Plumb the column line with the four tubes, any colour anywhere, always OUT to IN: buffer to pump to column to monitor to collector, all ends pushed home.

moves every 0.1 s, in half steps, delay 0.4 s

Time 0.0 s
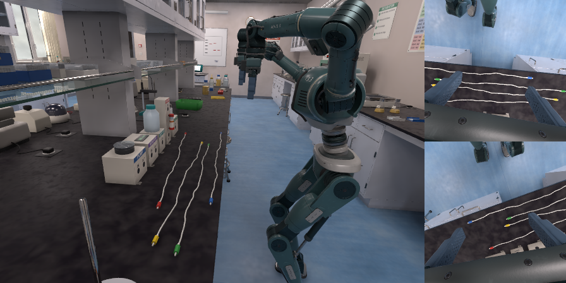C520 R539533546500600500478500403110e584493605 L538536462501600500479500402110e579483399

hold
B505501503
B516505509
B531509518
B544513525
B551515529
B551516529
B544514526
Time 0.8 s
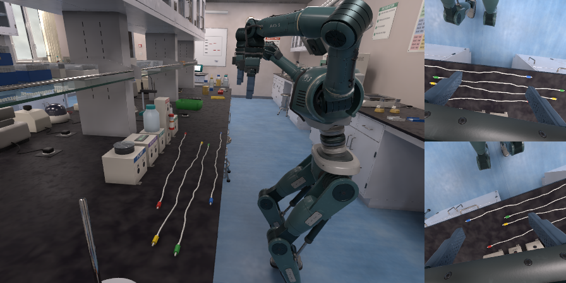C520 R535533545499600499479499402110e580493604 L535535460500600500480500402110e578483398

B533510519
B518505510
hold
hold
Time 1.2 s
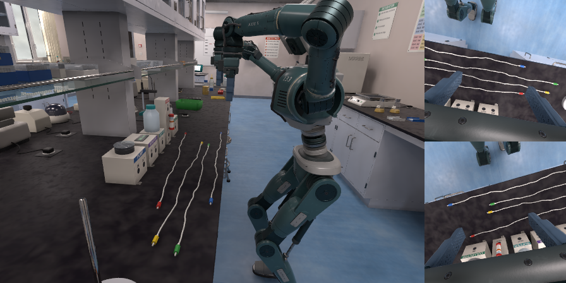C520 R508533534500600500488500401110e551493597 L516536449501600500489500401110e565483392

hold
hold
hold
hold
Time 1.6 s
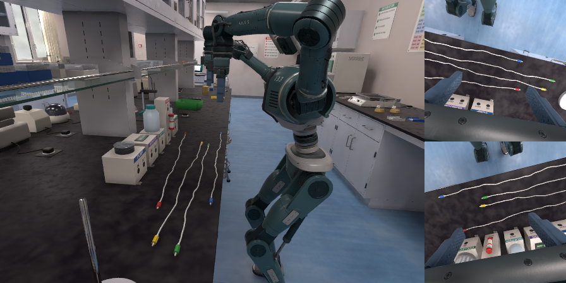C520 R500533530500600500490500400110e537493593 L510536446501600500492501400110e559483389

hold
E493502
E474507
E455513
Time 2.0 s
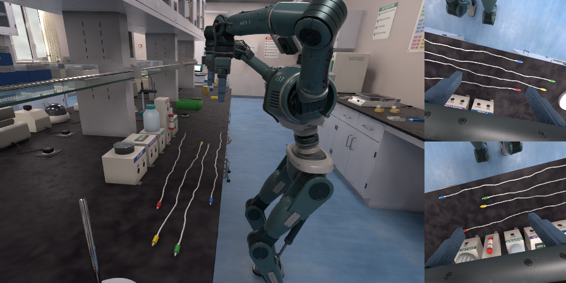C520 R501533530500600500490500400110e538493593 L511536446501600500491500400110e560483389

E451514
E465510
hold
hold
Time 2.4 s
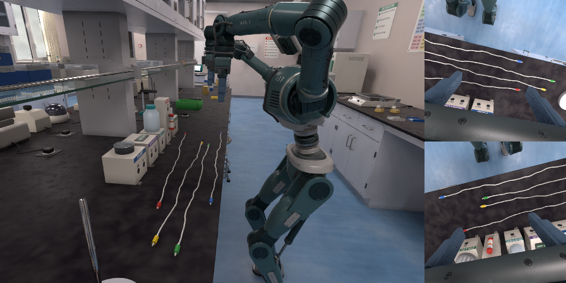C520 R501533530500600500490500400110e538493593 L511536446501600500492500400110e559483389

hold
hold
hold
hold
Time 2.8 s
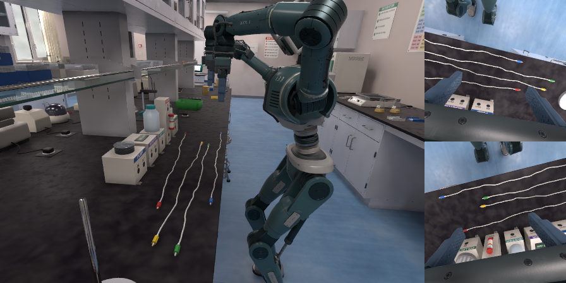C520 R501533530500600500490500400110e538493593 L511536446501600500492500400110e559483389

hold
L498502498
L494504495500500504500
L487506489501500506500
L480508482501502510500
L472512476501502512500e511510487
L467516471501502514500e515510487
L463520465500504518500e514516481
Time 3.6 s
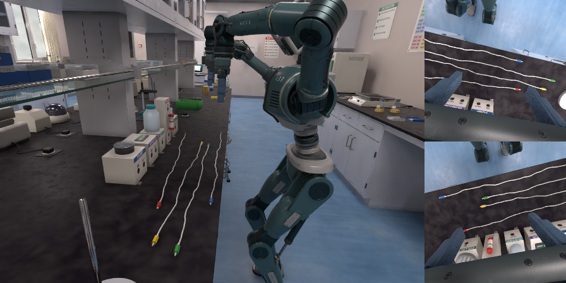C520 R501533530500600500490500400110e538493593 L510536445500600500492500400110e560483388

L458522457498506522500e516522477
L454524454498508524500e518526474
L454528452496510524500e518530474
L451530450494512527500e518534472
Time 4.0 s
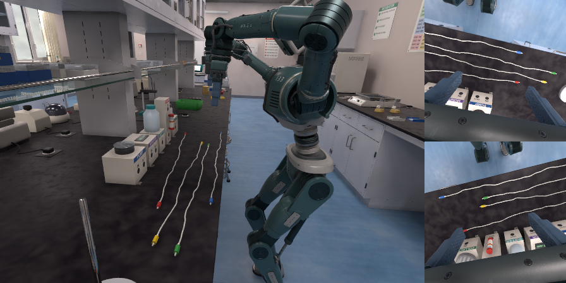C520 R501533530500600500490500400110e538493593 L505539440491600501490500400110e562485386

L451532450494516529500e519540470
L451536450492518529500e519544470
L452538454491522531500e518548472
L455540464489526531500e516554473
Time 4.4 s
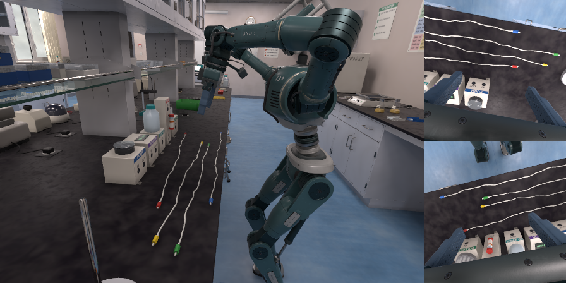C520 R501533530500600500490500400110e538493593 L495544430474597501485497401110e565491380

L458542474487530531500e516558473
L463544485485534533500e516564475
L466544501483540536500e512568479
L470542521483544536500
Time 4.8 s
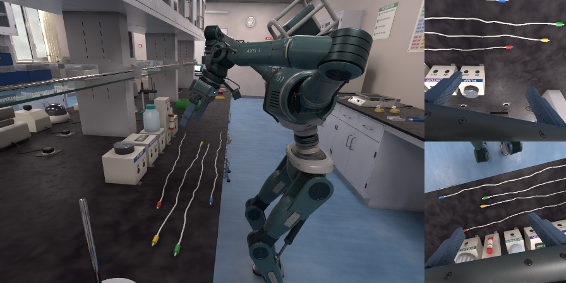C520 R501533530500600500490500400110e538493593 L484552420454589501473487405110e569501374

L471530539481548540500
L468498549476552550500e505564490
L463456553467556563500e500552496
L465428561460558572500e498538496
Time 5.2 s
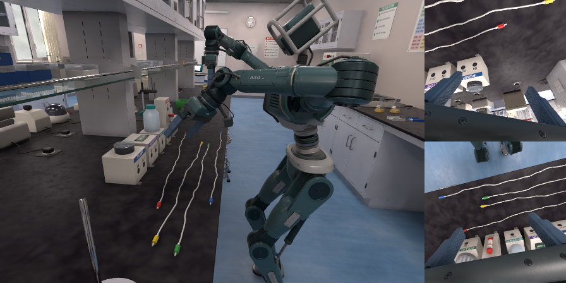C520 R501533530500600500490499400110e538493593 L476562417434575507455468417110e572514368

L478424572456560576500e492534501
L498426587453560578500e488538499
Re502496500 L519436599451560579500e482536504
L537446607449562579500e476532504
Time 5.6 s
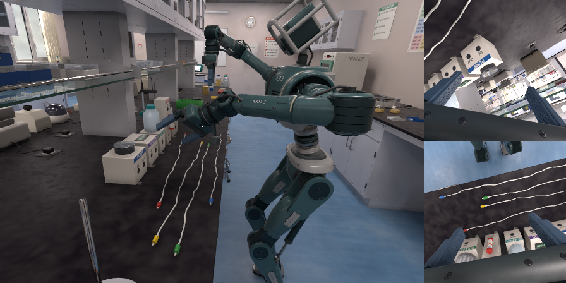C520 R501533530500600500490500400110e538493593 L469562426417550524446435447110e573528366

L559456619441568587500
L574480614441566585500
L585502605443564583500
L595522596443564581500
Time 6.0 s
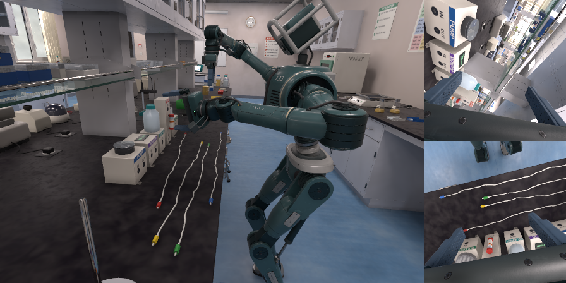C520 R501533530500600500490500400110e538493593 L467547444416515552479402493110e571535366

L598544584443564581500e461510513
L596562566445566579500e459500514
L590576546444566575500e459494514
L580588523444566573500e461488513
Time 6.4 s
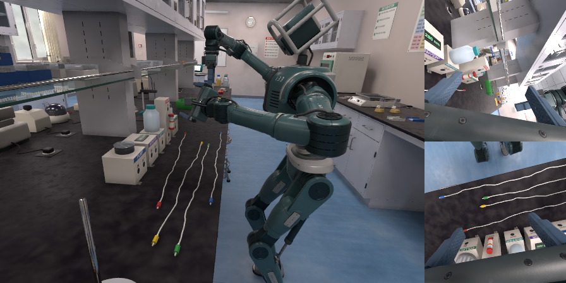C520 R501533530500600500490500400110e538493593 L482541469448500585548417529110e564540368

L566596502444566569500e463486513
L551598482445562563500e465480515
L535596465445560559500e467476515
L520588450445560555500e469478515
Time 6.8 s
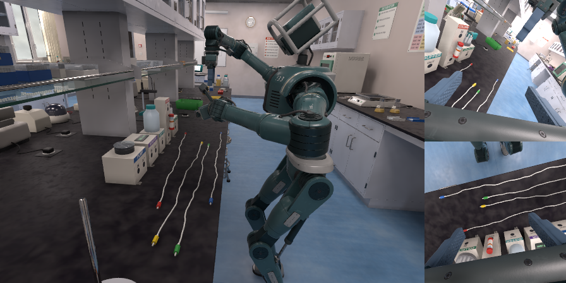C520 R501533530500600500490500400110e538493593 L503554484489520597595473516110e555541371

L505578437444556549500e469476517
L492568428446552545500e473472512
L481554425449548539500e479472514
L473540422451544534500e481470514
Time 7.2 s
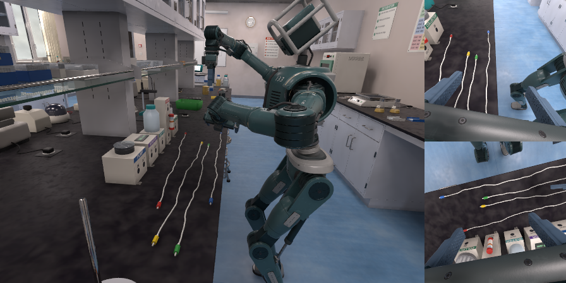C520 R501533530500600500490500400110e538493593 L515574481513559579593520470110e548537374

L467528425452538530500e485472509
L468516429454532526500e487472509
L468508433460528522500e491476509
L469500440463524517500e491478509
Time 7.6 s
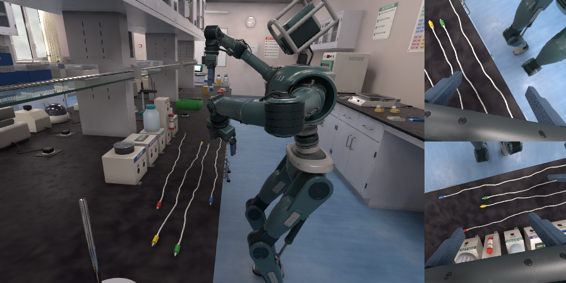C520 R501533530500600500490500400110e538492593 L514589467512589543563527427110e543531377

L471496448467520515500e491480509
L476494456473516512500e495484506
L481492466479512510500e498486502
L486494475485508507500e498492502
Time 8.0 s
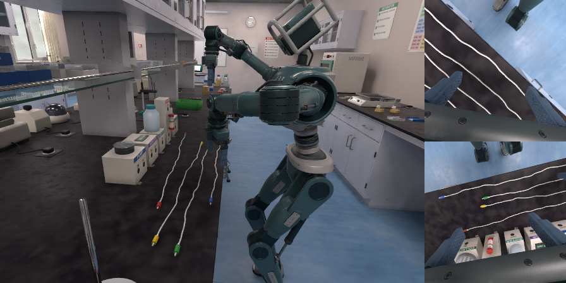C520 R501533530500600500490500400110e538493593 L507594451500600509537509407110e540526379

L493496485490504503500e498494502
hold
L498498500
hold
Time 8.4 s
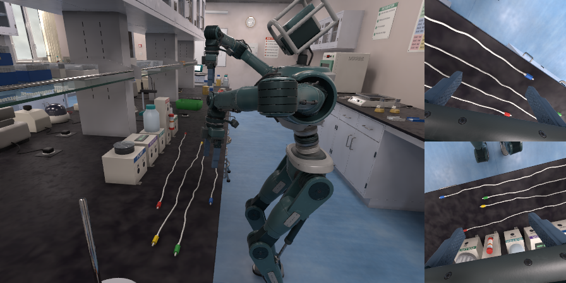C520 R501533530500600500490500400110e538493593 L502592441490599489524492403110e539522380

hold
hold
hold
hold
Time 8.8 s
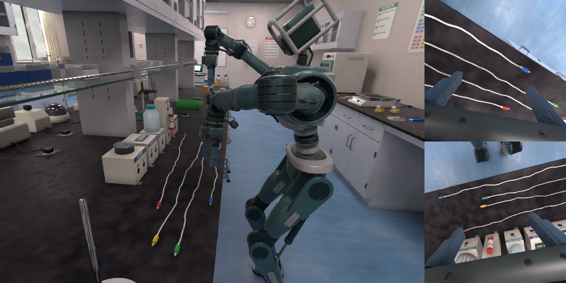C520 R501533530500600500490500400110e538493593 L501592439489598485523488403110e539521381

L502502500
hold
L500500500
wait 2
R495512508502506504460 L494500497498496504460
R490526519507512507460 L485502491495488506460
R483542532511518511460 L475504486491480509460
R477554538513524515460 L468504481489476511460
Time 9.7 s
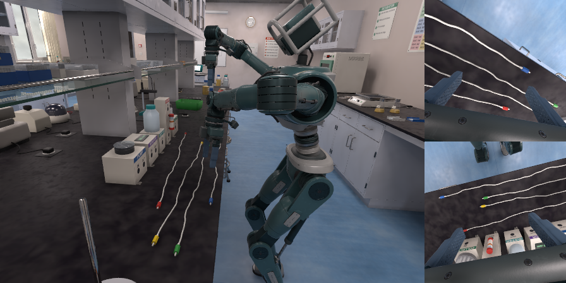C520 R501533530500600500490500400110e538493593 L501592439489598485523488403110e539521381

R476558542514528517460 L466504477487474513460
R476558544514528517460 L464504477487472515460
R476560546516528519460 L464506479487472515462
R476560546516528519467 L464506479487472513500
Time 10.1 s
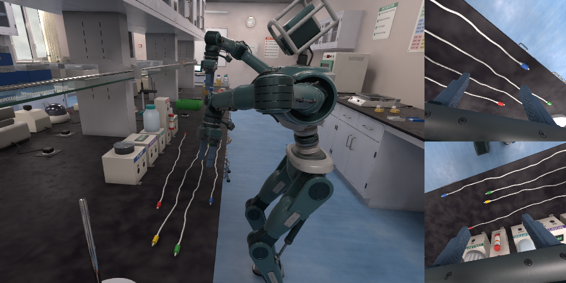C520 R498540535493600506480505402086e539494595 L497593437485597479534485407081e537521382

R476560546516528517500 L464504477487472515500
R478560544516528517500 L464502477487470515500
R478558544516526519500e492510497 L466504479487472513500
R478558544516526519500 L466504477487472513500
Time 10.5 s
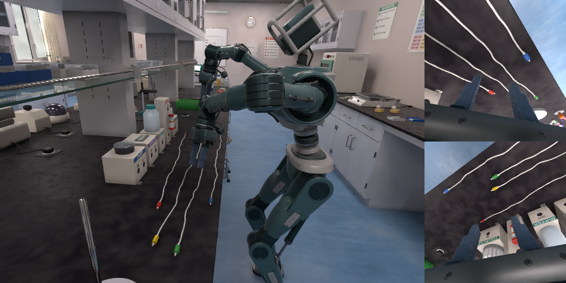C520 R493553545483597520458511410050e539497598 L489594432481592466554481418045e533521385

R478558546514528517500 L466504477487472515500e478500524
R478558546514528517500 L466504477487472515500e476498528
R478558544516528519500 L466502479487472515500
R478558544516528519500 L466502479487472513500
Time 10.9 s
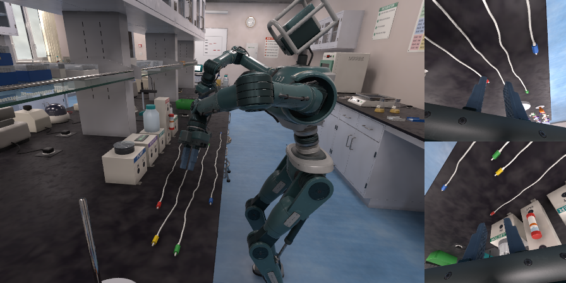C520 R488566555476591535439514422030e537500599 L481595427481586453572480434030e528521390

R478558544516528517500 L466504479487472513500
R480556544516528517500 L468504479487472515500
R478556542516528519500 L468504479487472515500
R473552540514526519500 L470506481489472515500
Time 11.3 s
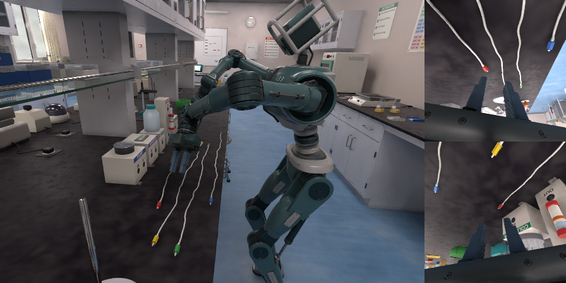C520 R483579564474582550422513439030e533505597 L474595422483579441587484453030e523522396

R467548535511524515500 L474510480489472513500
R462544529511520513500e478556480 L478514482487472513500
R458542526509516511500e482558483 L484522481489476511500
R456538524507514507500 L488528481491482509500
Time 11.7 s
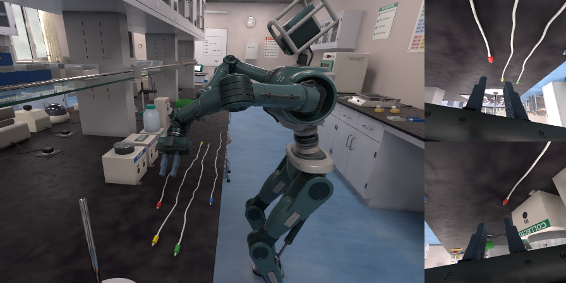C520 R478591574476572565409508458030e528512592 L467596417489572431596490474030e518524402

R461528515505510506500 L493526485495488506500
R473518508505504506500 L497522490497492506500
R486508503502502504500
hold
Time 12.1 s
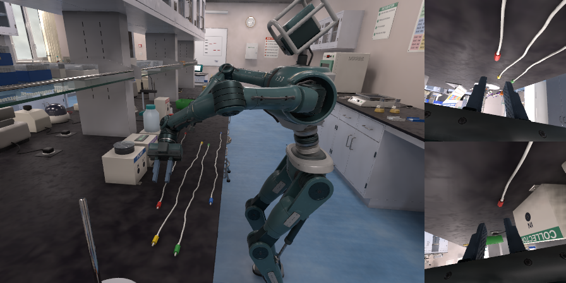C520 R470601581481565573404502473030e523524588 L462600413497565424600497494030e514529409

hold
R500500500
R498502502500500500493 L500502498500500500491
R497512510e503518510 L499514494
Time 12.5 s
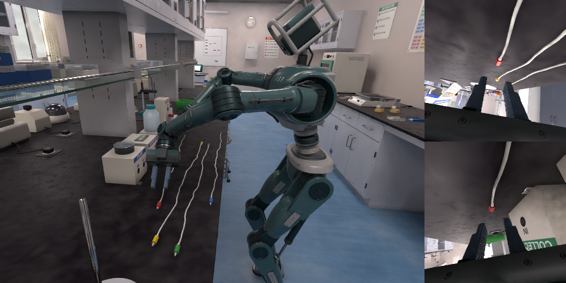C520 R465604583482563576403500477030e521529583 L462604412499563422600501499030e513532411

R498522518e504530518 L501528490500500498500
R496530526 L501538486
R494534527500502500500 L499540486
R496530520 L501534488500502500500
R497524512 L501528492
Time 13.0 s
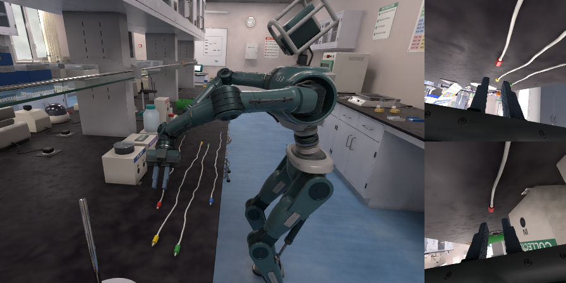C520 R464606584482563576403500477023e521532585 L462606411499563422600501499021e513534411

R499520508 L501522494
R500516504 L500516496
R500510502 L498508496
L500504498
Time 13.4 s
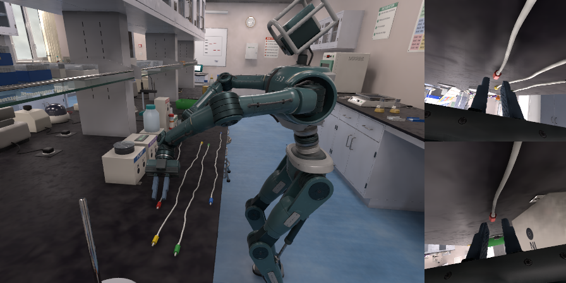C520 R463612589483563576402500478023e522536586 L462613408499563422600500498021e513537412

hold
R500504500498500498477 L500504498500500500479
hold
hold
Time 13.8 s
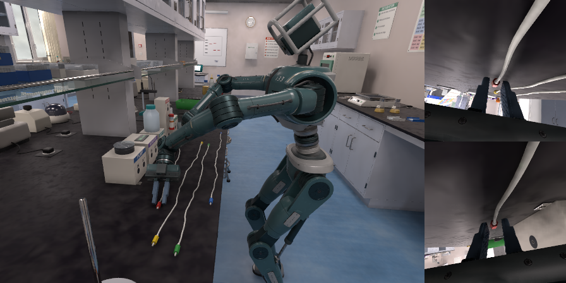C520 R463615590483562576402500478023e522538585 L462616407499563422600500498021e512539412

hold
R500504502500500500500
hold
hold
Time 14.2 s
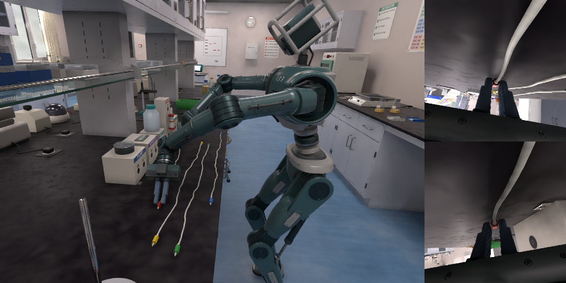C520 R463615590483563576403500478012e522538585 L462616407499563422600500498012e513539412

R506490497500494500500 L496496500500508500500
R511476491500488500500 L496488502500516500500
R517456482500480500500 L497474506500526500500
R520448474500474500500e520468540 L495464512500534500500
R517452466500472500500e519476536 L495464514500536500500
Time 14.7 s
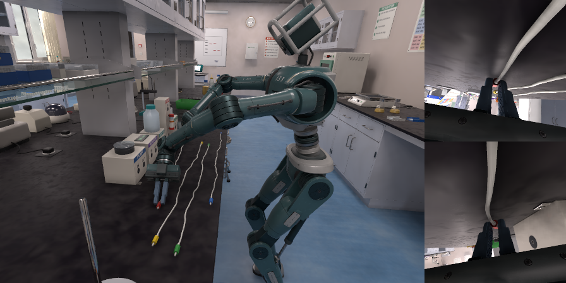C520 R463615590482563576403500477011e522538585 L462616407498563422600500498011e512539412

R512462459500470500500e512478521 L496468518500536500500e521480464
R506472451500470500500 L494470521500538500500e523486462
R503482448500470500500 L496474522500538500500e519484470
R499490444500470500500 L496480524500538500500e516476479
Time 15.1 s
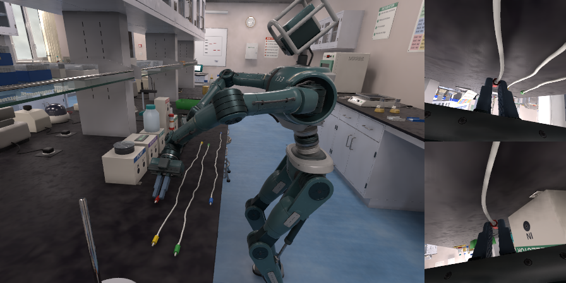C520 R467606585470563572408500461011e524531592 L461610409482563424597500476011e514534407

R499494442500468498500 L496484524500538500500e518482476
R499494438500468500500 L494486527500536500500
R498494436500470500500 L496488526500536500500
R498498436500470500500 L496492528500538500500
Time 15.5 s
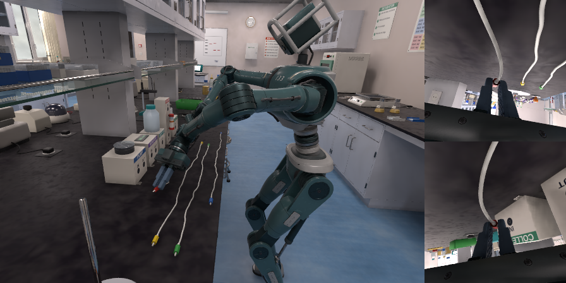C520 R468600574454563563419500441011e526526595 L460604414461563433587500450011e519530400

R496496436500468500500 L497492532500538500500
R498496436500468500500 L499492534500538500500e522504474
R501496438500470500500 L499494532500538500500e527510468
R501494438500468500500 L495498531500538500500
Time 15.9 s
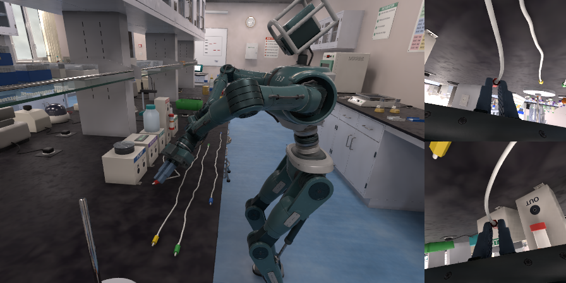C520 R468599561441563551435500424011e525525592 L459601420444563446569500428011e522526395

R499494438498468500500 L493496531500538500500e524510476
R495496440498468500500 L493496531500538500500e528514471
R489498447500470500500 L490498529502538500500e524510478
R482502455500472500500 L481500530502538500500e520510480
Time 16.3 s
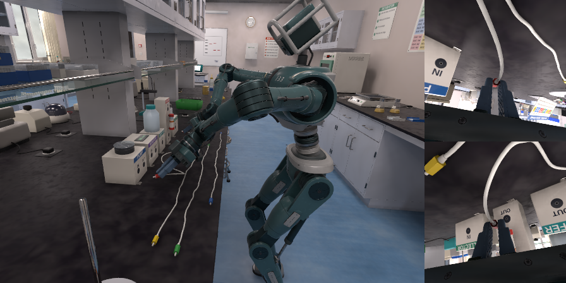C520 R467598547431563536454500411011e523523588 L459600427431563464546500411011e527526390

R473506464500476500500 L475504530500538500500e515516487
R462508473500480500500 L464506525500534500500e504506496
R454510484500486500500 L460506520500528500500e496508502
R461508493498490500500 L465504513500520500500e494510505
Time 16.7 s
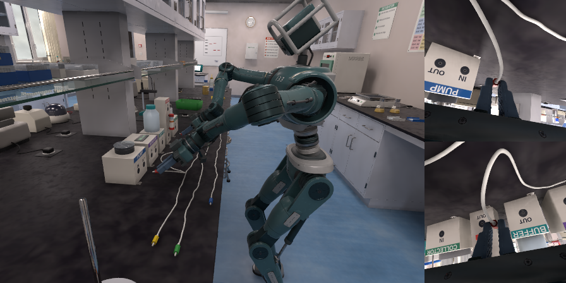C520 R466597535425563518476500403011e522522586 L457599433424563486518500402011e532528385

R476508498 L476508506500512500500e496514502
R488502501500498500500 L486502503500506500500
hold
hold
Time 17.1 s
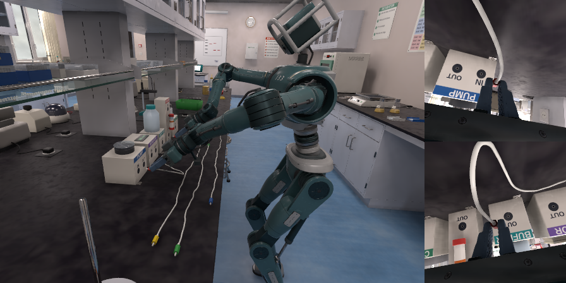C520 R457599530423563509489500401011e521523584 L449600438423563504495500400011e533530383

R500500500
R498502498 L500502500
R489510491 L493510511
R480518482 L488520523
R476522476 L484524527
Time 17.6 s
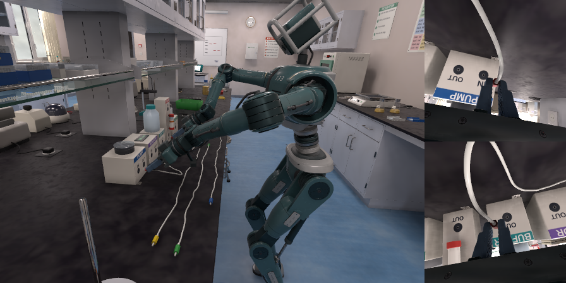C520 R455600530423563507491500400011e521524583 L446601439423563507491500400011e533532384

R476522476 L484522525
R479514484 L483514518
R481508494 L483506510
R482502500 L482500504
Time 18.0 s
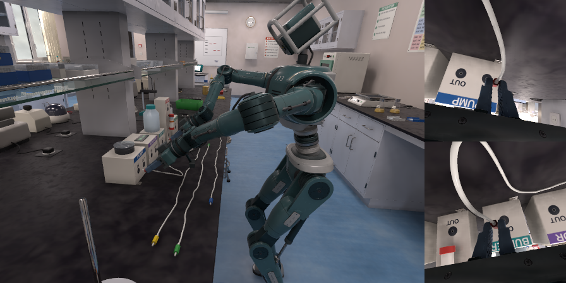C520 R452602527423563507491500400011e520525581 L445604442423563507491500400011e531533386

R482500502 L484500503
R480498502500500502500 L480500502
R476498502 L476500500500500502500
R468498505500500504500 L470500501500500504500
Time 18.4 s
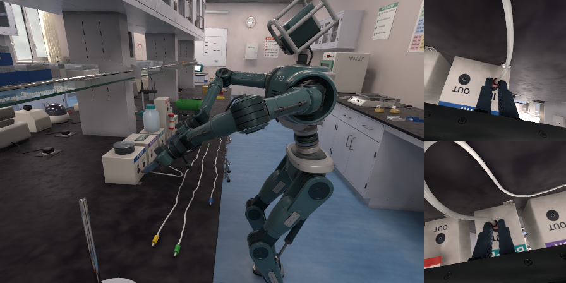C520 R447605524423563507491500400011e518529576 L441607446423563507491500400011e526535390

R462498505499500506500 L462498501501500506500
R457498508 L456498502
R455498508501500508500 L456498502501500506500
R455498508 L456498502
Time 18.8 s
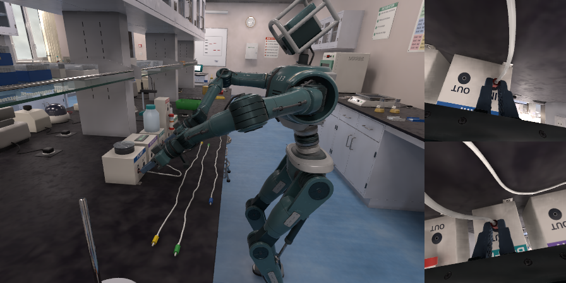C520 R445605525423564507491500400011e518530575 L439606446423563507491500400011e525535392

hold
hold
hold
R470498507501500506500 L472498500501500506500
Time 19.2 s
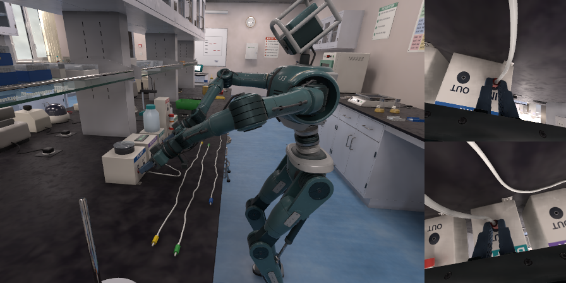C520 R444605525423564507491500400012e518530574 L438606446423564507491500400011e524535394

R482498506 L484498499500500504500
R492498503500500504500 L492500501
R500498502500500502500 L500500500500500502500
R502500502 L502500500
R504500502500500500517 L504500500500500500517
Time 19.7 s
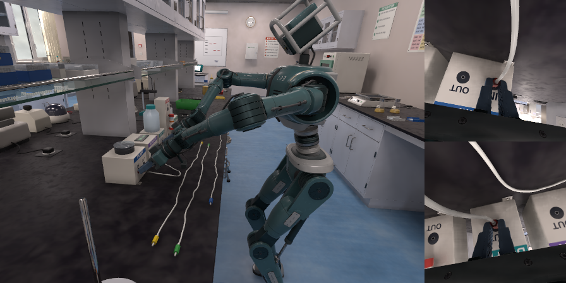C520 R443605525423564507491500400011e518530574 L437607446423564507491500400011e524535394

hold
hold
R500500500
hold
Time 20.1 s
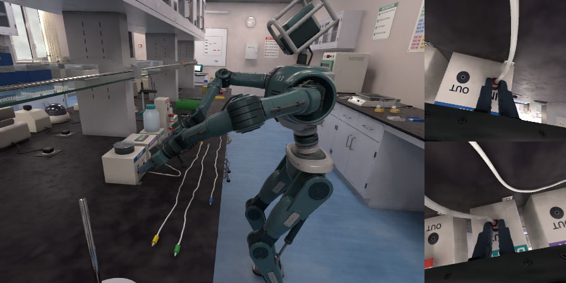C520 R443605525423563507491500400011e518530575 L437607446423563508490500400011e524535392

hold
hold
hold
R518492498 L518492498
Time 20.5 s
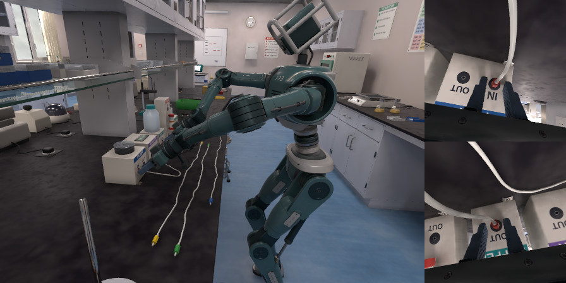C520 R444605525423563507491500400028e518530575 L438606446423563508491500400028e525535392

R538480499500502500500 L538480497500498500500e518486478
R554464499500512500500 L555464491500494500500e525480470
R560458501500524500500e502484504 L563456486500486500500e531480469
R555464507502532500500e499474484 L554462471500476500500
R548478516502536500500 L536476457500470500500
R538486517500538500500 L523490446500466500500
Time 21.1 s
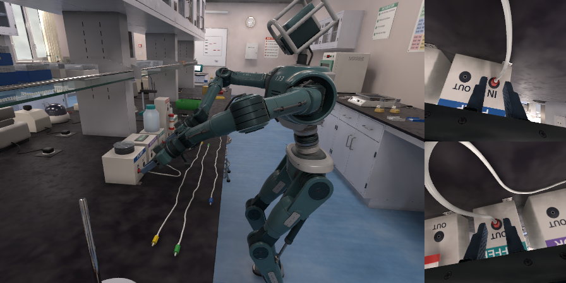C520 R448603524423563507491500400028e519528577 L442605446423563507491500400028e527534390

R530496517500538500500 L515498440500464500500
R526500520500536500500 L513502439500464500500
R526502520502536500500 L513504437500462500500
R526500520502538500500 L513502437500462500500
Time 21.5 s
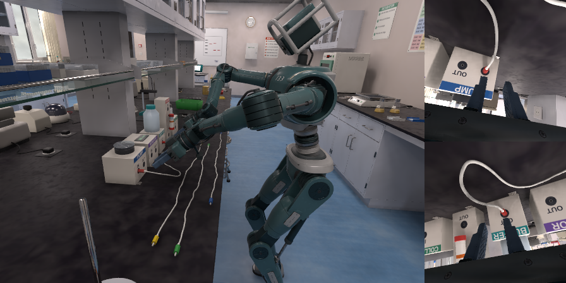C520 R460596526426563523470500405028e519523575 L453597440423563495507500400028e533531384

R528502520500538500500 L513502439500464500500
R528502520500536500500 L513502439500464500500
R528502520500536500500 L513502439500464500500
R528502520500536500500 L515502438500464500500
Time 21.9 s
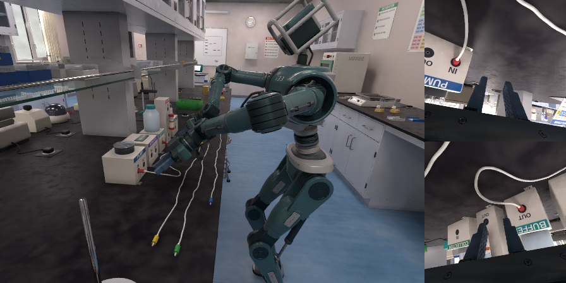C520 R466595530435563543445500417028e518525570 L456597426427563474534500406028e535532382

R530504519500536500500e499500484 L515502438498464500500e498496498
R530502519500536500500e498492478 L515502438500464498500
R530500519502536500500e498490476 L515502440500464500500
R530502517502538500500e500488480 L515502440500464500500
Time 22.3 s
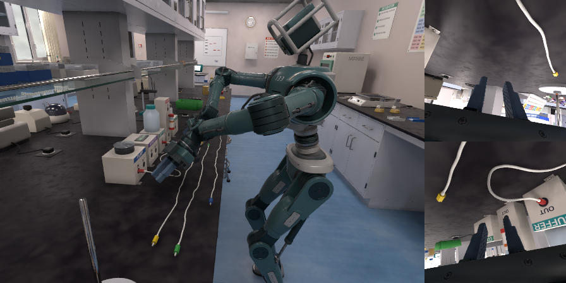C520 R472595534450563559424500435028e517528567 L459597413437563455558501418028e536533381

R528504518500538500500e501488484 L515502440500464500500
R527506516500536500500e501492488 L517502440500464500500
R525508514500536500500e499502490 L517500442500464500500
R523514516500536500500e499506492 L517506444500464500500
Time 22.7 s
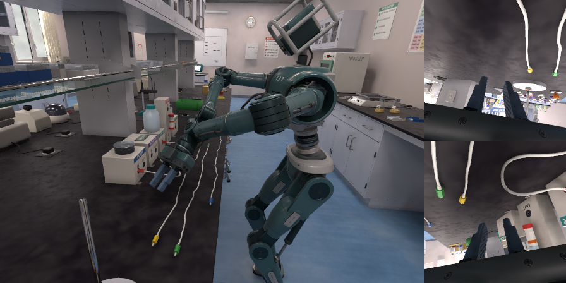C520 R479596538468563571409500458028e516527563 L462597399451563440578500437028e536533381

R523518516500536498500e499506492 L514510451498464500500
R519524514500530500500e500512496 L510520457498468498500
R513526513500526500500 L507528463500474500500
R507522509500518500500 L506532475500482500500
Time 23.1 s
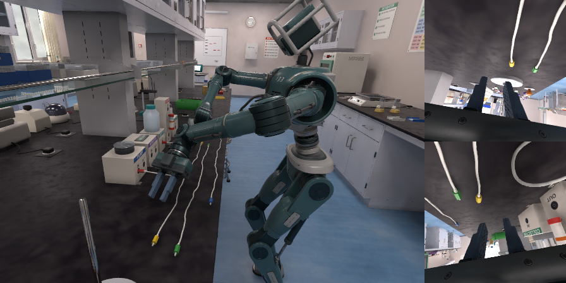C520 R485597542488563577401500485028e516526560 L466598386469563429592500461028e536533381

R505514506500512500500 L503526486500490500500
R502508502 L501514494500496500500
R500504500 L500504498500498500500
hold
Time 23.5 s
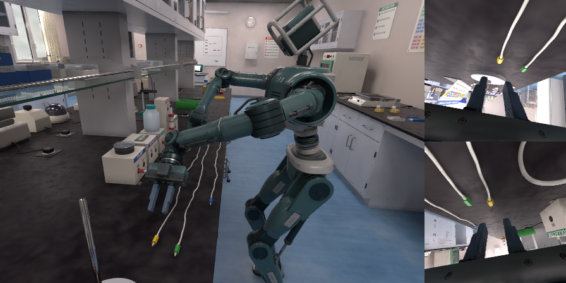C520 R489602545506563577400500508028e516529559 L468602376487563423599500484028e534536383

hold
R501518508500500500493 L499518490500502500493
R501536516 L496536480500504500500
R502540518 L496542478500504500500
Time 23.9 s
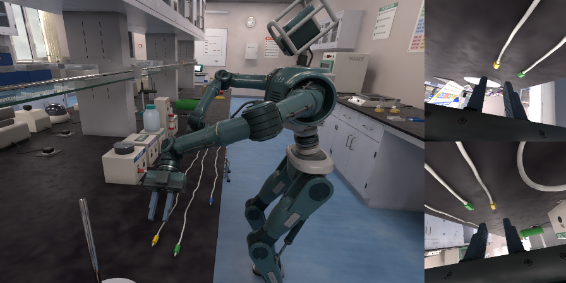C520 R490604546511563577401500514028e516531559 L468605374492563423599500489028e533538384

R501536514 L497536484500504500500
R503530510500498500500 L499528488
R501522506 L497522494
R500514504 L500514496
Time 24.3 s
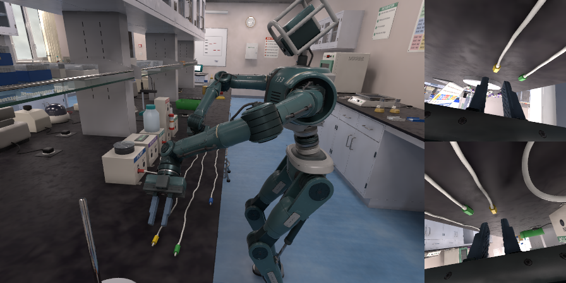C520 R490609548511563577401500514021e516534559 L468611372490563423599500488021e533540384

hold
hold
R500502500500500500479 L500502500500500500479
hold
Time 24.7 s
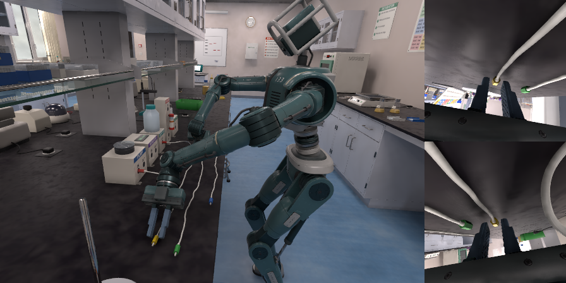C520 R490615550510563577401500513021e516537560 L468616369490563423599500486021e532542385

hold
hold
hold
hold
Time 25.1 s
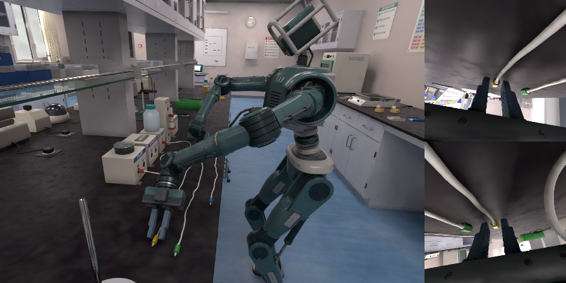C520 R490615550510563577401500513017e516537560 L468616369490562423599499486016e532542385

R498488498498492500500 L497482506502508500500
R495472494498484500500 L497462514502516500500
R493452493500474500500 L498444526500526502500
R489442493502468500500 L496442543500532502500
R486440495500464500500 L493454555500534500500e519472484
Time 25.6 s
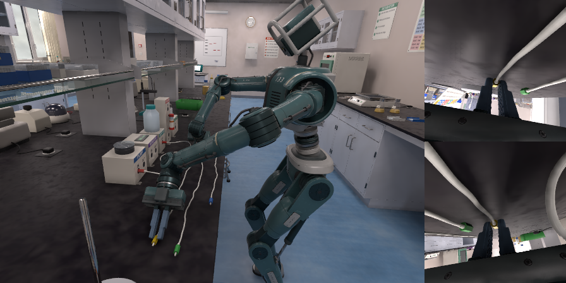C520 R490615550510563577401500512011e516537559 L468616370489563423599499486011e532542385

R484444499500464500500 L491472561500536498500
R480450504500462500500 L490484567498538500500
R481454508500462500500 L490492573500536500500
R479454512500462500500 L491494577500536500500
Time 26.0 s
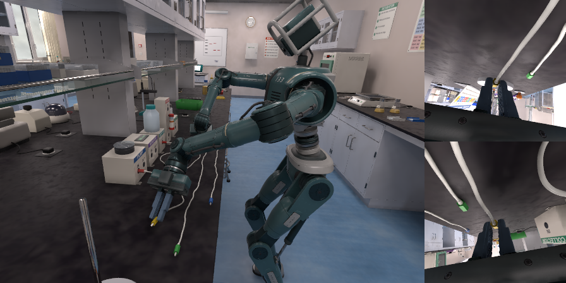C520 R488605548493563577400500492011e516529562 L467604377473563427594501466011e538537380

R477456514502464500500 L489496579500536500500
R477456514502464500500 L491496579500536500500
R477456514500462500500 L491496579500538500500
R477456516500462500500 L491496579500538500500
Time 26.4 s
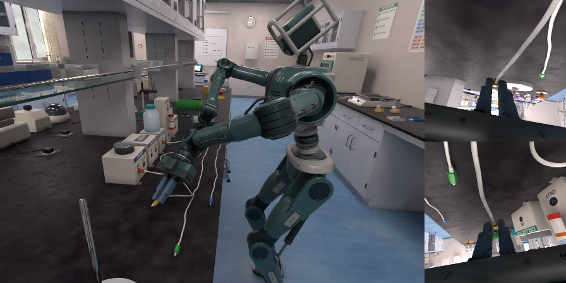C520 R484593549471563572407500463011e518517567 L465601392454563437581500441011e539534379

R479458514500462500500 L493496579500536500500
R479458512500462500500 L493496579500536500500e485492509
R479456512500462500500e538478563 L493496581500538500500
R479456512500464500500e541490577 L493496581500538500500
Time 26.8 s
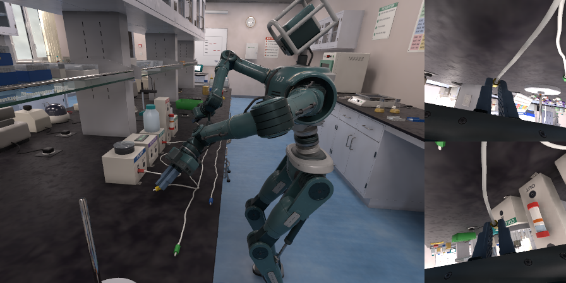C520 R479584552452563561421500439011e523507575 L463600409439563452561500421011e538534380

R479456512498464500500e544494570 L493496581500536500500
R477460510500462500500e546496566 L491496579502536500500
R477464508500462500500e544512568 L491496577502536500500
R473470508500464500500e539520561 L484498566500536500500
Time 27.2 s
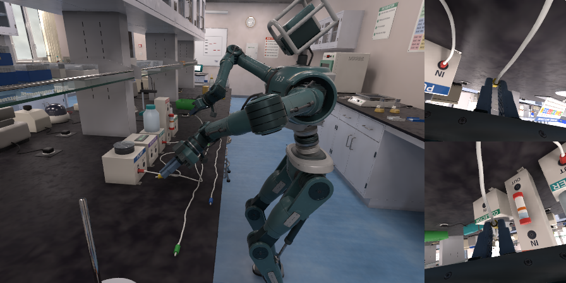C520 R475574555437563545442500419011e530499587 L461599427428563471537500407011e535533383

R468478507500466500500e536510547 L475502556500534500500
R454484506500470500500 L460508544500526500500
R442490507500474500500 L449510533500518500500
R448500507500482500500e499520510 L454510520500510500500
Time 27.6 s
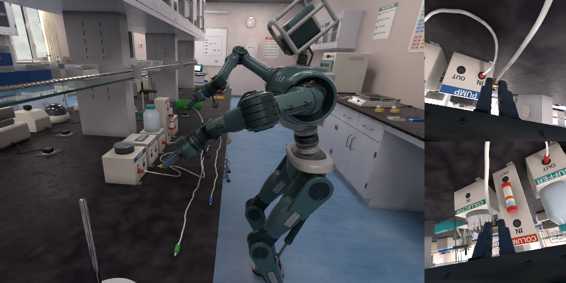C520 R470566557427563526467500406011e540500602 L459598444423563492511500401011e531532386

R464504503500490500500e493528509 L467508511500506500500
R482502500500494500500 L484504503
hold
R500500500
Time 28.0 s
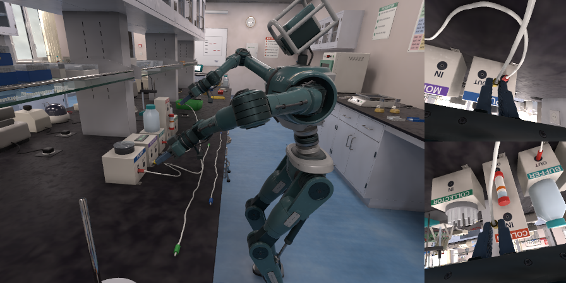C520 R459563559423563510487500401011e545502609 L450600453422563505493500400011e527532390

hold
hold
hold
R493510489 L495510510
R486520479 L488520521
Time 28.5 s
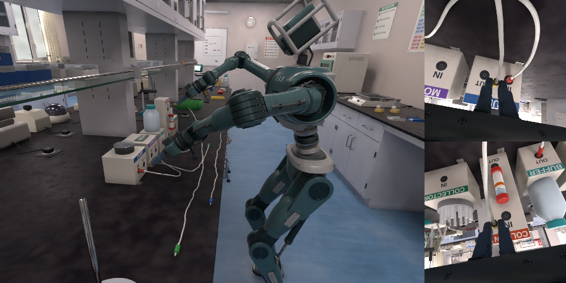C520 R456563559423563507491500400011e544506610 L447601454423563507491500400011e525532392

R482526475 L484526527
R482522479 L486522523
R485514487 L485512515
R486506495 L485506507
R484502499 L484502503
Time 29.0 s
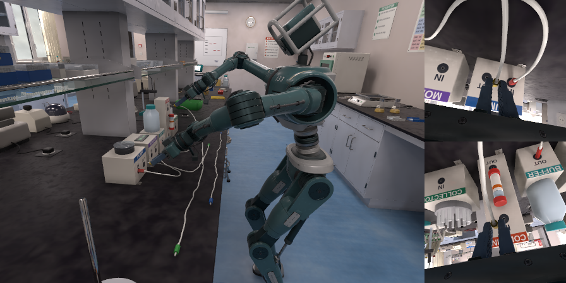C520 R455565557423563507491500400011e542507608 L446603456423563507491500400011e523534394

R482500502500500502500 L482500504
R480498502 L480498502
R476498504500500502500 L476498500500502504500
R470498505500500504500 L468498501
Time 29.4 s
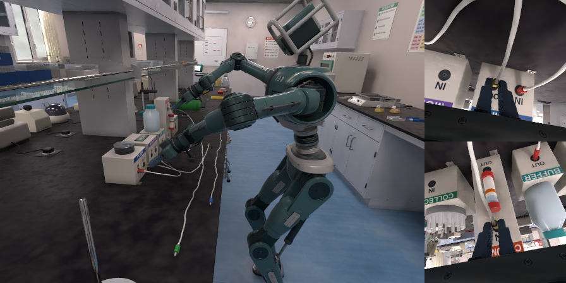C520 R451569554423563507491500400011e538508605 L443606460423563507491500400011e520536399

R462498505 L460498501501500506500
R457498508501500508500 L454498502
R453498508 L448496503501500508500
R457498508 L448494501
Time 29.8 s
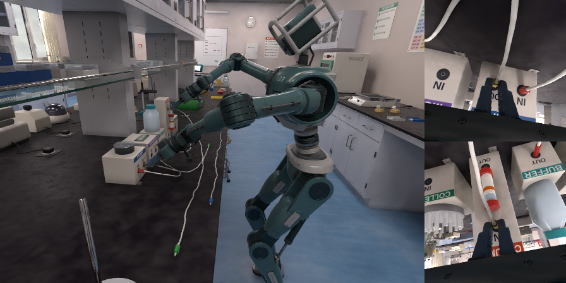C520 R449569554423563507491500400011e537509604 L441607460423563507491500400011e519536400

hold
hold
R460498507
hold
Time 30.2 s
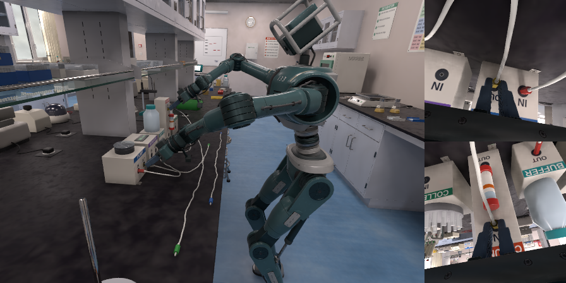C520 R447569554423563507492500400011e536510603 L440607460423564507491500400012e518536402

L454494502501500510500
L450494502
L448494501
L448494501501500510500
hold
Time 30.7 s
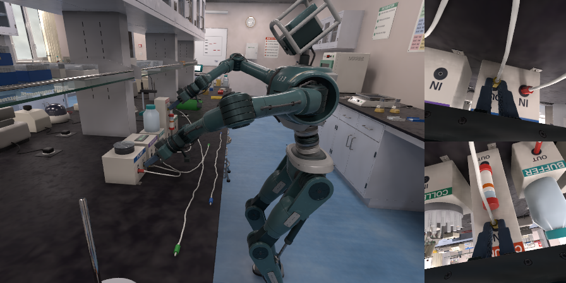C520 R447569554423564507491500400011e535510602 L439607460423564507491500400011e518536402

hold
R472498506 L464494501501498508500
R482498504501500506500 L478494500501498506500
R492500503500500504500 L490496501500500504500
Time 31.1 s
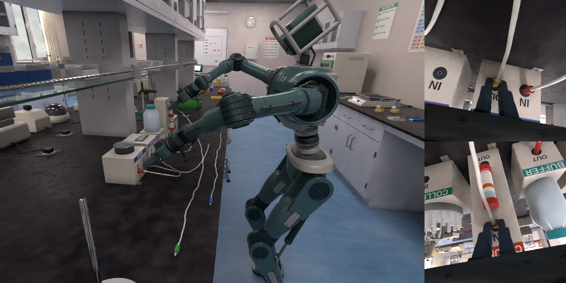C520 R447569554423563507491500400011e535510602 L438607460423564507490500400011e517536402

R500500502500502502500 L500496500500500502500
R502500502 L504496500e500494500
R504500502500500500500 L506496499
hold
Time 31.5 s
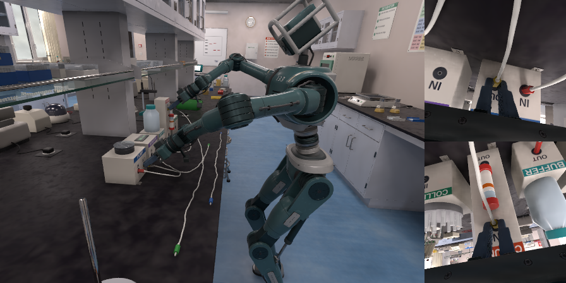C520 R447569554423563507491500400011e536509603 L438607460423563507491500400011e518536401

hold
R504500502500500500517 L504496500500500500517
R502500502 L504496500
L502498500
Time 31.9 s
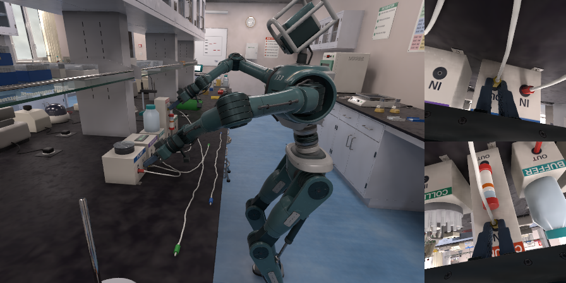C520 R447569554422563507491500400011e536509604 L438607460423563507491500400011e518535401

hold
R498500498
hold
hold
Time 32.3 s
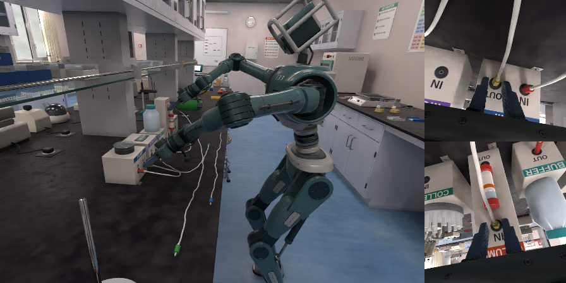C520 R447569555422563507491500400028e536509604 L439606460423563507491500400028e518535401

hold
L504502500501500506494
L508502499501500510500
L508502499501500510500
L504500502501500506478e500498500
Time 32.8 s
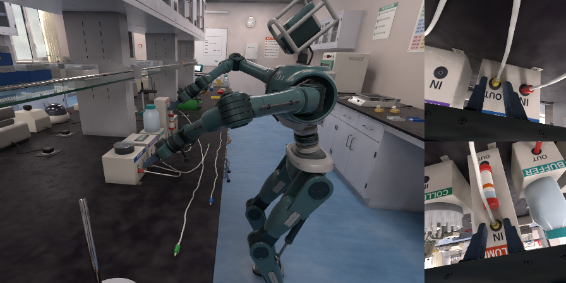C520 R447569554422563507491500400028e536509603 L438607460423563507491500400028e518535401

Le496492504
L500498500
L500498500500500496500
L502498500499500494500
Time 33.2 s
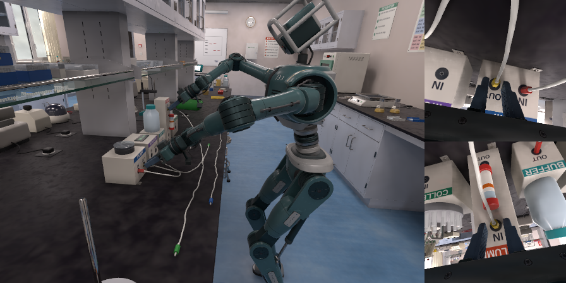C520 R447569554422563507491500400028e536509603 L440607460419558508491500400018e519538400

L502498500499500492500
L502498500499500492500
L496498500
L490498501
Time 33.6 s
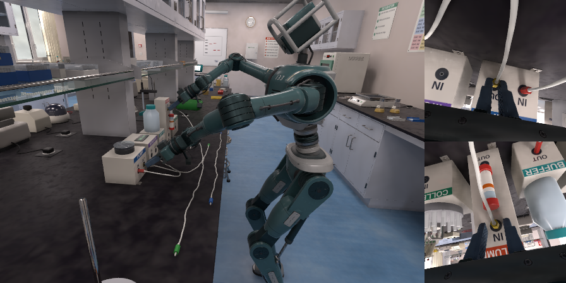C520 R447569554422563507491500400028e536509603 L440607460420560507491500400011e519536400

L484498499500500502500
L478498500500500504500
L472498500
L466498499501500506500
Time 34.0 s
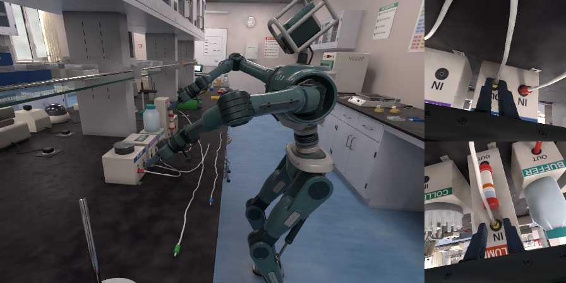C520 R447569554422563507491500400028e536509603 L440607460423563507491500400011e518534401

L462496499
L458496500
L458494500
hold
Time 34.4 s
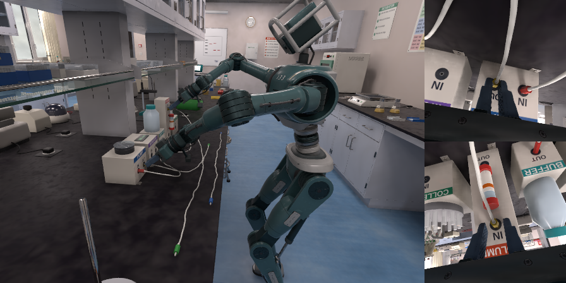C520 R448568554422562507491500400028e536509603 L440607460423564507491500400011e518534402

hold
L458492500501498510500
L454492500501498512500
L452492500501500512500
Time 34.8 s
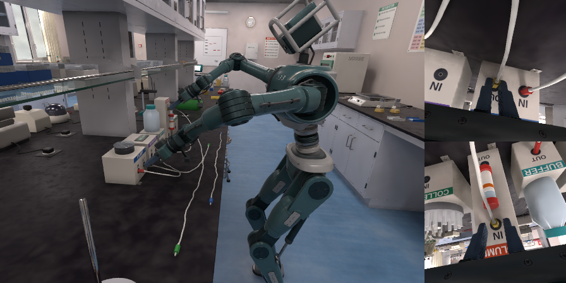C520 R448568554422562507491500400028e536509603 L439607460424564507490500400011e517534402

L450492500
hold
hold
hold
L452492500
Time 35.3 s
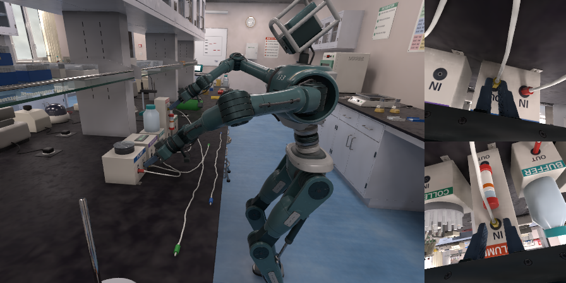C520 R448568554422562507491500400028e536509603 L438607460423564508490500400011e517535402

L450492500
hold
L448490501
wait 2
L464492499
L478492500501498508500
L490492499501498506500
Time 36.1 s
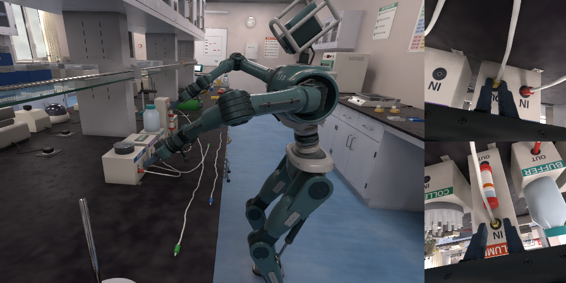C520 R448568554422562507491500400028e536509603 L438607460424564508490500400011e517534403

L500494500500500504500e498494502
L502494500500500502500e498492502
L504494502500500502517e500498500
Le503502494
hold
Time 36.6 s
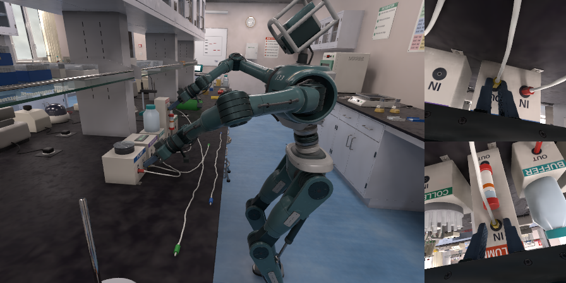C520 R447569555422563507491500400028e536509604 L438607460423564507491500400011e517535402

hold
hold
hold
hold
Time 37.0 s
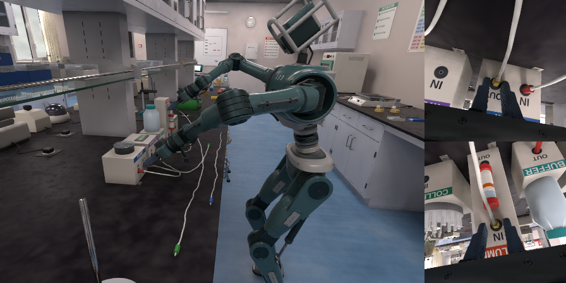C520 R447569554422563507491500400028e536509604 L439606460423563507491500400024e517534402

hold
L502502500500500504494
L506502499501500510500
L508502499501500510500
L506502499501500508478
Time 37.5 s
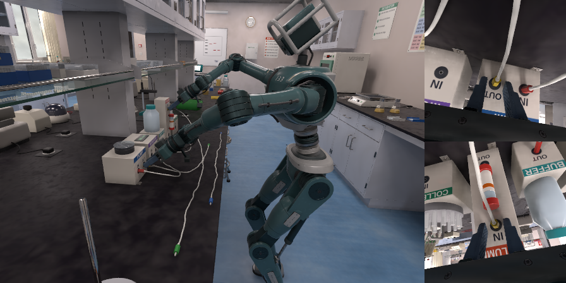C520 R447569554422563507491500400028e536509604 L439606460423563507491500400028e518534401

hold
L500500500500500500500
L500498500500500496500
L502498500499500492500
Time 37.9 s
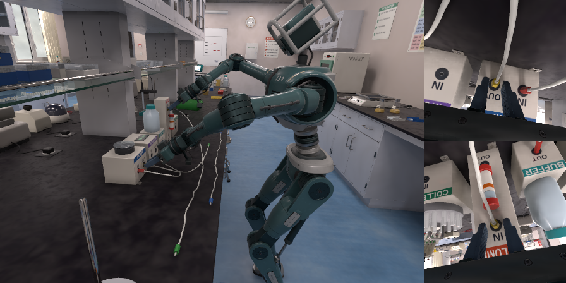C520 R447569554422563507491500400028e536509604 L440607460419558508491500400018e519536400

L502498500499500490500
L500498500499500492500
L496498500
L490498501
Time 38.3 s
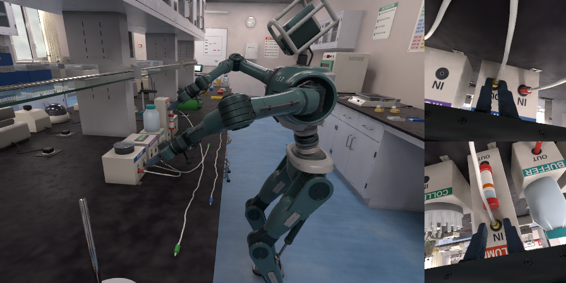C520 R447569554422563507491500400028e536509604 L440607460420559508491500400011e519536400

L484498499500500502500
L478498500
L472498500500500504500
L466498501501500506500
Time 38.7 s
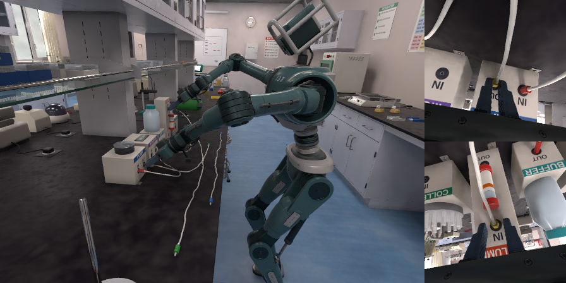C520 R447569554422563507491500400028e536509604 L440607460423563507491500400011e518534401

L460498499
L456496500
hold
hold
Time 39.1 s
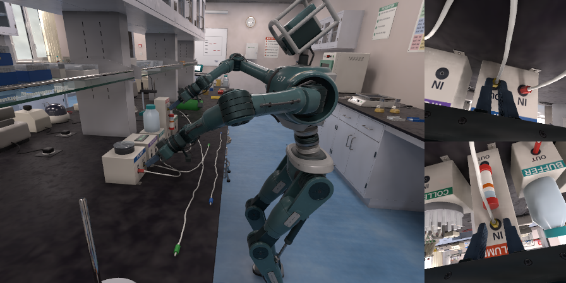C520 R448568554422562507491500400028e536509603 L440607460423564507491500400011e518534401

hold
L458492500501500510500
L452492500
L450492500499498512500
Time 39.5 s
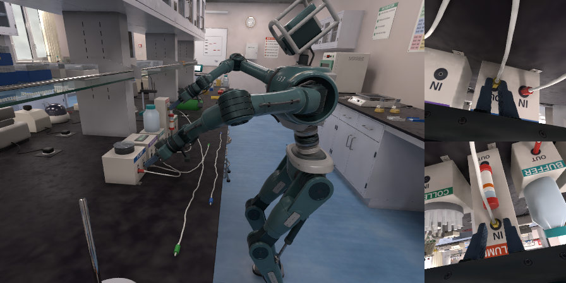C520 R448568554422562507491500400028e536509603 L439607460424564508491500400011e517534402

L452492500
L452492500
hold
hold
L452492500
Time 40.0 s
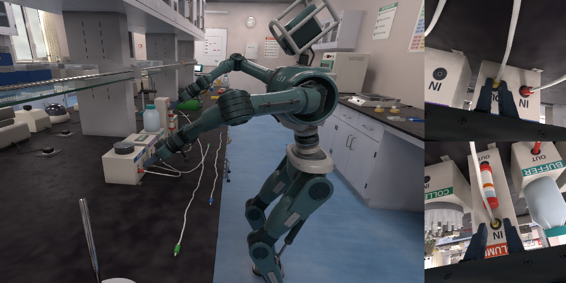C520 R448568554422562507491500400028e536509603 L438607460423564507491500400011e517534403

L450492500
L448492501
L448492501501500512500
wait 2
L462492499501500510500
L476492500501500506500
L490494501
L500494500500500504500
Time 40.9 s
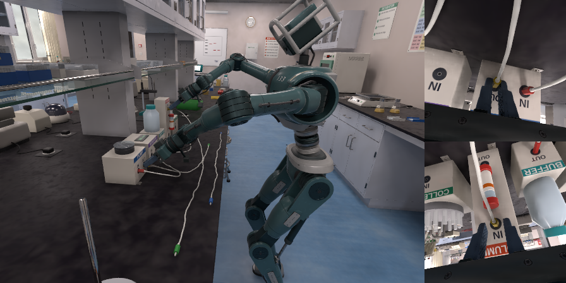C520 R448568554422562507491500400028e536509604 L438607460423564507491500400011e517534403

L502494502
L504494502502500502517
hold
hold
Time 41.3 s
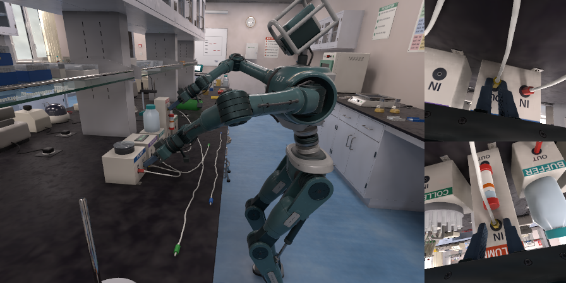C520 R447569555422563507491500400028e536510604 L438607460423564507490500400011e517534402

hold
hold
hold
hold
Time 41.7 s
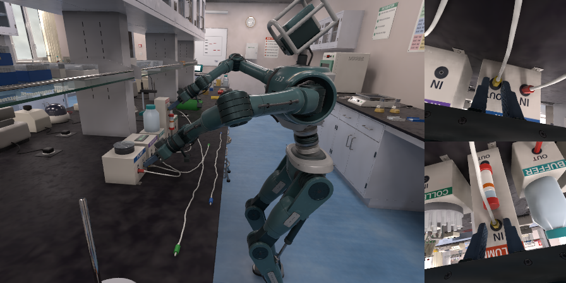C520 R447569555422563507491500400028e536509604 L439606460423563508491500400028e518534401

hold
R500500500500500500494
hold
R502500500500500498500
R502500500500500498478
hold
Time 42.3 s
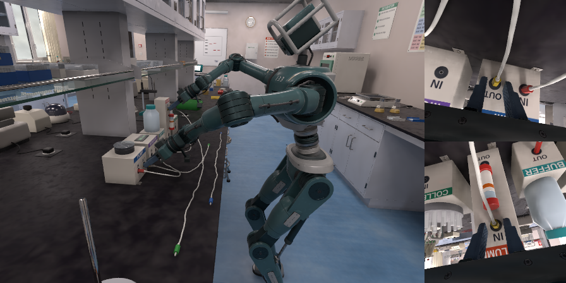C520 R447569554422563507491500400028e536509604 L439606460422563508491501400028e518534401

hold
hold
hold
hold
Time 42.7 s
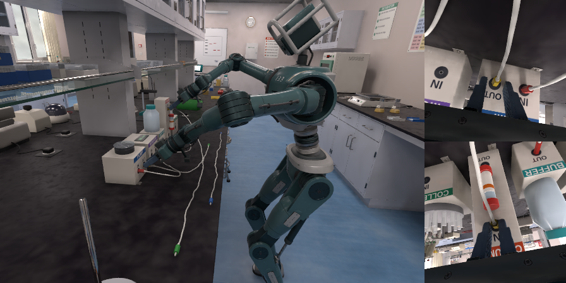C520 R447569554423563507491500400012e536509603 L439606460422563508491500400028e518534401

R500500502
hold
R498500502500500502500
R494500503
R490500503
R484500503500502502500
R478500504500502504500
R474500506
R468500507501500506500
R464500507
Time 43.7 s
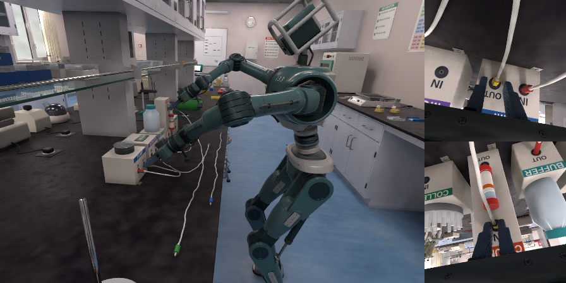C520 R447569554423563507491500400011e536509604 L439606460422563508491500400028e518534401

R461500507501500508500
R459500508
hold
hold
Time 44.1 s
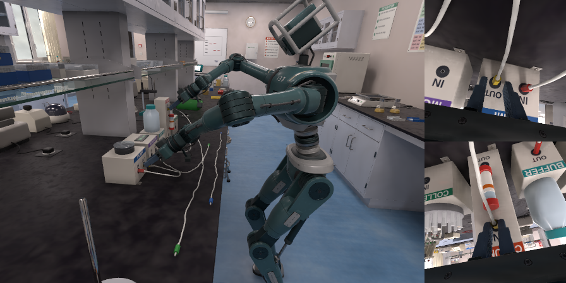C520 R447569554423564507491500400011e536510603 L439606460422562508491500400028e518534401

R466498507
hold
R462498507
R457498508
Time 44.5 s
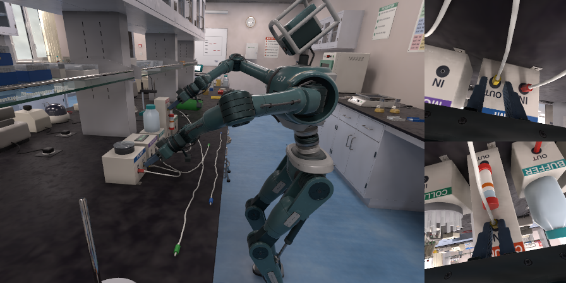C520 R446569554423563507491500400012e535510603 L439606460422562508491500400028e518534401

R455498508501500510500
R455498510
R453498510
hold
hold
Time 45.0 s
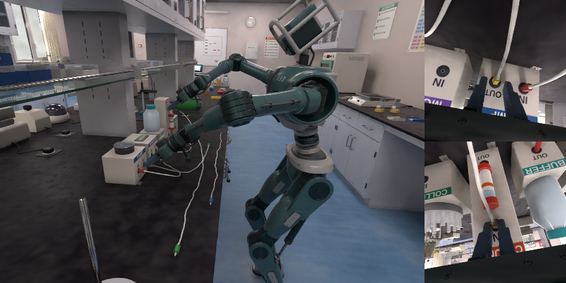C520 R446569555423564507491500400011e535510602 L440605460422562508491500400028e518534401

R466498507501500508500
R478498506501500506500
R490500503500500504500
R500500502
R502500500500500502500
R504500500500500500517
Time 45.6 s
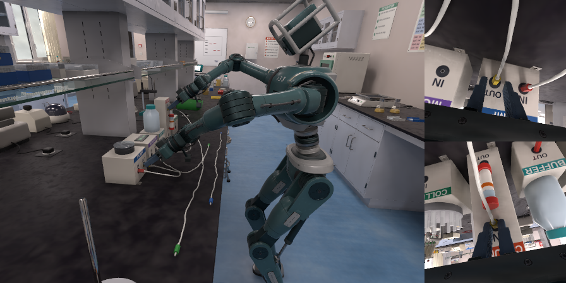C520 R446569554423563507491500400011e535510603 L439606460422562508491500400028e518534401

L500500500
hold
hold
hold
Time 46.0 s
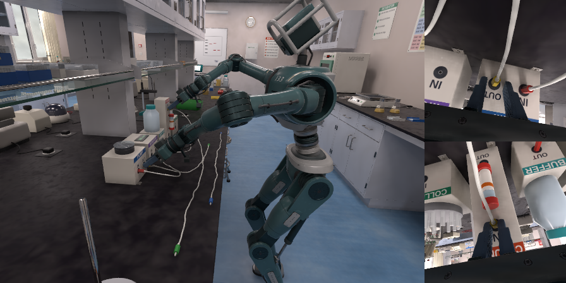C520 R446569554422563507491500400012e536510604 L439607460423563508491500400028e518534401

hold
hold
R498500500
hold
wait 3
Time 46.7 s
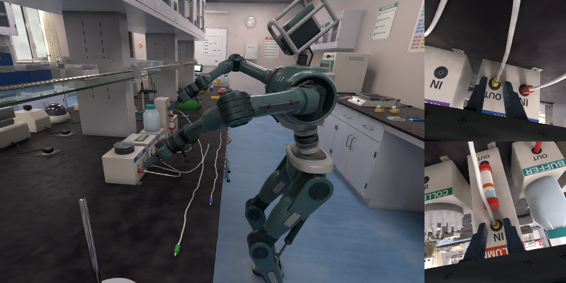C520 R447569555423563507491500400028e536510604 L439607460422563508491500400028e518535401

Le505522494
Le511540487
Le515546485
Le515546487
Le515548491
Le515546493
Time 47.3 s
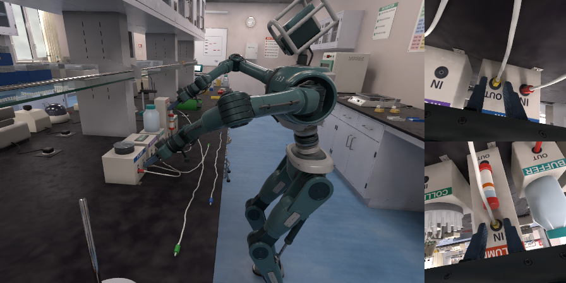C520 R446569555423563507491500400028e536510604 L439606460422563508490501400028e518536400

L500500500498500500500e516544495
L500500500e516548499
L500500500500500502494e516542499
L502504500501500508500e514530497
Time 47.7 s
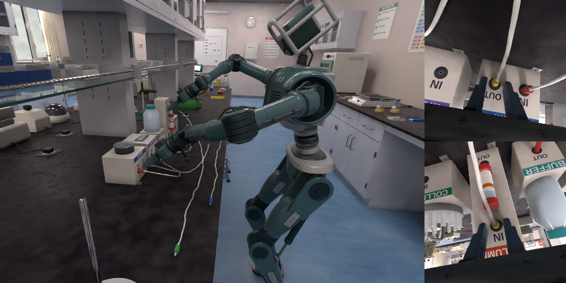C520 R446569555423563507491500400028e536510604 L439607460423563508491501400028e522546397

L505504508503500512500e502506500
L508504525503502508500e477456510
L506502518502502504500e459408518
L499500492500500502474e465394515
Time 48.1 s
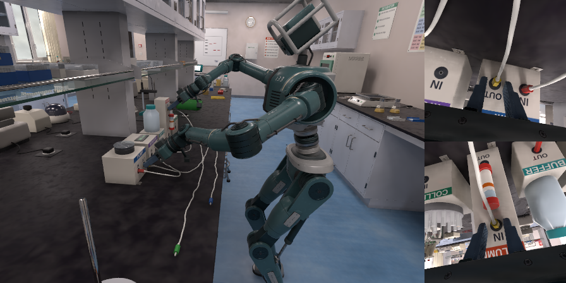C520 R446569555423563507491500400028e536510604 L439607460422563507491500400028e525556397

L499498488500500500500e481434512
L500498496e493474507
hold
hold
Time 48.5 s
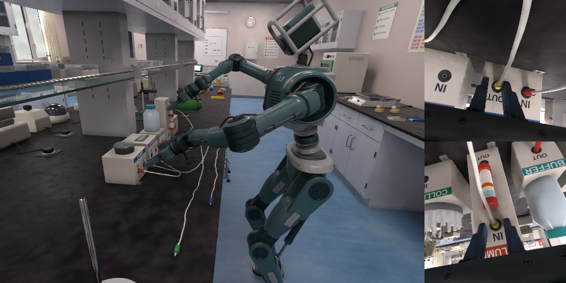C520 R446569554423563507491500400028e536510604 L440608462419558507491500400023e522548398

L500500500500500498500
L502500500499500494500
L502500500499500492500
L502500500499500492500
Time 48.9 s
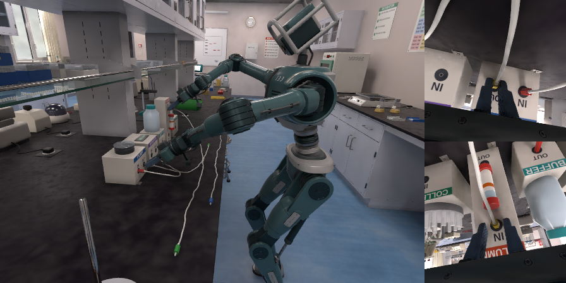C520 R446569555423563507491500400028e536510604 L440607460419558507491500400011e519539400

L502500500499500494500
hold
hold
L496500500
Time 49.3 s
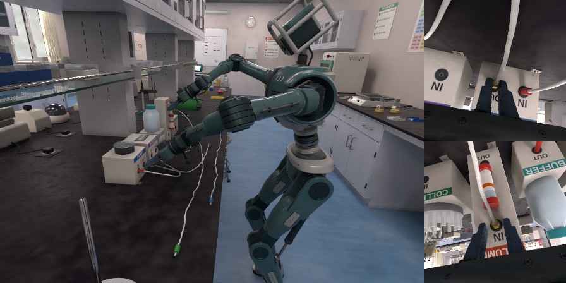C520 R446569555423563507491500400028e536510604 L440607460421561507491500400011e519538400

L490500499
R500500500 L484498499500500502500
L478498500500500504500
L472498500
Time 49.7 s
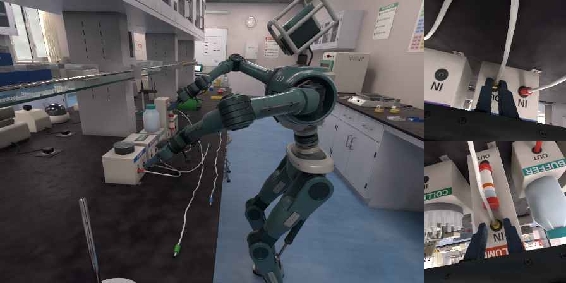C520 R446569555423563507491500400028e536510604 L440607460422563507491500400011e519537400

L466496499501500506500
L460496499
L456496500501500508500
L456494500
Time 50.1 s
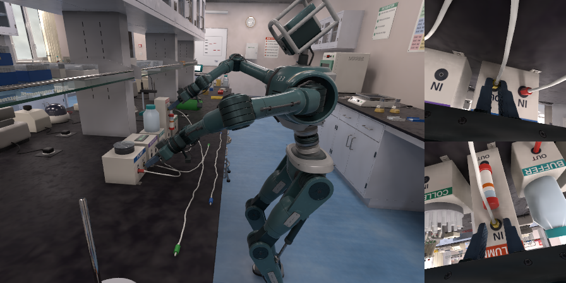C520 R447568554422563507491500400028e536510604 L440607460423563507491500400011e519537401

hold
hold
L476494500499500506500
L486496499498500504500
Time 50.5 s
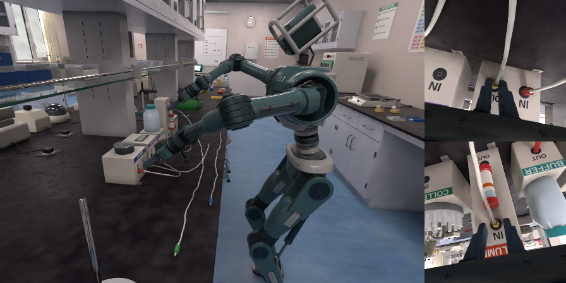C520 R447568554422563507491500400028e536510604 L438607460423563508491501400011e518537401

L494498501500500502500
L502498500
L504498500500500500500
L506498501500500500517
hold
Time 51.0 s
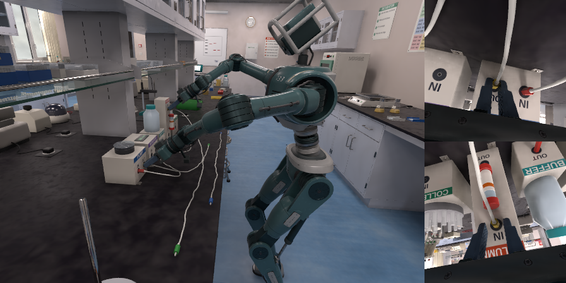C520 R447569555423563507491500400028e536510604 L438607460423563507491500400011e518537401

L504498500
L498500498
hold
hold
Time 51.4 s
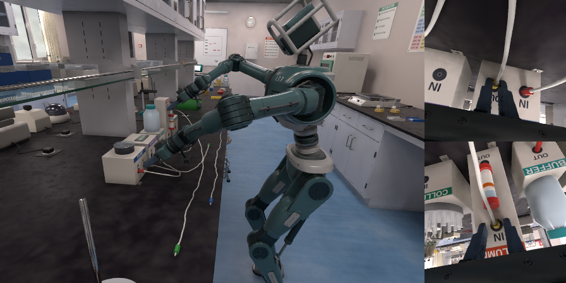C520 R446569555423563507491500400028e536510604 L438607460423563507490500400015e518537401

hold
hold
R520492498 L520492498
R542482496 L540480497
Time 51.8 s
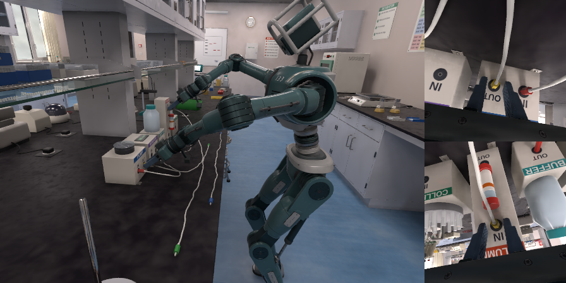C520 R446569555423563507491500400028e536510604 L439607460423563507491500400028e519537400

R564472496500508500500 L557462491500494500500
R580470497500518500500e521472506 L565452484500488500500
R592476494502524500500e516468499 L557460465500478500500
R596484492502528500500e505472490 L545476442500468500500e522486474
R574498492502534500500 L532490427500464500500
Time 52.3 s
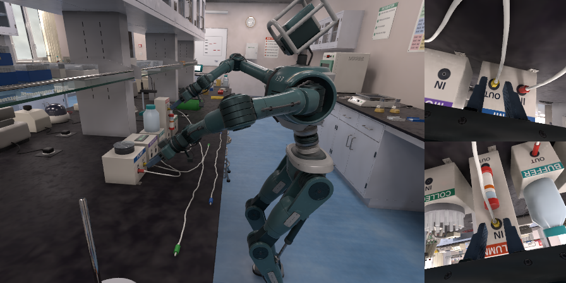C520 R451567554423563507491500400028e538509605 L443605460423563507491500400028e520536398

R545512492502538502500 L525498422500464500500
R531526489502538500500 L523504420500462500500
R527530488502538500500 L523504418500462500500
R525534488500538500500 L525502420500462500500
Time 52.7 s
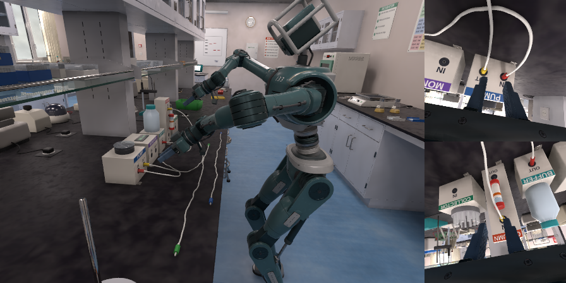C520 R470562553425563519475500403028e541503606 L455597452422563495506500400028e526532391

R523536486500536502500 L527502419500462500500
R523538486502536502500 L527502419500462500500
R525538484502538500500 L527502419500462500500
R525538484502538500500e472512432 L527502419500462498500
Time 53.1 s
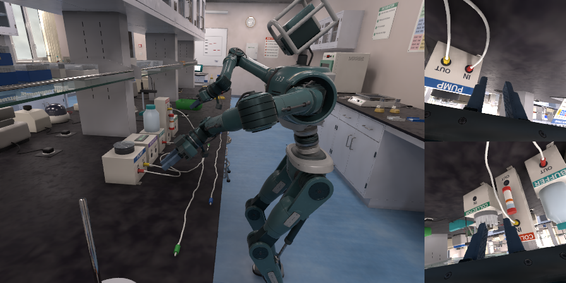C520 R478566550433562541449501414028e533503595 L461597435427563474533500406028e531533386

R525538484500536500500e478506430 L527500419500462500500e521494484
R527538484500536500500e482506431 L527500421500462500500
R527540484500538500500e484512435 L527502423500464500500
R527538484502538500500e488512435 L527502423500464500500
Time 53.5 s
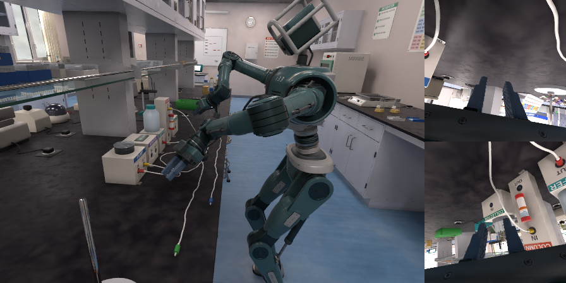C520 R483574547446561558427501432028e524508582 L467597417437563454559500419028e536534381

R527538482502536500500e489520443 L529502421500462500500
R527538482500536502500 L529500421500462500500
R525538482500536502500 L529502423500462498500
R525538484500536500500e493536462 L528504427500462498500
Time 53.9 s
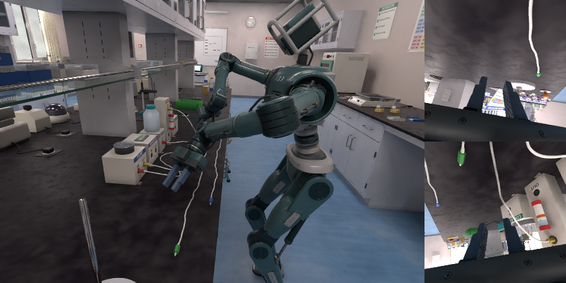C520 R489583544464560571411501455028e520510567 L472598400452563439579500439028e541533378

R523540488502536500500e497526462 L526508429500464500500
R520544494500532500500e496532472 L523518440500468500500
R516546501500526500500 L516528454500476500500
R508540505500520500500 L508532471500484500500
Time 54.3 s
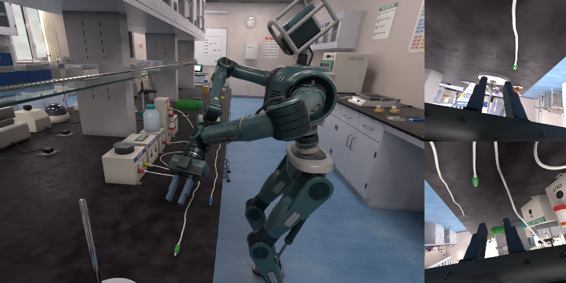C520 R495591540485560579402500481028e518517557 L479598382472563428593500463028e546534375

R505528506500512500500 L503528484500490500500
R502514504500506500500 L499516494
hold
hold
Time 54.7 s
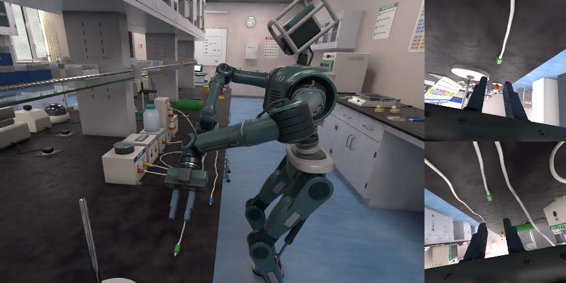C520 R499601538506559581400500507028e517526550 L484603368491563423599500488028e546535375

L500500500
R498502502500498502493 L500502498500500500493
R499518508 L497518488
R501534516 L496532480
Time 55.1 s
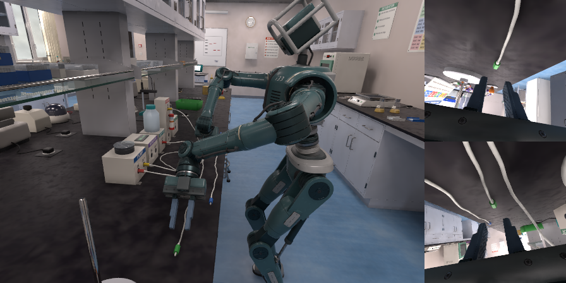C520 R500604539510559580401500512028e516527551 L484606367493563423600500491028e546536375

R502540518 L496538478500502500500
R499538514 L496536480
R501530510 L497530486
R501524506 L499524492
R500512504 L500512496
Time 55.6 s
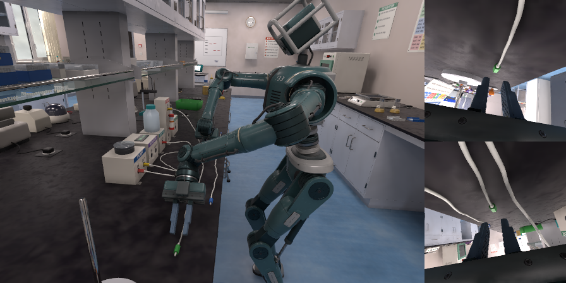C520 R500608541508559581401500511021e516529551 L483609365493563423600500491021e545537375

hold
R500502500
R500502500500500498479 L500502500500502500479
hold
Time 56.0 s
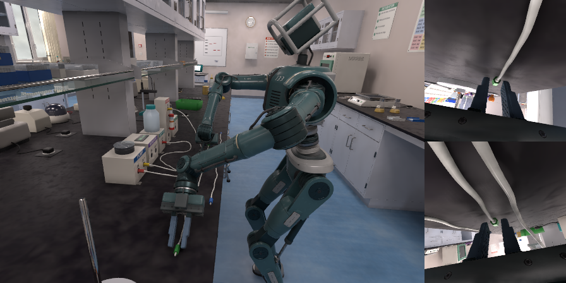C520 R500615543509559581401500511021e516534552 L483616361492563423600500490021e544539376

L500502500500500500500
hold
hold
hold
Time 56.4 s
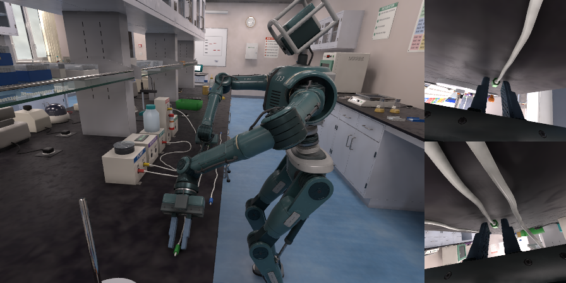C520 R500615543509558581401500511021e516534552 L483616361492563423599500490021e544539376

R500492498498494500500 L497482506500506502500
R498482496498486500500 L497462514500512502500
R494468495500478500500 L498444526500520500500
R489460493500470500500 L494440545500526500500
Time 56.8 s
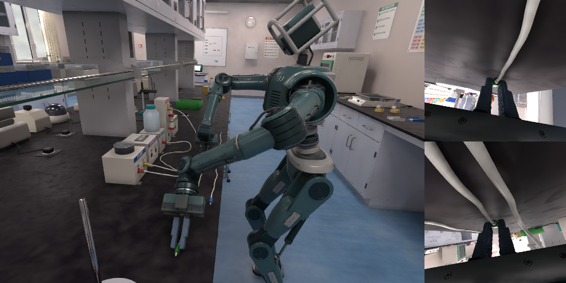C520 R500615543509558581401500511011e516534551 L483616361492563423599500490011e544539376

R484460495500466500500 L487452563500530500500
R482464502500466500500 L483470580500534500500
R478472506502466500500 L480486590498536500500
R477478508500466500500 L478494596498536500500e469494515
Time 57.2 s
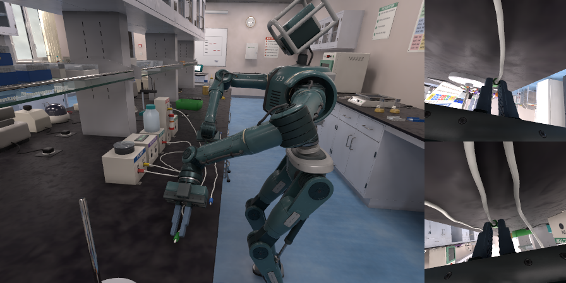C520 R499610543498559581400500498011e516530552 L482607366483563424598500478011e548537374

R475482510500466500500 L476498598500536500500
R475486512500466500500 L477496600502536500500
R471488517500466500500 L479496600500536500500
R470492521500466500500e505480536 L481496600500536500500
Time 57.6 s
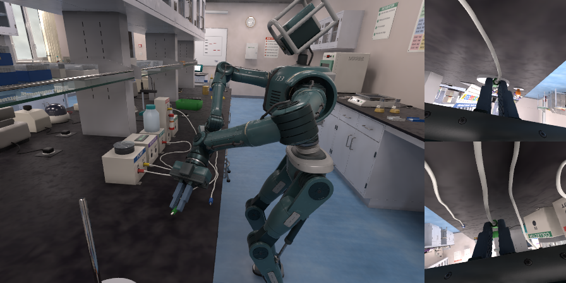C520 R494603543477559578404500472011e517521554 L479601384464563431589500454011e549535373

R470494521500466500500e504492550 L481496600500536500500
R470494521500466500500e505502560 L479498602500536500500
R468496519500466500500e508504564 L479498602500536500500
R468496519500466500500e512502563 L481496600500536500500
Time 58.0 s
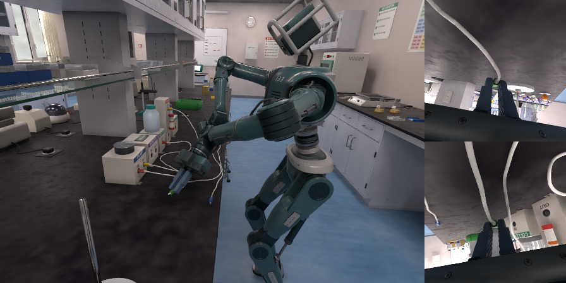C520 R488600546458559569414500448011e518514558 L474601406447563443573500432011e541535378

R470496521500466500500e516502567 L481496602500538498500
R470494521500464500500e520502571 L481494602500536500500
R470494519498466500500e524506570 L481494602500536500500
R469496515498466500500e526512568 L483496602500536500500
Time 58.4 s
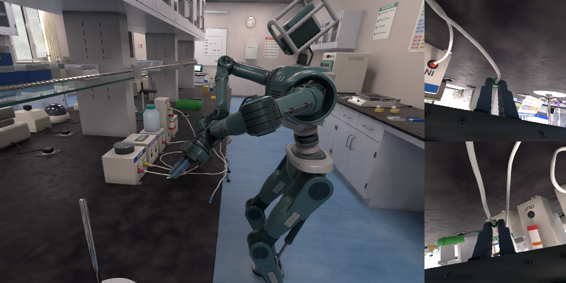C520 R481599551440559554433500426011e520514574 L469600431432563461549500413011e530535387

R469498513500464502500e528512566 L483496602500536500500
R469498513500466502500e532514565 L481498600502536500500
R467502511500468500500e531520560 L473500587502534500500
R461502509500470500500e531522554 L464502569500530500500
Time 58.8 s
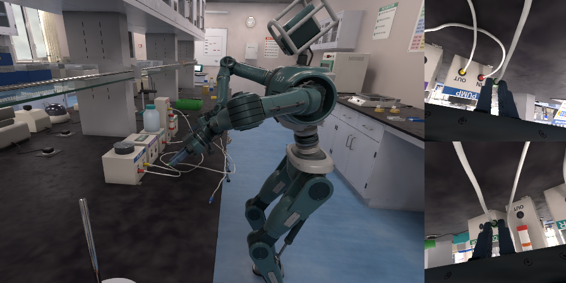C520 R475598555430559539451500413011e524514585 L466599450425563479527499404011e524534393

R451504510498474500500e526530544 L452506548500522500500
R445508511498478500500e521536536 L447512533500514500500
R452508506500484500500e512532523 L455510518500508500500
R468506503500488500500e505522510 L468508507500506500500
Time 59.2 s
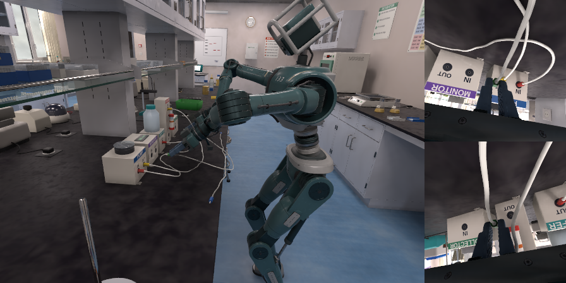C520 R468598557422559521475500403011e530518599 L461599471422563499502500400011e517534402

R486502499e502510504 L484504501
hold
hold
hold
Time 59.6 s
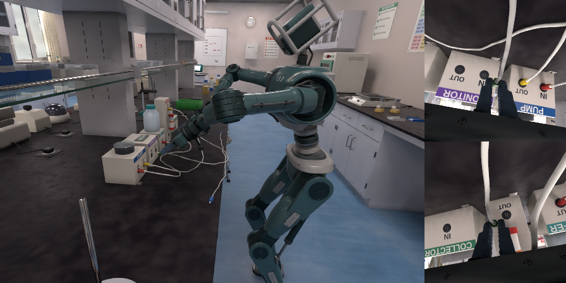C520 R457599559420559509489500401011e535524607 L451600477423563506492500400011e514534408

R491510491e494516495 L495510510
R482522481e485534485 L488520521
R480528478500500502500e482534481 L484524527
R480522480e484524481 L484522523
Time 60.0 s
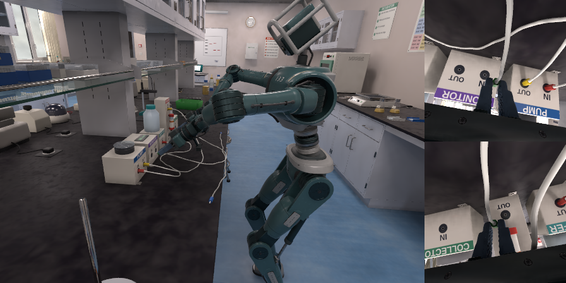C520 R456599559419559507491500400011e535526607 L449601477423563507491500400011e514535408

R483514485 L487514515
R484506495 L485504507
R484500499 L482500504
R482500502 L482500502
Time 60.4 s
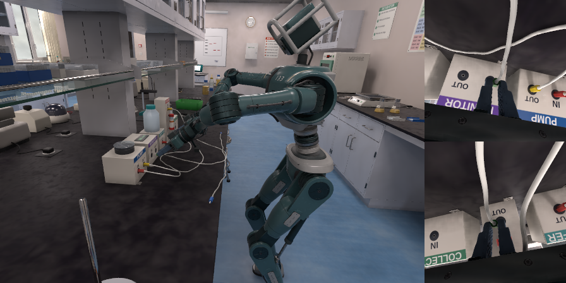C520 R453604556419558507491500400011e532531605 L447605482423563507491500400011e512537413

R480500502500500502500 L482498502500500502500
R476498504 L476496500500500504500
R468498505500500504500 L468496501501500506500
R461496507501500506500 L462496499501500508500
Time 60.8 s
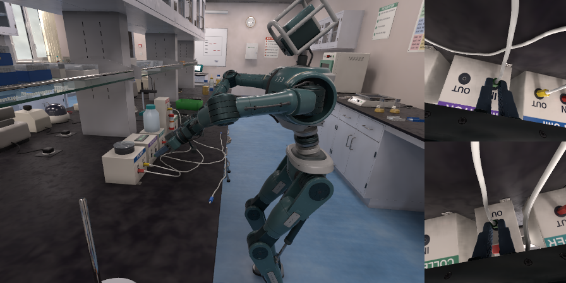C520 R449605554419558507491500400011e530533602 L443606483423563507491500400011e511538416

R455496508501500508500 L456494500
R449496509 L448494501501500510500
R449494509501502510500
R455494508 L456494500
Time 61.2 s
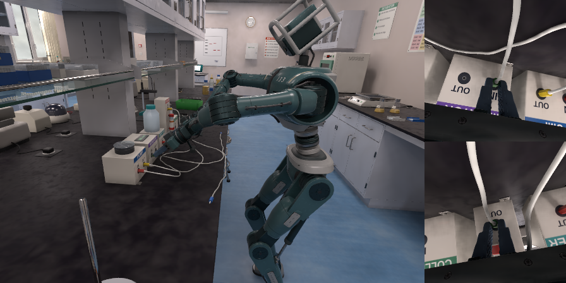C520 R448605554419558507491500400011e530533601 L443606484423563507491500400011e511539417

hold
hold
R472494506501500506500 L472494500503498506500
R482496504500500504500 L484496499502498504500
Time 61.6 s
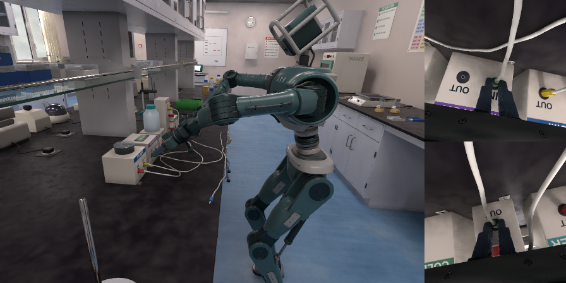C520 R446605555419558507491500400012e529533600 L440606484422563507490500400011e510539418

R492498503500500502500 L494498499500500504500
R500498502 L500498500500500502500
R502498502500500500500 L504500500
R504500500500500500517 L504500500500500500517
hold
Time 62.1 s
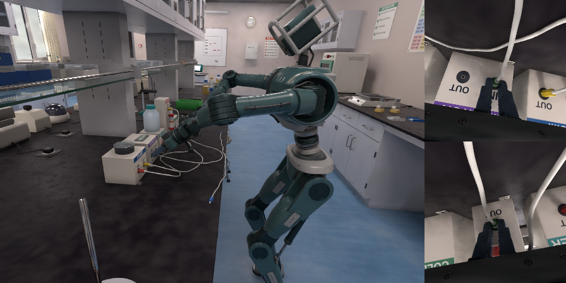C520 R446605555419558507491500400011e529533600 L440606484423563507491500400011e510539417

hold
hold
hold
hold
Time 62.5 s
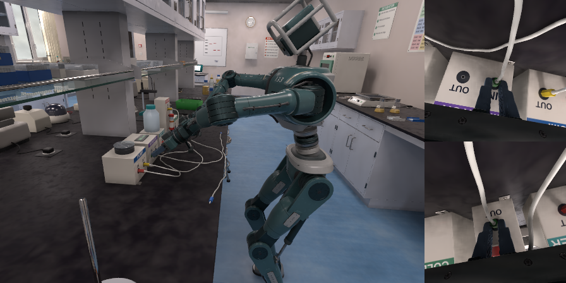C520 R446605555419558507491500400011e529533601 L441606484422563507490500400017e510539417

R498500500
hold
R500500500
hold
hold
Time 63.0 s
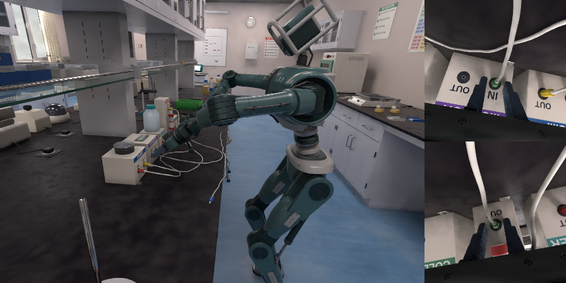C520 R447605555419558507491500400028e530533601 L441606484422563507491500400028e511539417

R520490498 L516492499
R542482496 L536482495e505484486
R564472496500508500500 L552466493500494500500e506478481
R580470499500518500500 L559458491500490500500e506476481
R593470504500522500500 L560464479500482500500e506482481
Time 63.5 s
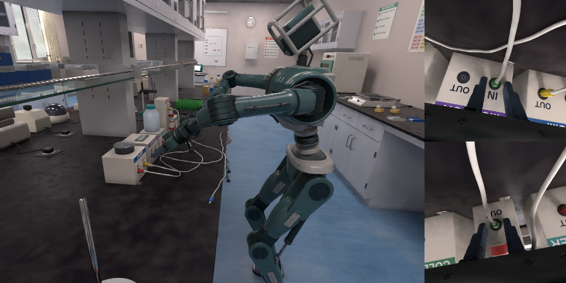C520 R447605555419558507491500400028e530533601 L442606483422563507491500400028e511539417

R595472510500526498500 L559472465500474500500e505490488
R580478519500532498500 L552484455500470500500e505498490
R560490525500536500500 L546496448500466500500e503500492
R547498530500536498500 L543504444500464500500e503504492
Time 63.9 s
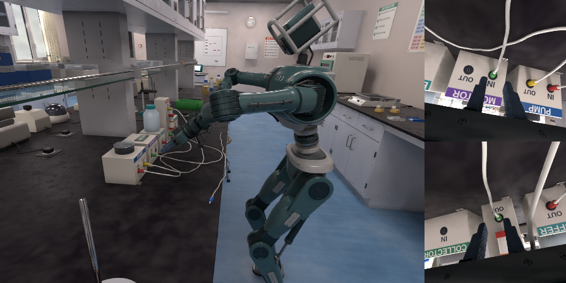C520 R465598554420558515481499402028e534530606 L455598481422563502498500400028e512534412

R543500532498538498500 L543504446500464500500e503508492
R543500534498538498500 L545502446500466500500e505510490
R541502537500538498500 L545502446500466500500
R542504539500538498500 L545502446500466500500e502492496
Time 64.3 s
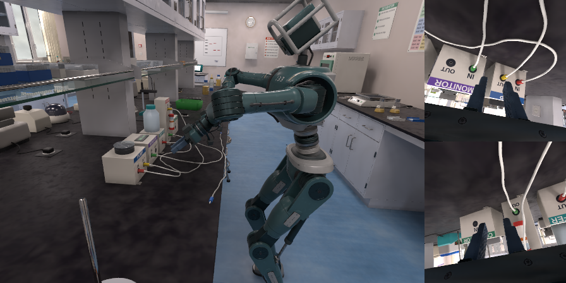C520 R478595558425559531461499408028e534529606 L464596471423563486519501402028e513533410

R542504539500538498500e495496492 L545504446500464498500e496476502
R544502538500538500500e493484491 L545502446498464498500e498478502
R541502537500538500500e495482492 L545502446498466500500e500480498
R543502536500538498500e498486496 L547504446500466500500e503486494
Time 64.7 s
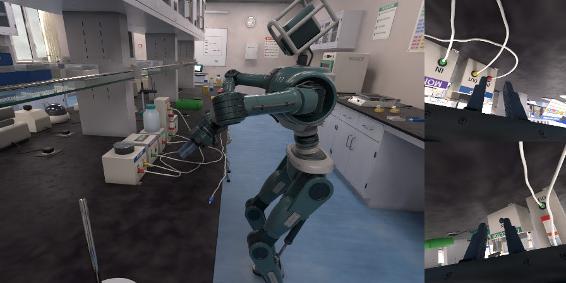C520 R488595566438560550436499423028e533532606 L474597460430563467544501410028e514535407

R543502536500538498500e500484500 L548502448500464500500e503484492
R543502536498538498500e502484502 L548500448500464500500e505482492
R545504534498538498500e504484502 L548502448500466500500e507492487
R545502536500538498500e505484506 L548502448500466498500e511488487
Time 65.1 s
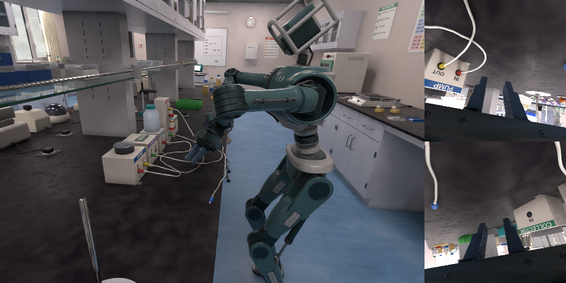C520 R497596574455561565417498444028e532530605 L484597448441563449565500424028e514531407

R543502534500536498500e509492509 L548502450500466498500e511488485
R541506533500536498500e506490505 L546504452500466500500
R537512529500536498500e507494509 L542510454500466500500
R530520525500534500500e507510509 L531522459500472500500
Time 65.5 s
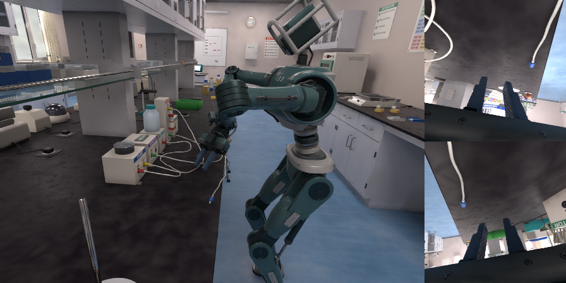C520 R507596581475562574405499469028e533527605 L495598436456563436583500444028e516528405

R524528524498528500500e509518513 L519532468500478500500
R516530519498520498500 L510532479500484500500
R507526511500512498500 L505526488500490500500
R502516504500506500500 L501514494
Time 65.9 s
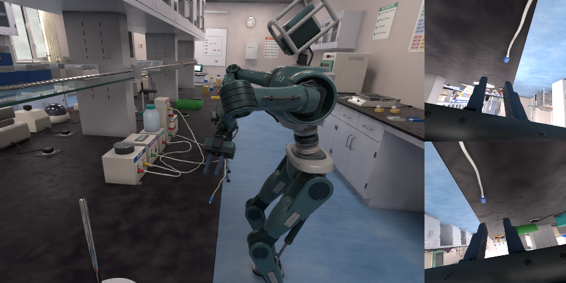C520 R515598588497562578400500496028e534525607 L504599426474563427594500466028e519528400

hold
R500500500
hold
hold
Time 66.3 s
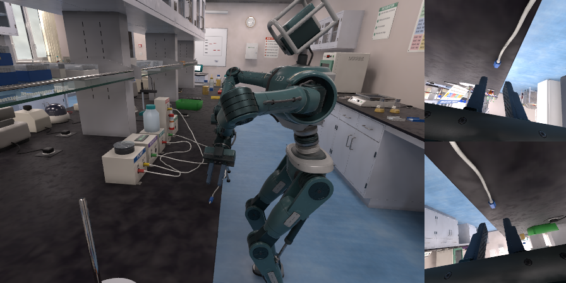C520 R518604592508563577400500510028e536529608 L506605421481563424597500476028e520532398

hold
R501518506500500500493 L495518490500500500493
R501536514 L492536481
R501542516 L494542476500502498500
R501536512 L496536480
R501530508 L497530486
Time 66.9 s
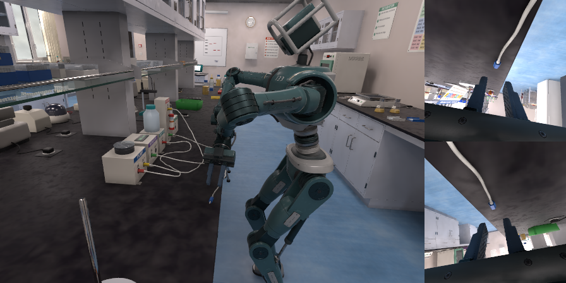C520 R518604592508563577400500510028e536529608 L506605421481563425597500476028e520532398

R501522506 L497524492
R500512504
hold
L500502500
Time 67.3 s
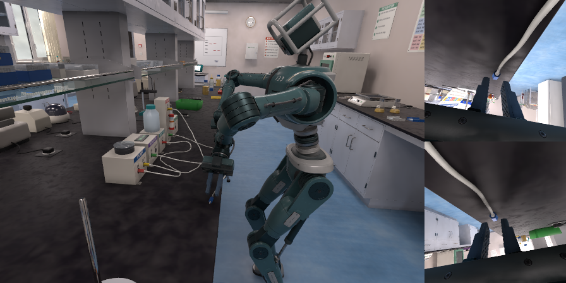C520 R519612595508563577401500510021e536533608 L505613417481563425597499475021e521535397

R500502500500500500479 L500502500500500502479
hold
hold
hold
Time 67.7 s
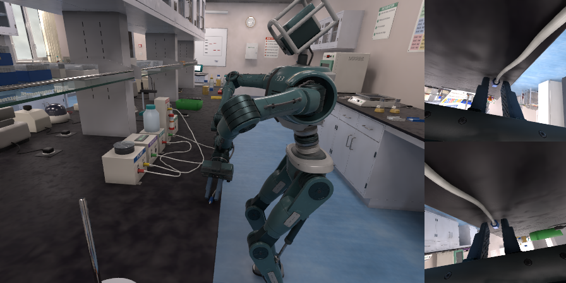C520 R519615596508563577400500510021e535535608 L504616416481563425597500475021e521537397

hold
hold
R496488498500492500500 L497484506502508500500
R494474495500484500500 L495462514502516500500
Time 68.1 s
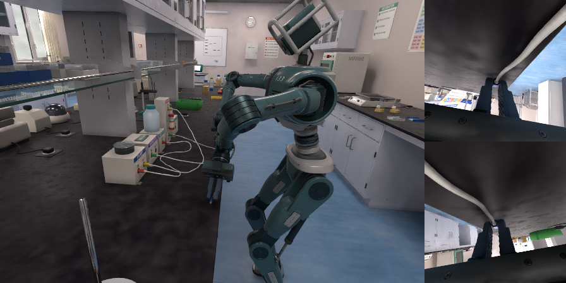C520 R519615595508563577400500510011e535535608 L505616416481562424597500475011e521537397

R491460491500476500500 L492444527500522500500
R487454489500468500500 L485440537498528500500
R477456494500464500500 L474454548498534500500
R470464497500464500500 L467470555500534500500
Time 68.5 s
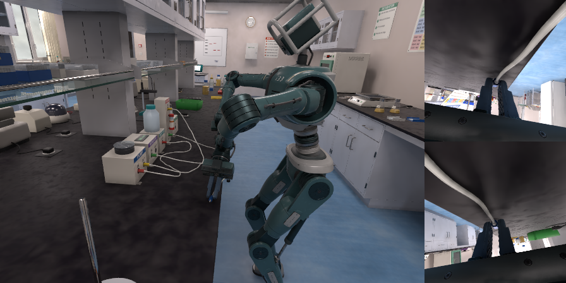C520 R518613595503563578400500504011e536533609 L504612417477563426595500470011e522534396

R464474499500462500500 L461484564500534500500
R462482501500462500500 L458492568500536500500
R456488502500462500500 L454496572500536500500
R452490502500462500500e528496526 L454496572500534500500
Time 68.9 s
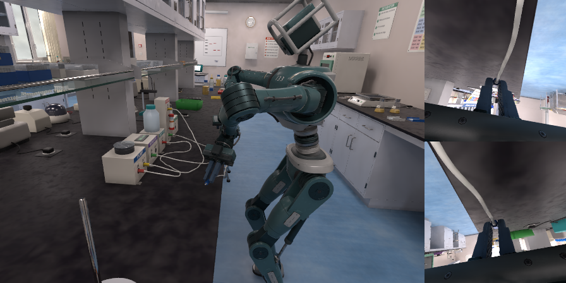C520 R515604593486563576402500482011e537527610 L500603426462563432587500451011e520529398

R450492504500462500500e539518535 L456496572500536500500
R450496506500462500500e546524540 L456494572500536500500
R448494505500462502500e547526538 L456494572500536500500
R448494503500462502500e549524538 L456496572502536500500
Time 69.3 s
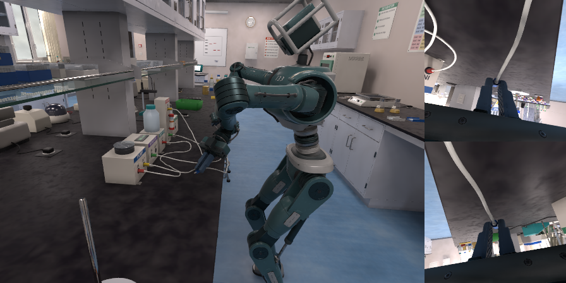C520 R505600593465563569411500455011e541522613 L491601441446563444571500430011e515527406

R450494504500462500500e551524534 L458496574502536500500
R450494504500462500500e549516530 L458494574500534500500
R450496502498462500500e542510522 L458496574500534500500
R450496502498462500500e540506521 L458494572500536500500
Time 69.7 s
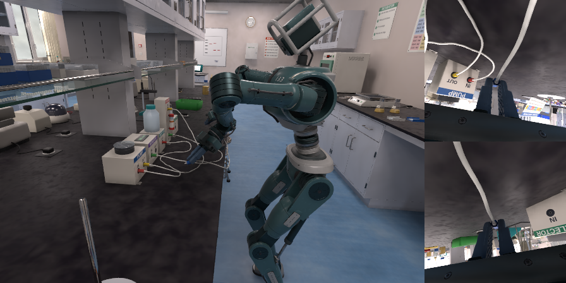C520 R493599595445563555430500429011e553527623 L480600459432563463547500412011e511524416

R452496502500462502500e533508515 L460496570500536500500
R452496502500462502500e527506512 L458498568502534500500
R452500500500464500500e519508508 L455500558502532500500
R450502500500468500500e504506502 L450502547500528500500
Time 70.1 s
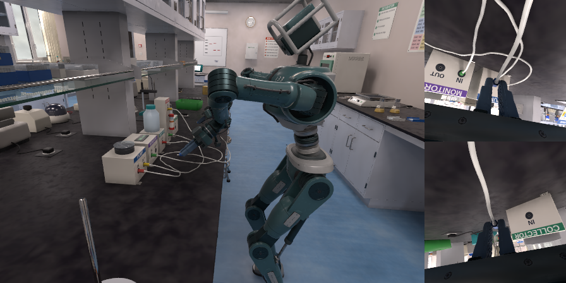C520 R483598596433563539449500414011e560530627 L472599473425563480526500403011e510522421

R444506501500472500500 L447508533500520500500
R438506501498478500500 L446510523500514500500
R446508501498484500500e477508492 L455510512500508500500
R464508501500490500500e483512493 L468508507500506500500
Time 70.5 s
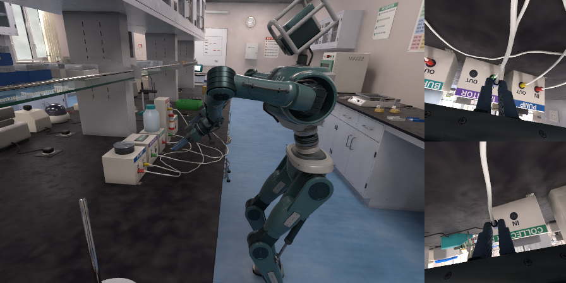C520 R473598596425563520475500403011e566531629 L463599487422563499501500400011e509521425

R484506501 L486504501
R494500501500498500500 L496500500
hold
R502500500
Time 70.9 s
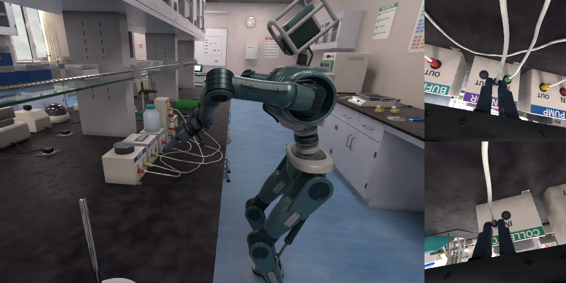C520 R461599597423563508489500401011e562532628 L452601491423563506492500400011e508522427

R500502498 L500502502
R495512490 L495510510
R488522481 L488520521
R482526477 L484524525
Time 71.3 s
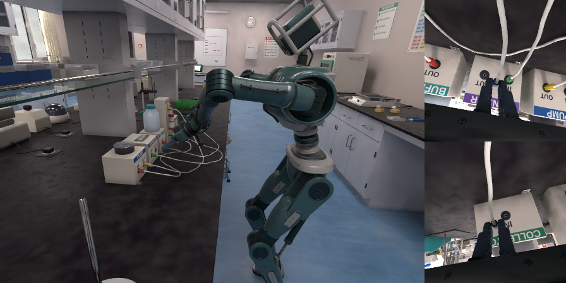C520 R460600597423563507491500400011e560533627 L451601491423563507491500400011e508523427

R482522479 L486522523
R485514487 L485514515
R486506495 L485506509
R484500497 L484500503
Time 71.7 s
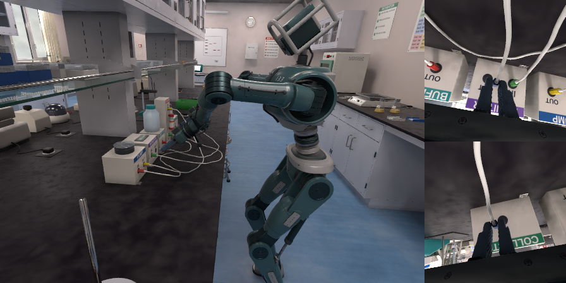C520 R458603594423563507491500400011e558534626 L449604494423563507491500400011e507525430

R482500502 L482500502
R480498502500500502500 L480498502502500502500
R472498504500500504500 L476498500500500504500
R466496505501500506500 L468498501501500506500
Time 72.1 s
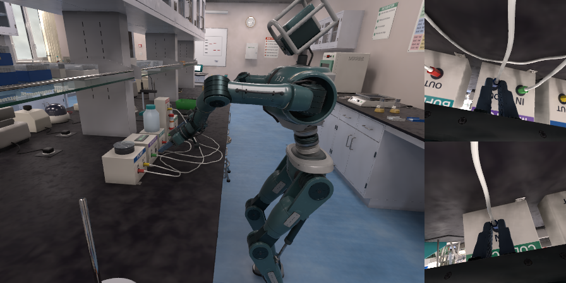C520 R454605592423563507491500400011e553536623 L446606497423563507491500400011e507528434

R458496506501500508500 L460496502e499502510
R450496506 L452496500501500508500e499500512
R446494507501500510500 L446496501501500510500
R452492506
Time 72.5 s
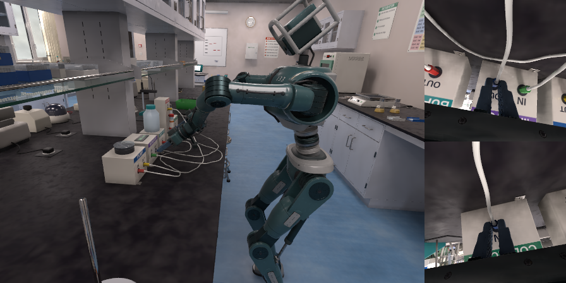C520 R453605592423563507491500400011e551536622 L444606497423563507491500400011e506529435

R458494506 L454494500
hold
hold
R472494504501500506500 L472496498501500508500
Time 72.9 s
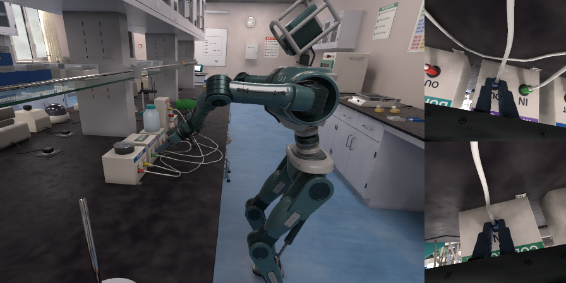C520 R451606592422563507491499400012e550536621 L442606498423563507491500400011e506528436

R484496501500500504500 L482496500500500504500
R494498501502500502500 L492498499
R500498500502500500500 L500498500500500502500
R504498500 L504500500
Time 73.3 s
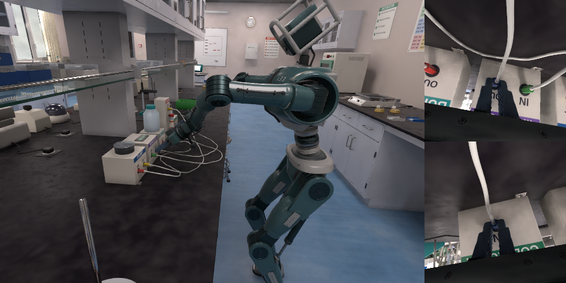C520 R450606592422563507491499400011e549537620 L442606498423563507491500400011e506528437

R504498500500500500517 L504500500500498500517
hold
L504498500500500500500
hold
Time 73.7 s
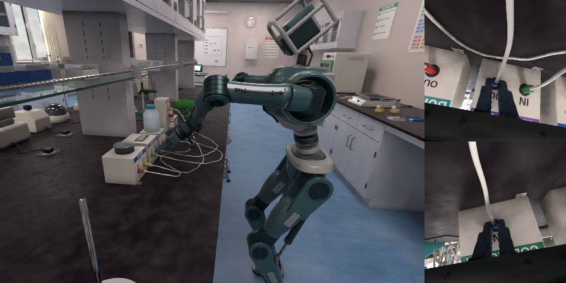C520 R450606592423563507491500400011e550536621 L442606498422563507491500400011e506528436

hold
hold
hold
hold
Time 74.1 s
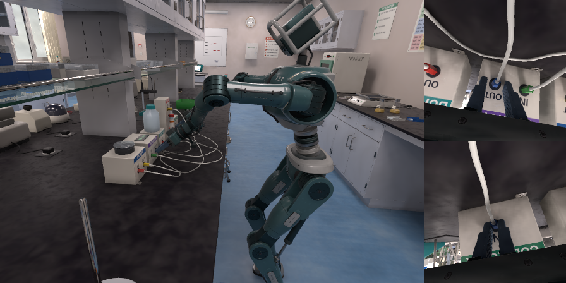C520 R450606592423563507491500400011e550536621 L443606498423563507491500400028e506528436

hold
R500500500
L498500500
hold
L500502500
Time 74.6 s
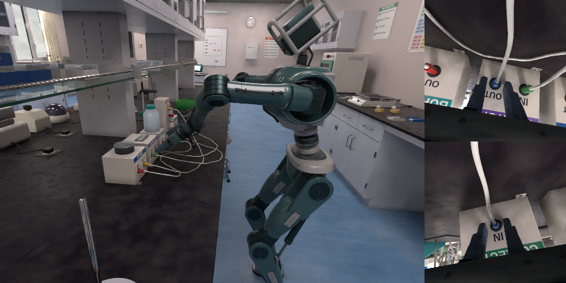C520 R451605592423563507491500400028e551536621 L443606498423563507491500400028e506528436

hold
hold
R518492498 L520490498
R540480497 L540478497
R556462497 L556462495
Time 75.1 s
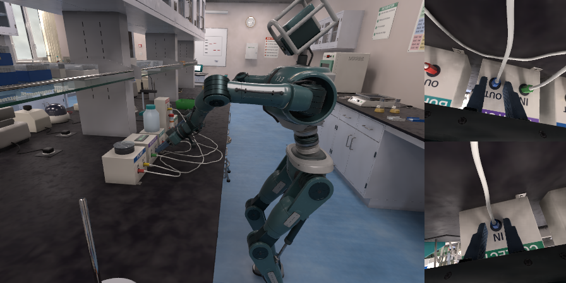C520 R451605592423563507491500400028e551536621 L443606498423563507491500400028e506528436

R566448500500500500512e557474531 L565450490500500500512e505480488
R569442514 L566442474e515452461
R569442528 L563440458
R566444540 L558444447
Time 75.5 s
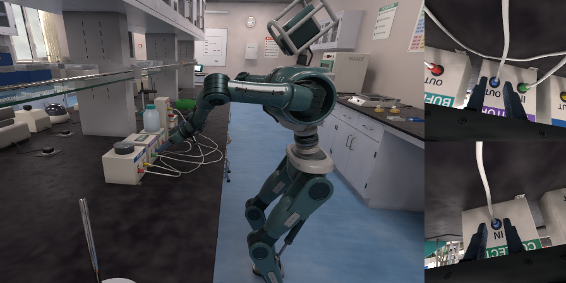C520 R455603592423563507491500400028e554535624 L447604497423563507491500400028e507526434

R560444549 L553446443
R552450548 L545452446
R546458540 L540458452
R535470529 L529470463
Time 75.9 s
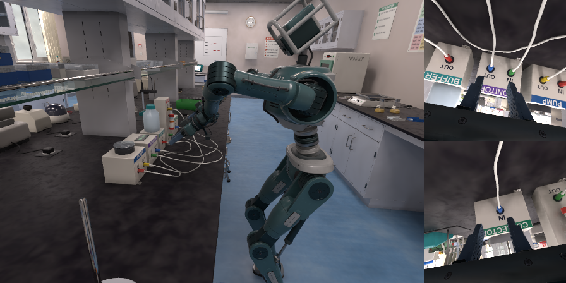C520 R470591594423563507491500400040e569531631 L461592492422563507491500400040e510516425

R522480520 L518480476
R509490511 L507490489
hold
L500500500
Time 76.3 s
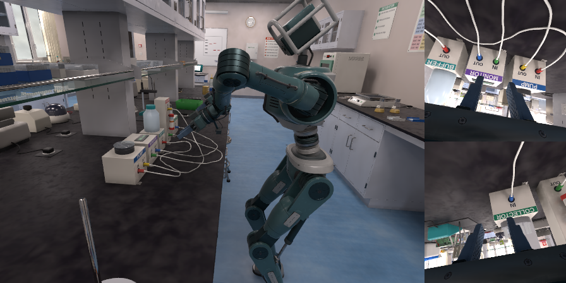C520 R482581604423563507491500400040e589532634 L471582480422563507491500400040e517508412

hold
L500500500
hold
hold
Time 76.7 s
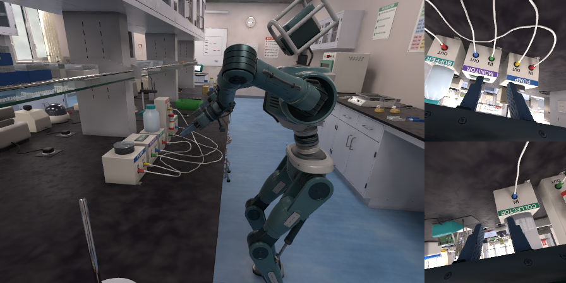C520 R485578607423563507491500400040e594533634 L473579477423563507491500400040e519507408

hold
hold
hold
hold
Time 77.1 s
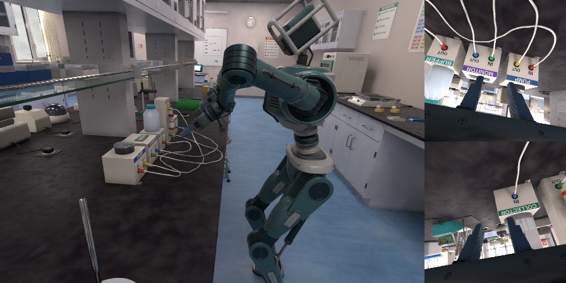C520 R485578607423563507491500400040e594533634 L473579477423563507491500400040e519507408

hold
hold
hold
hold
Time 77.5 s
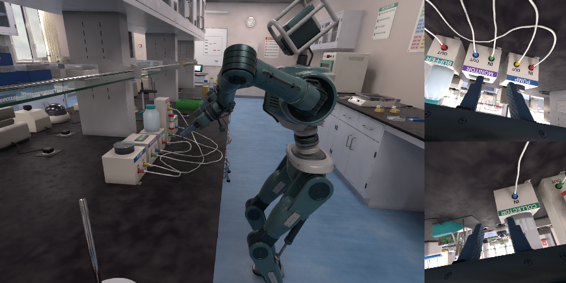C520 R485578607423563507491500400040e594533634 L473579477423563507491500400040e519507408

done
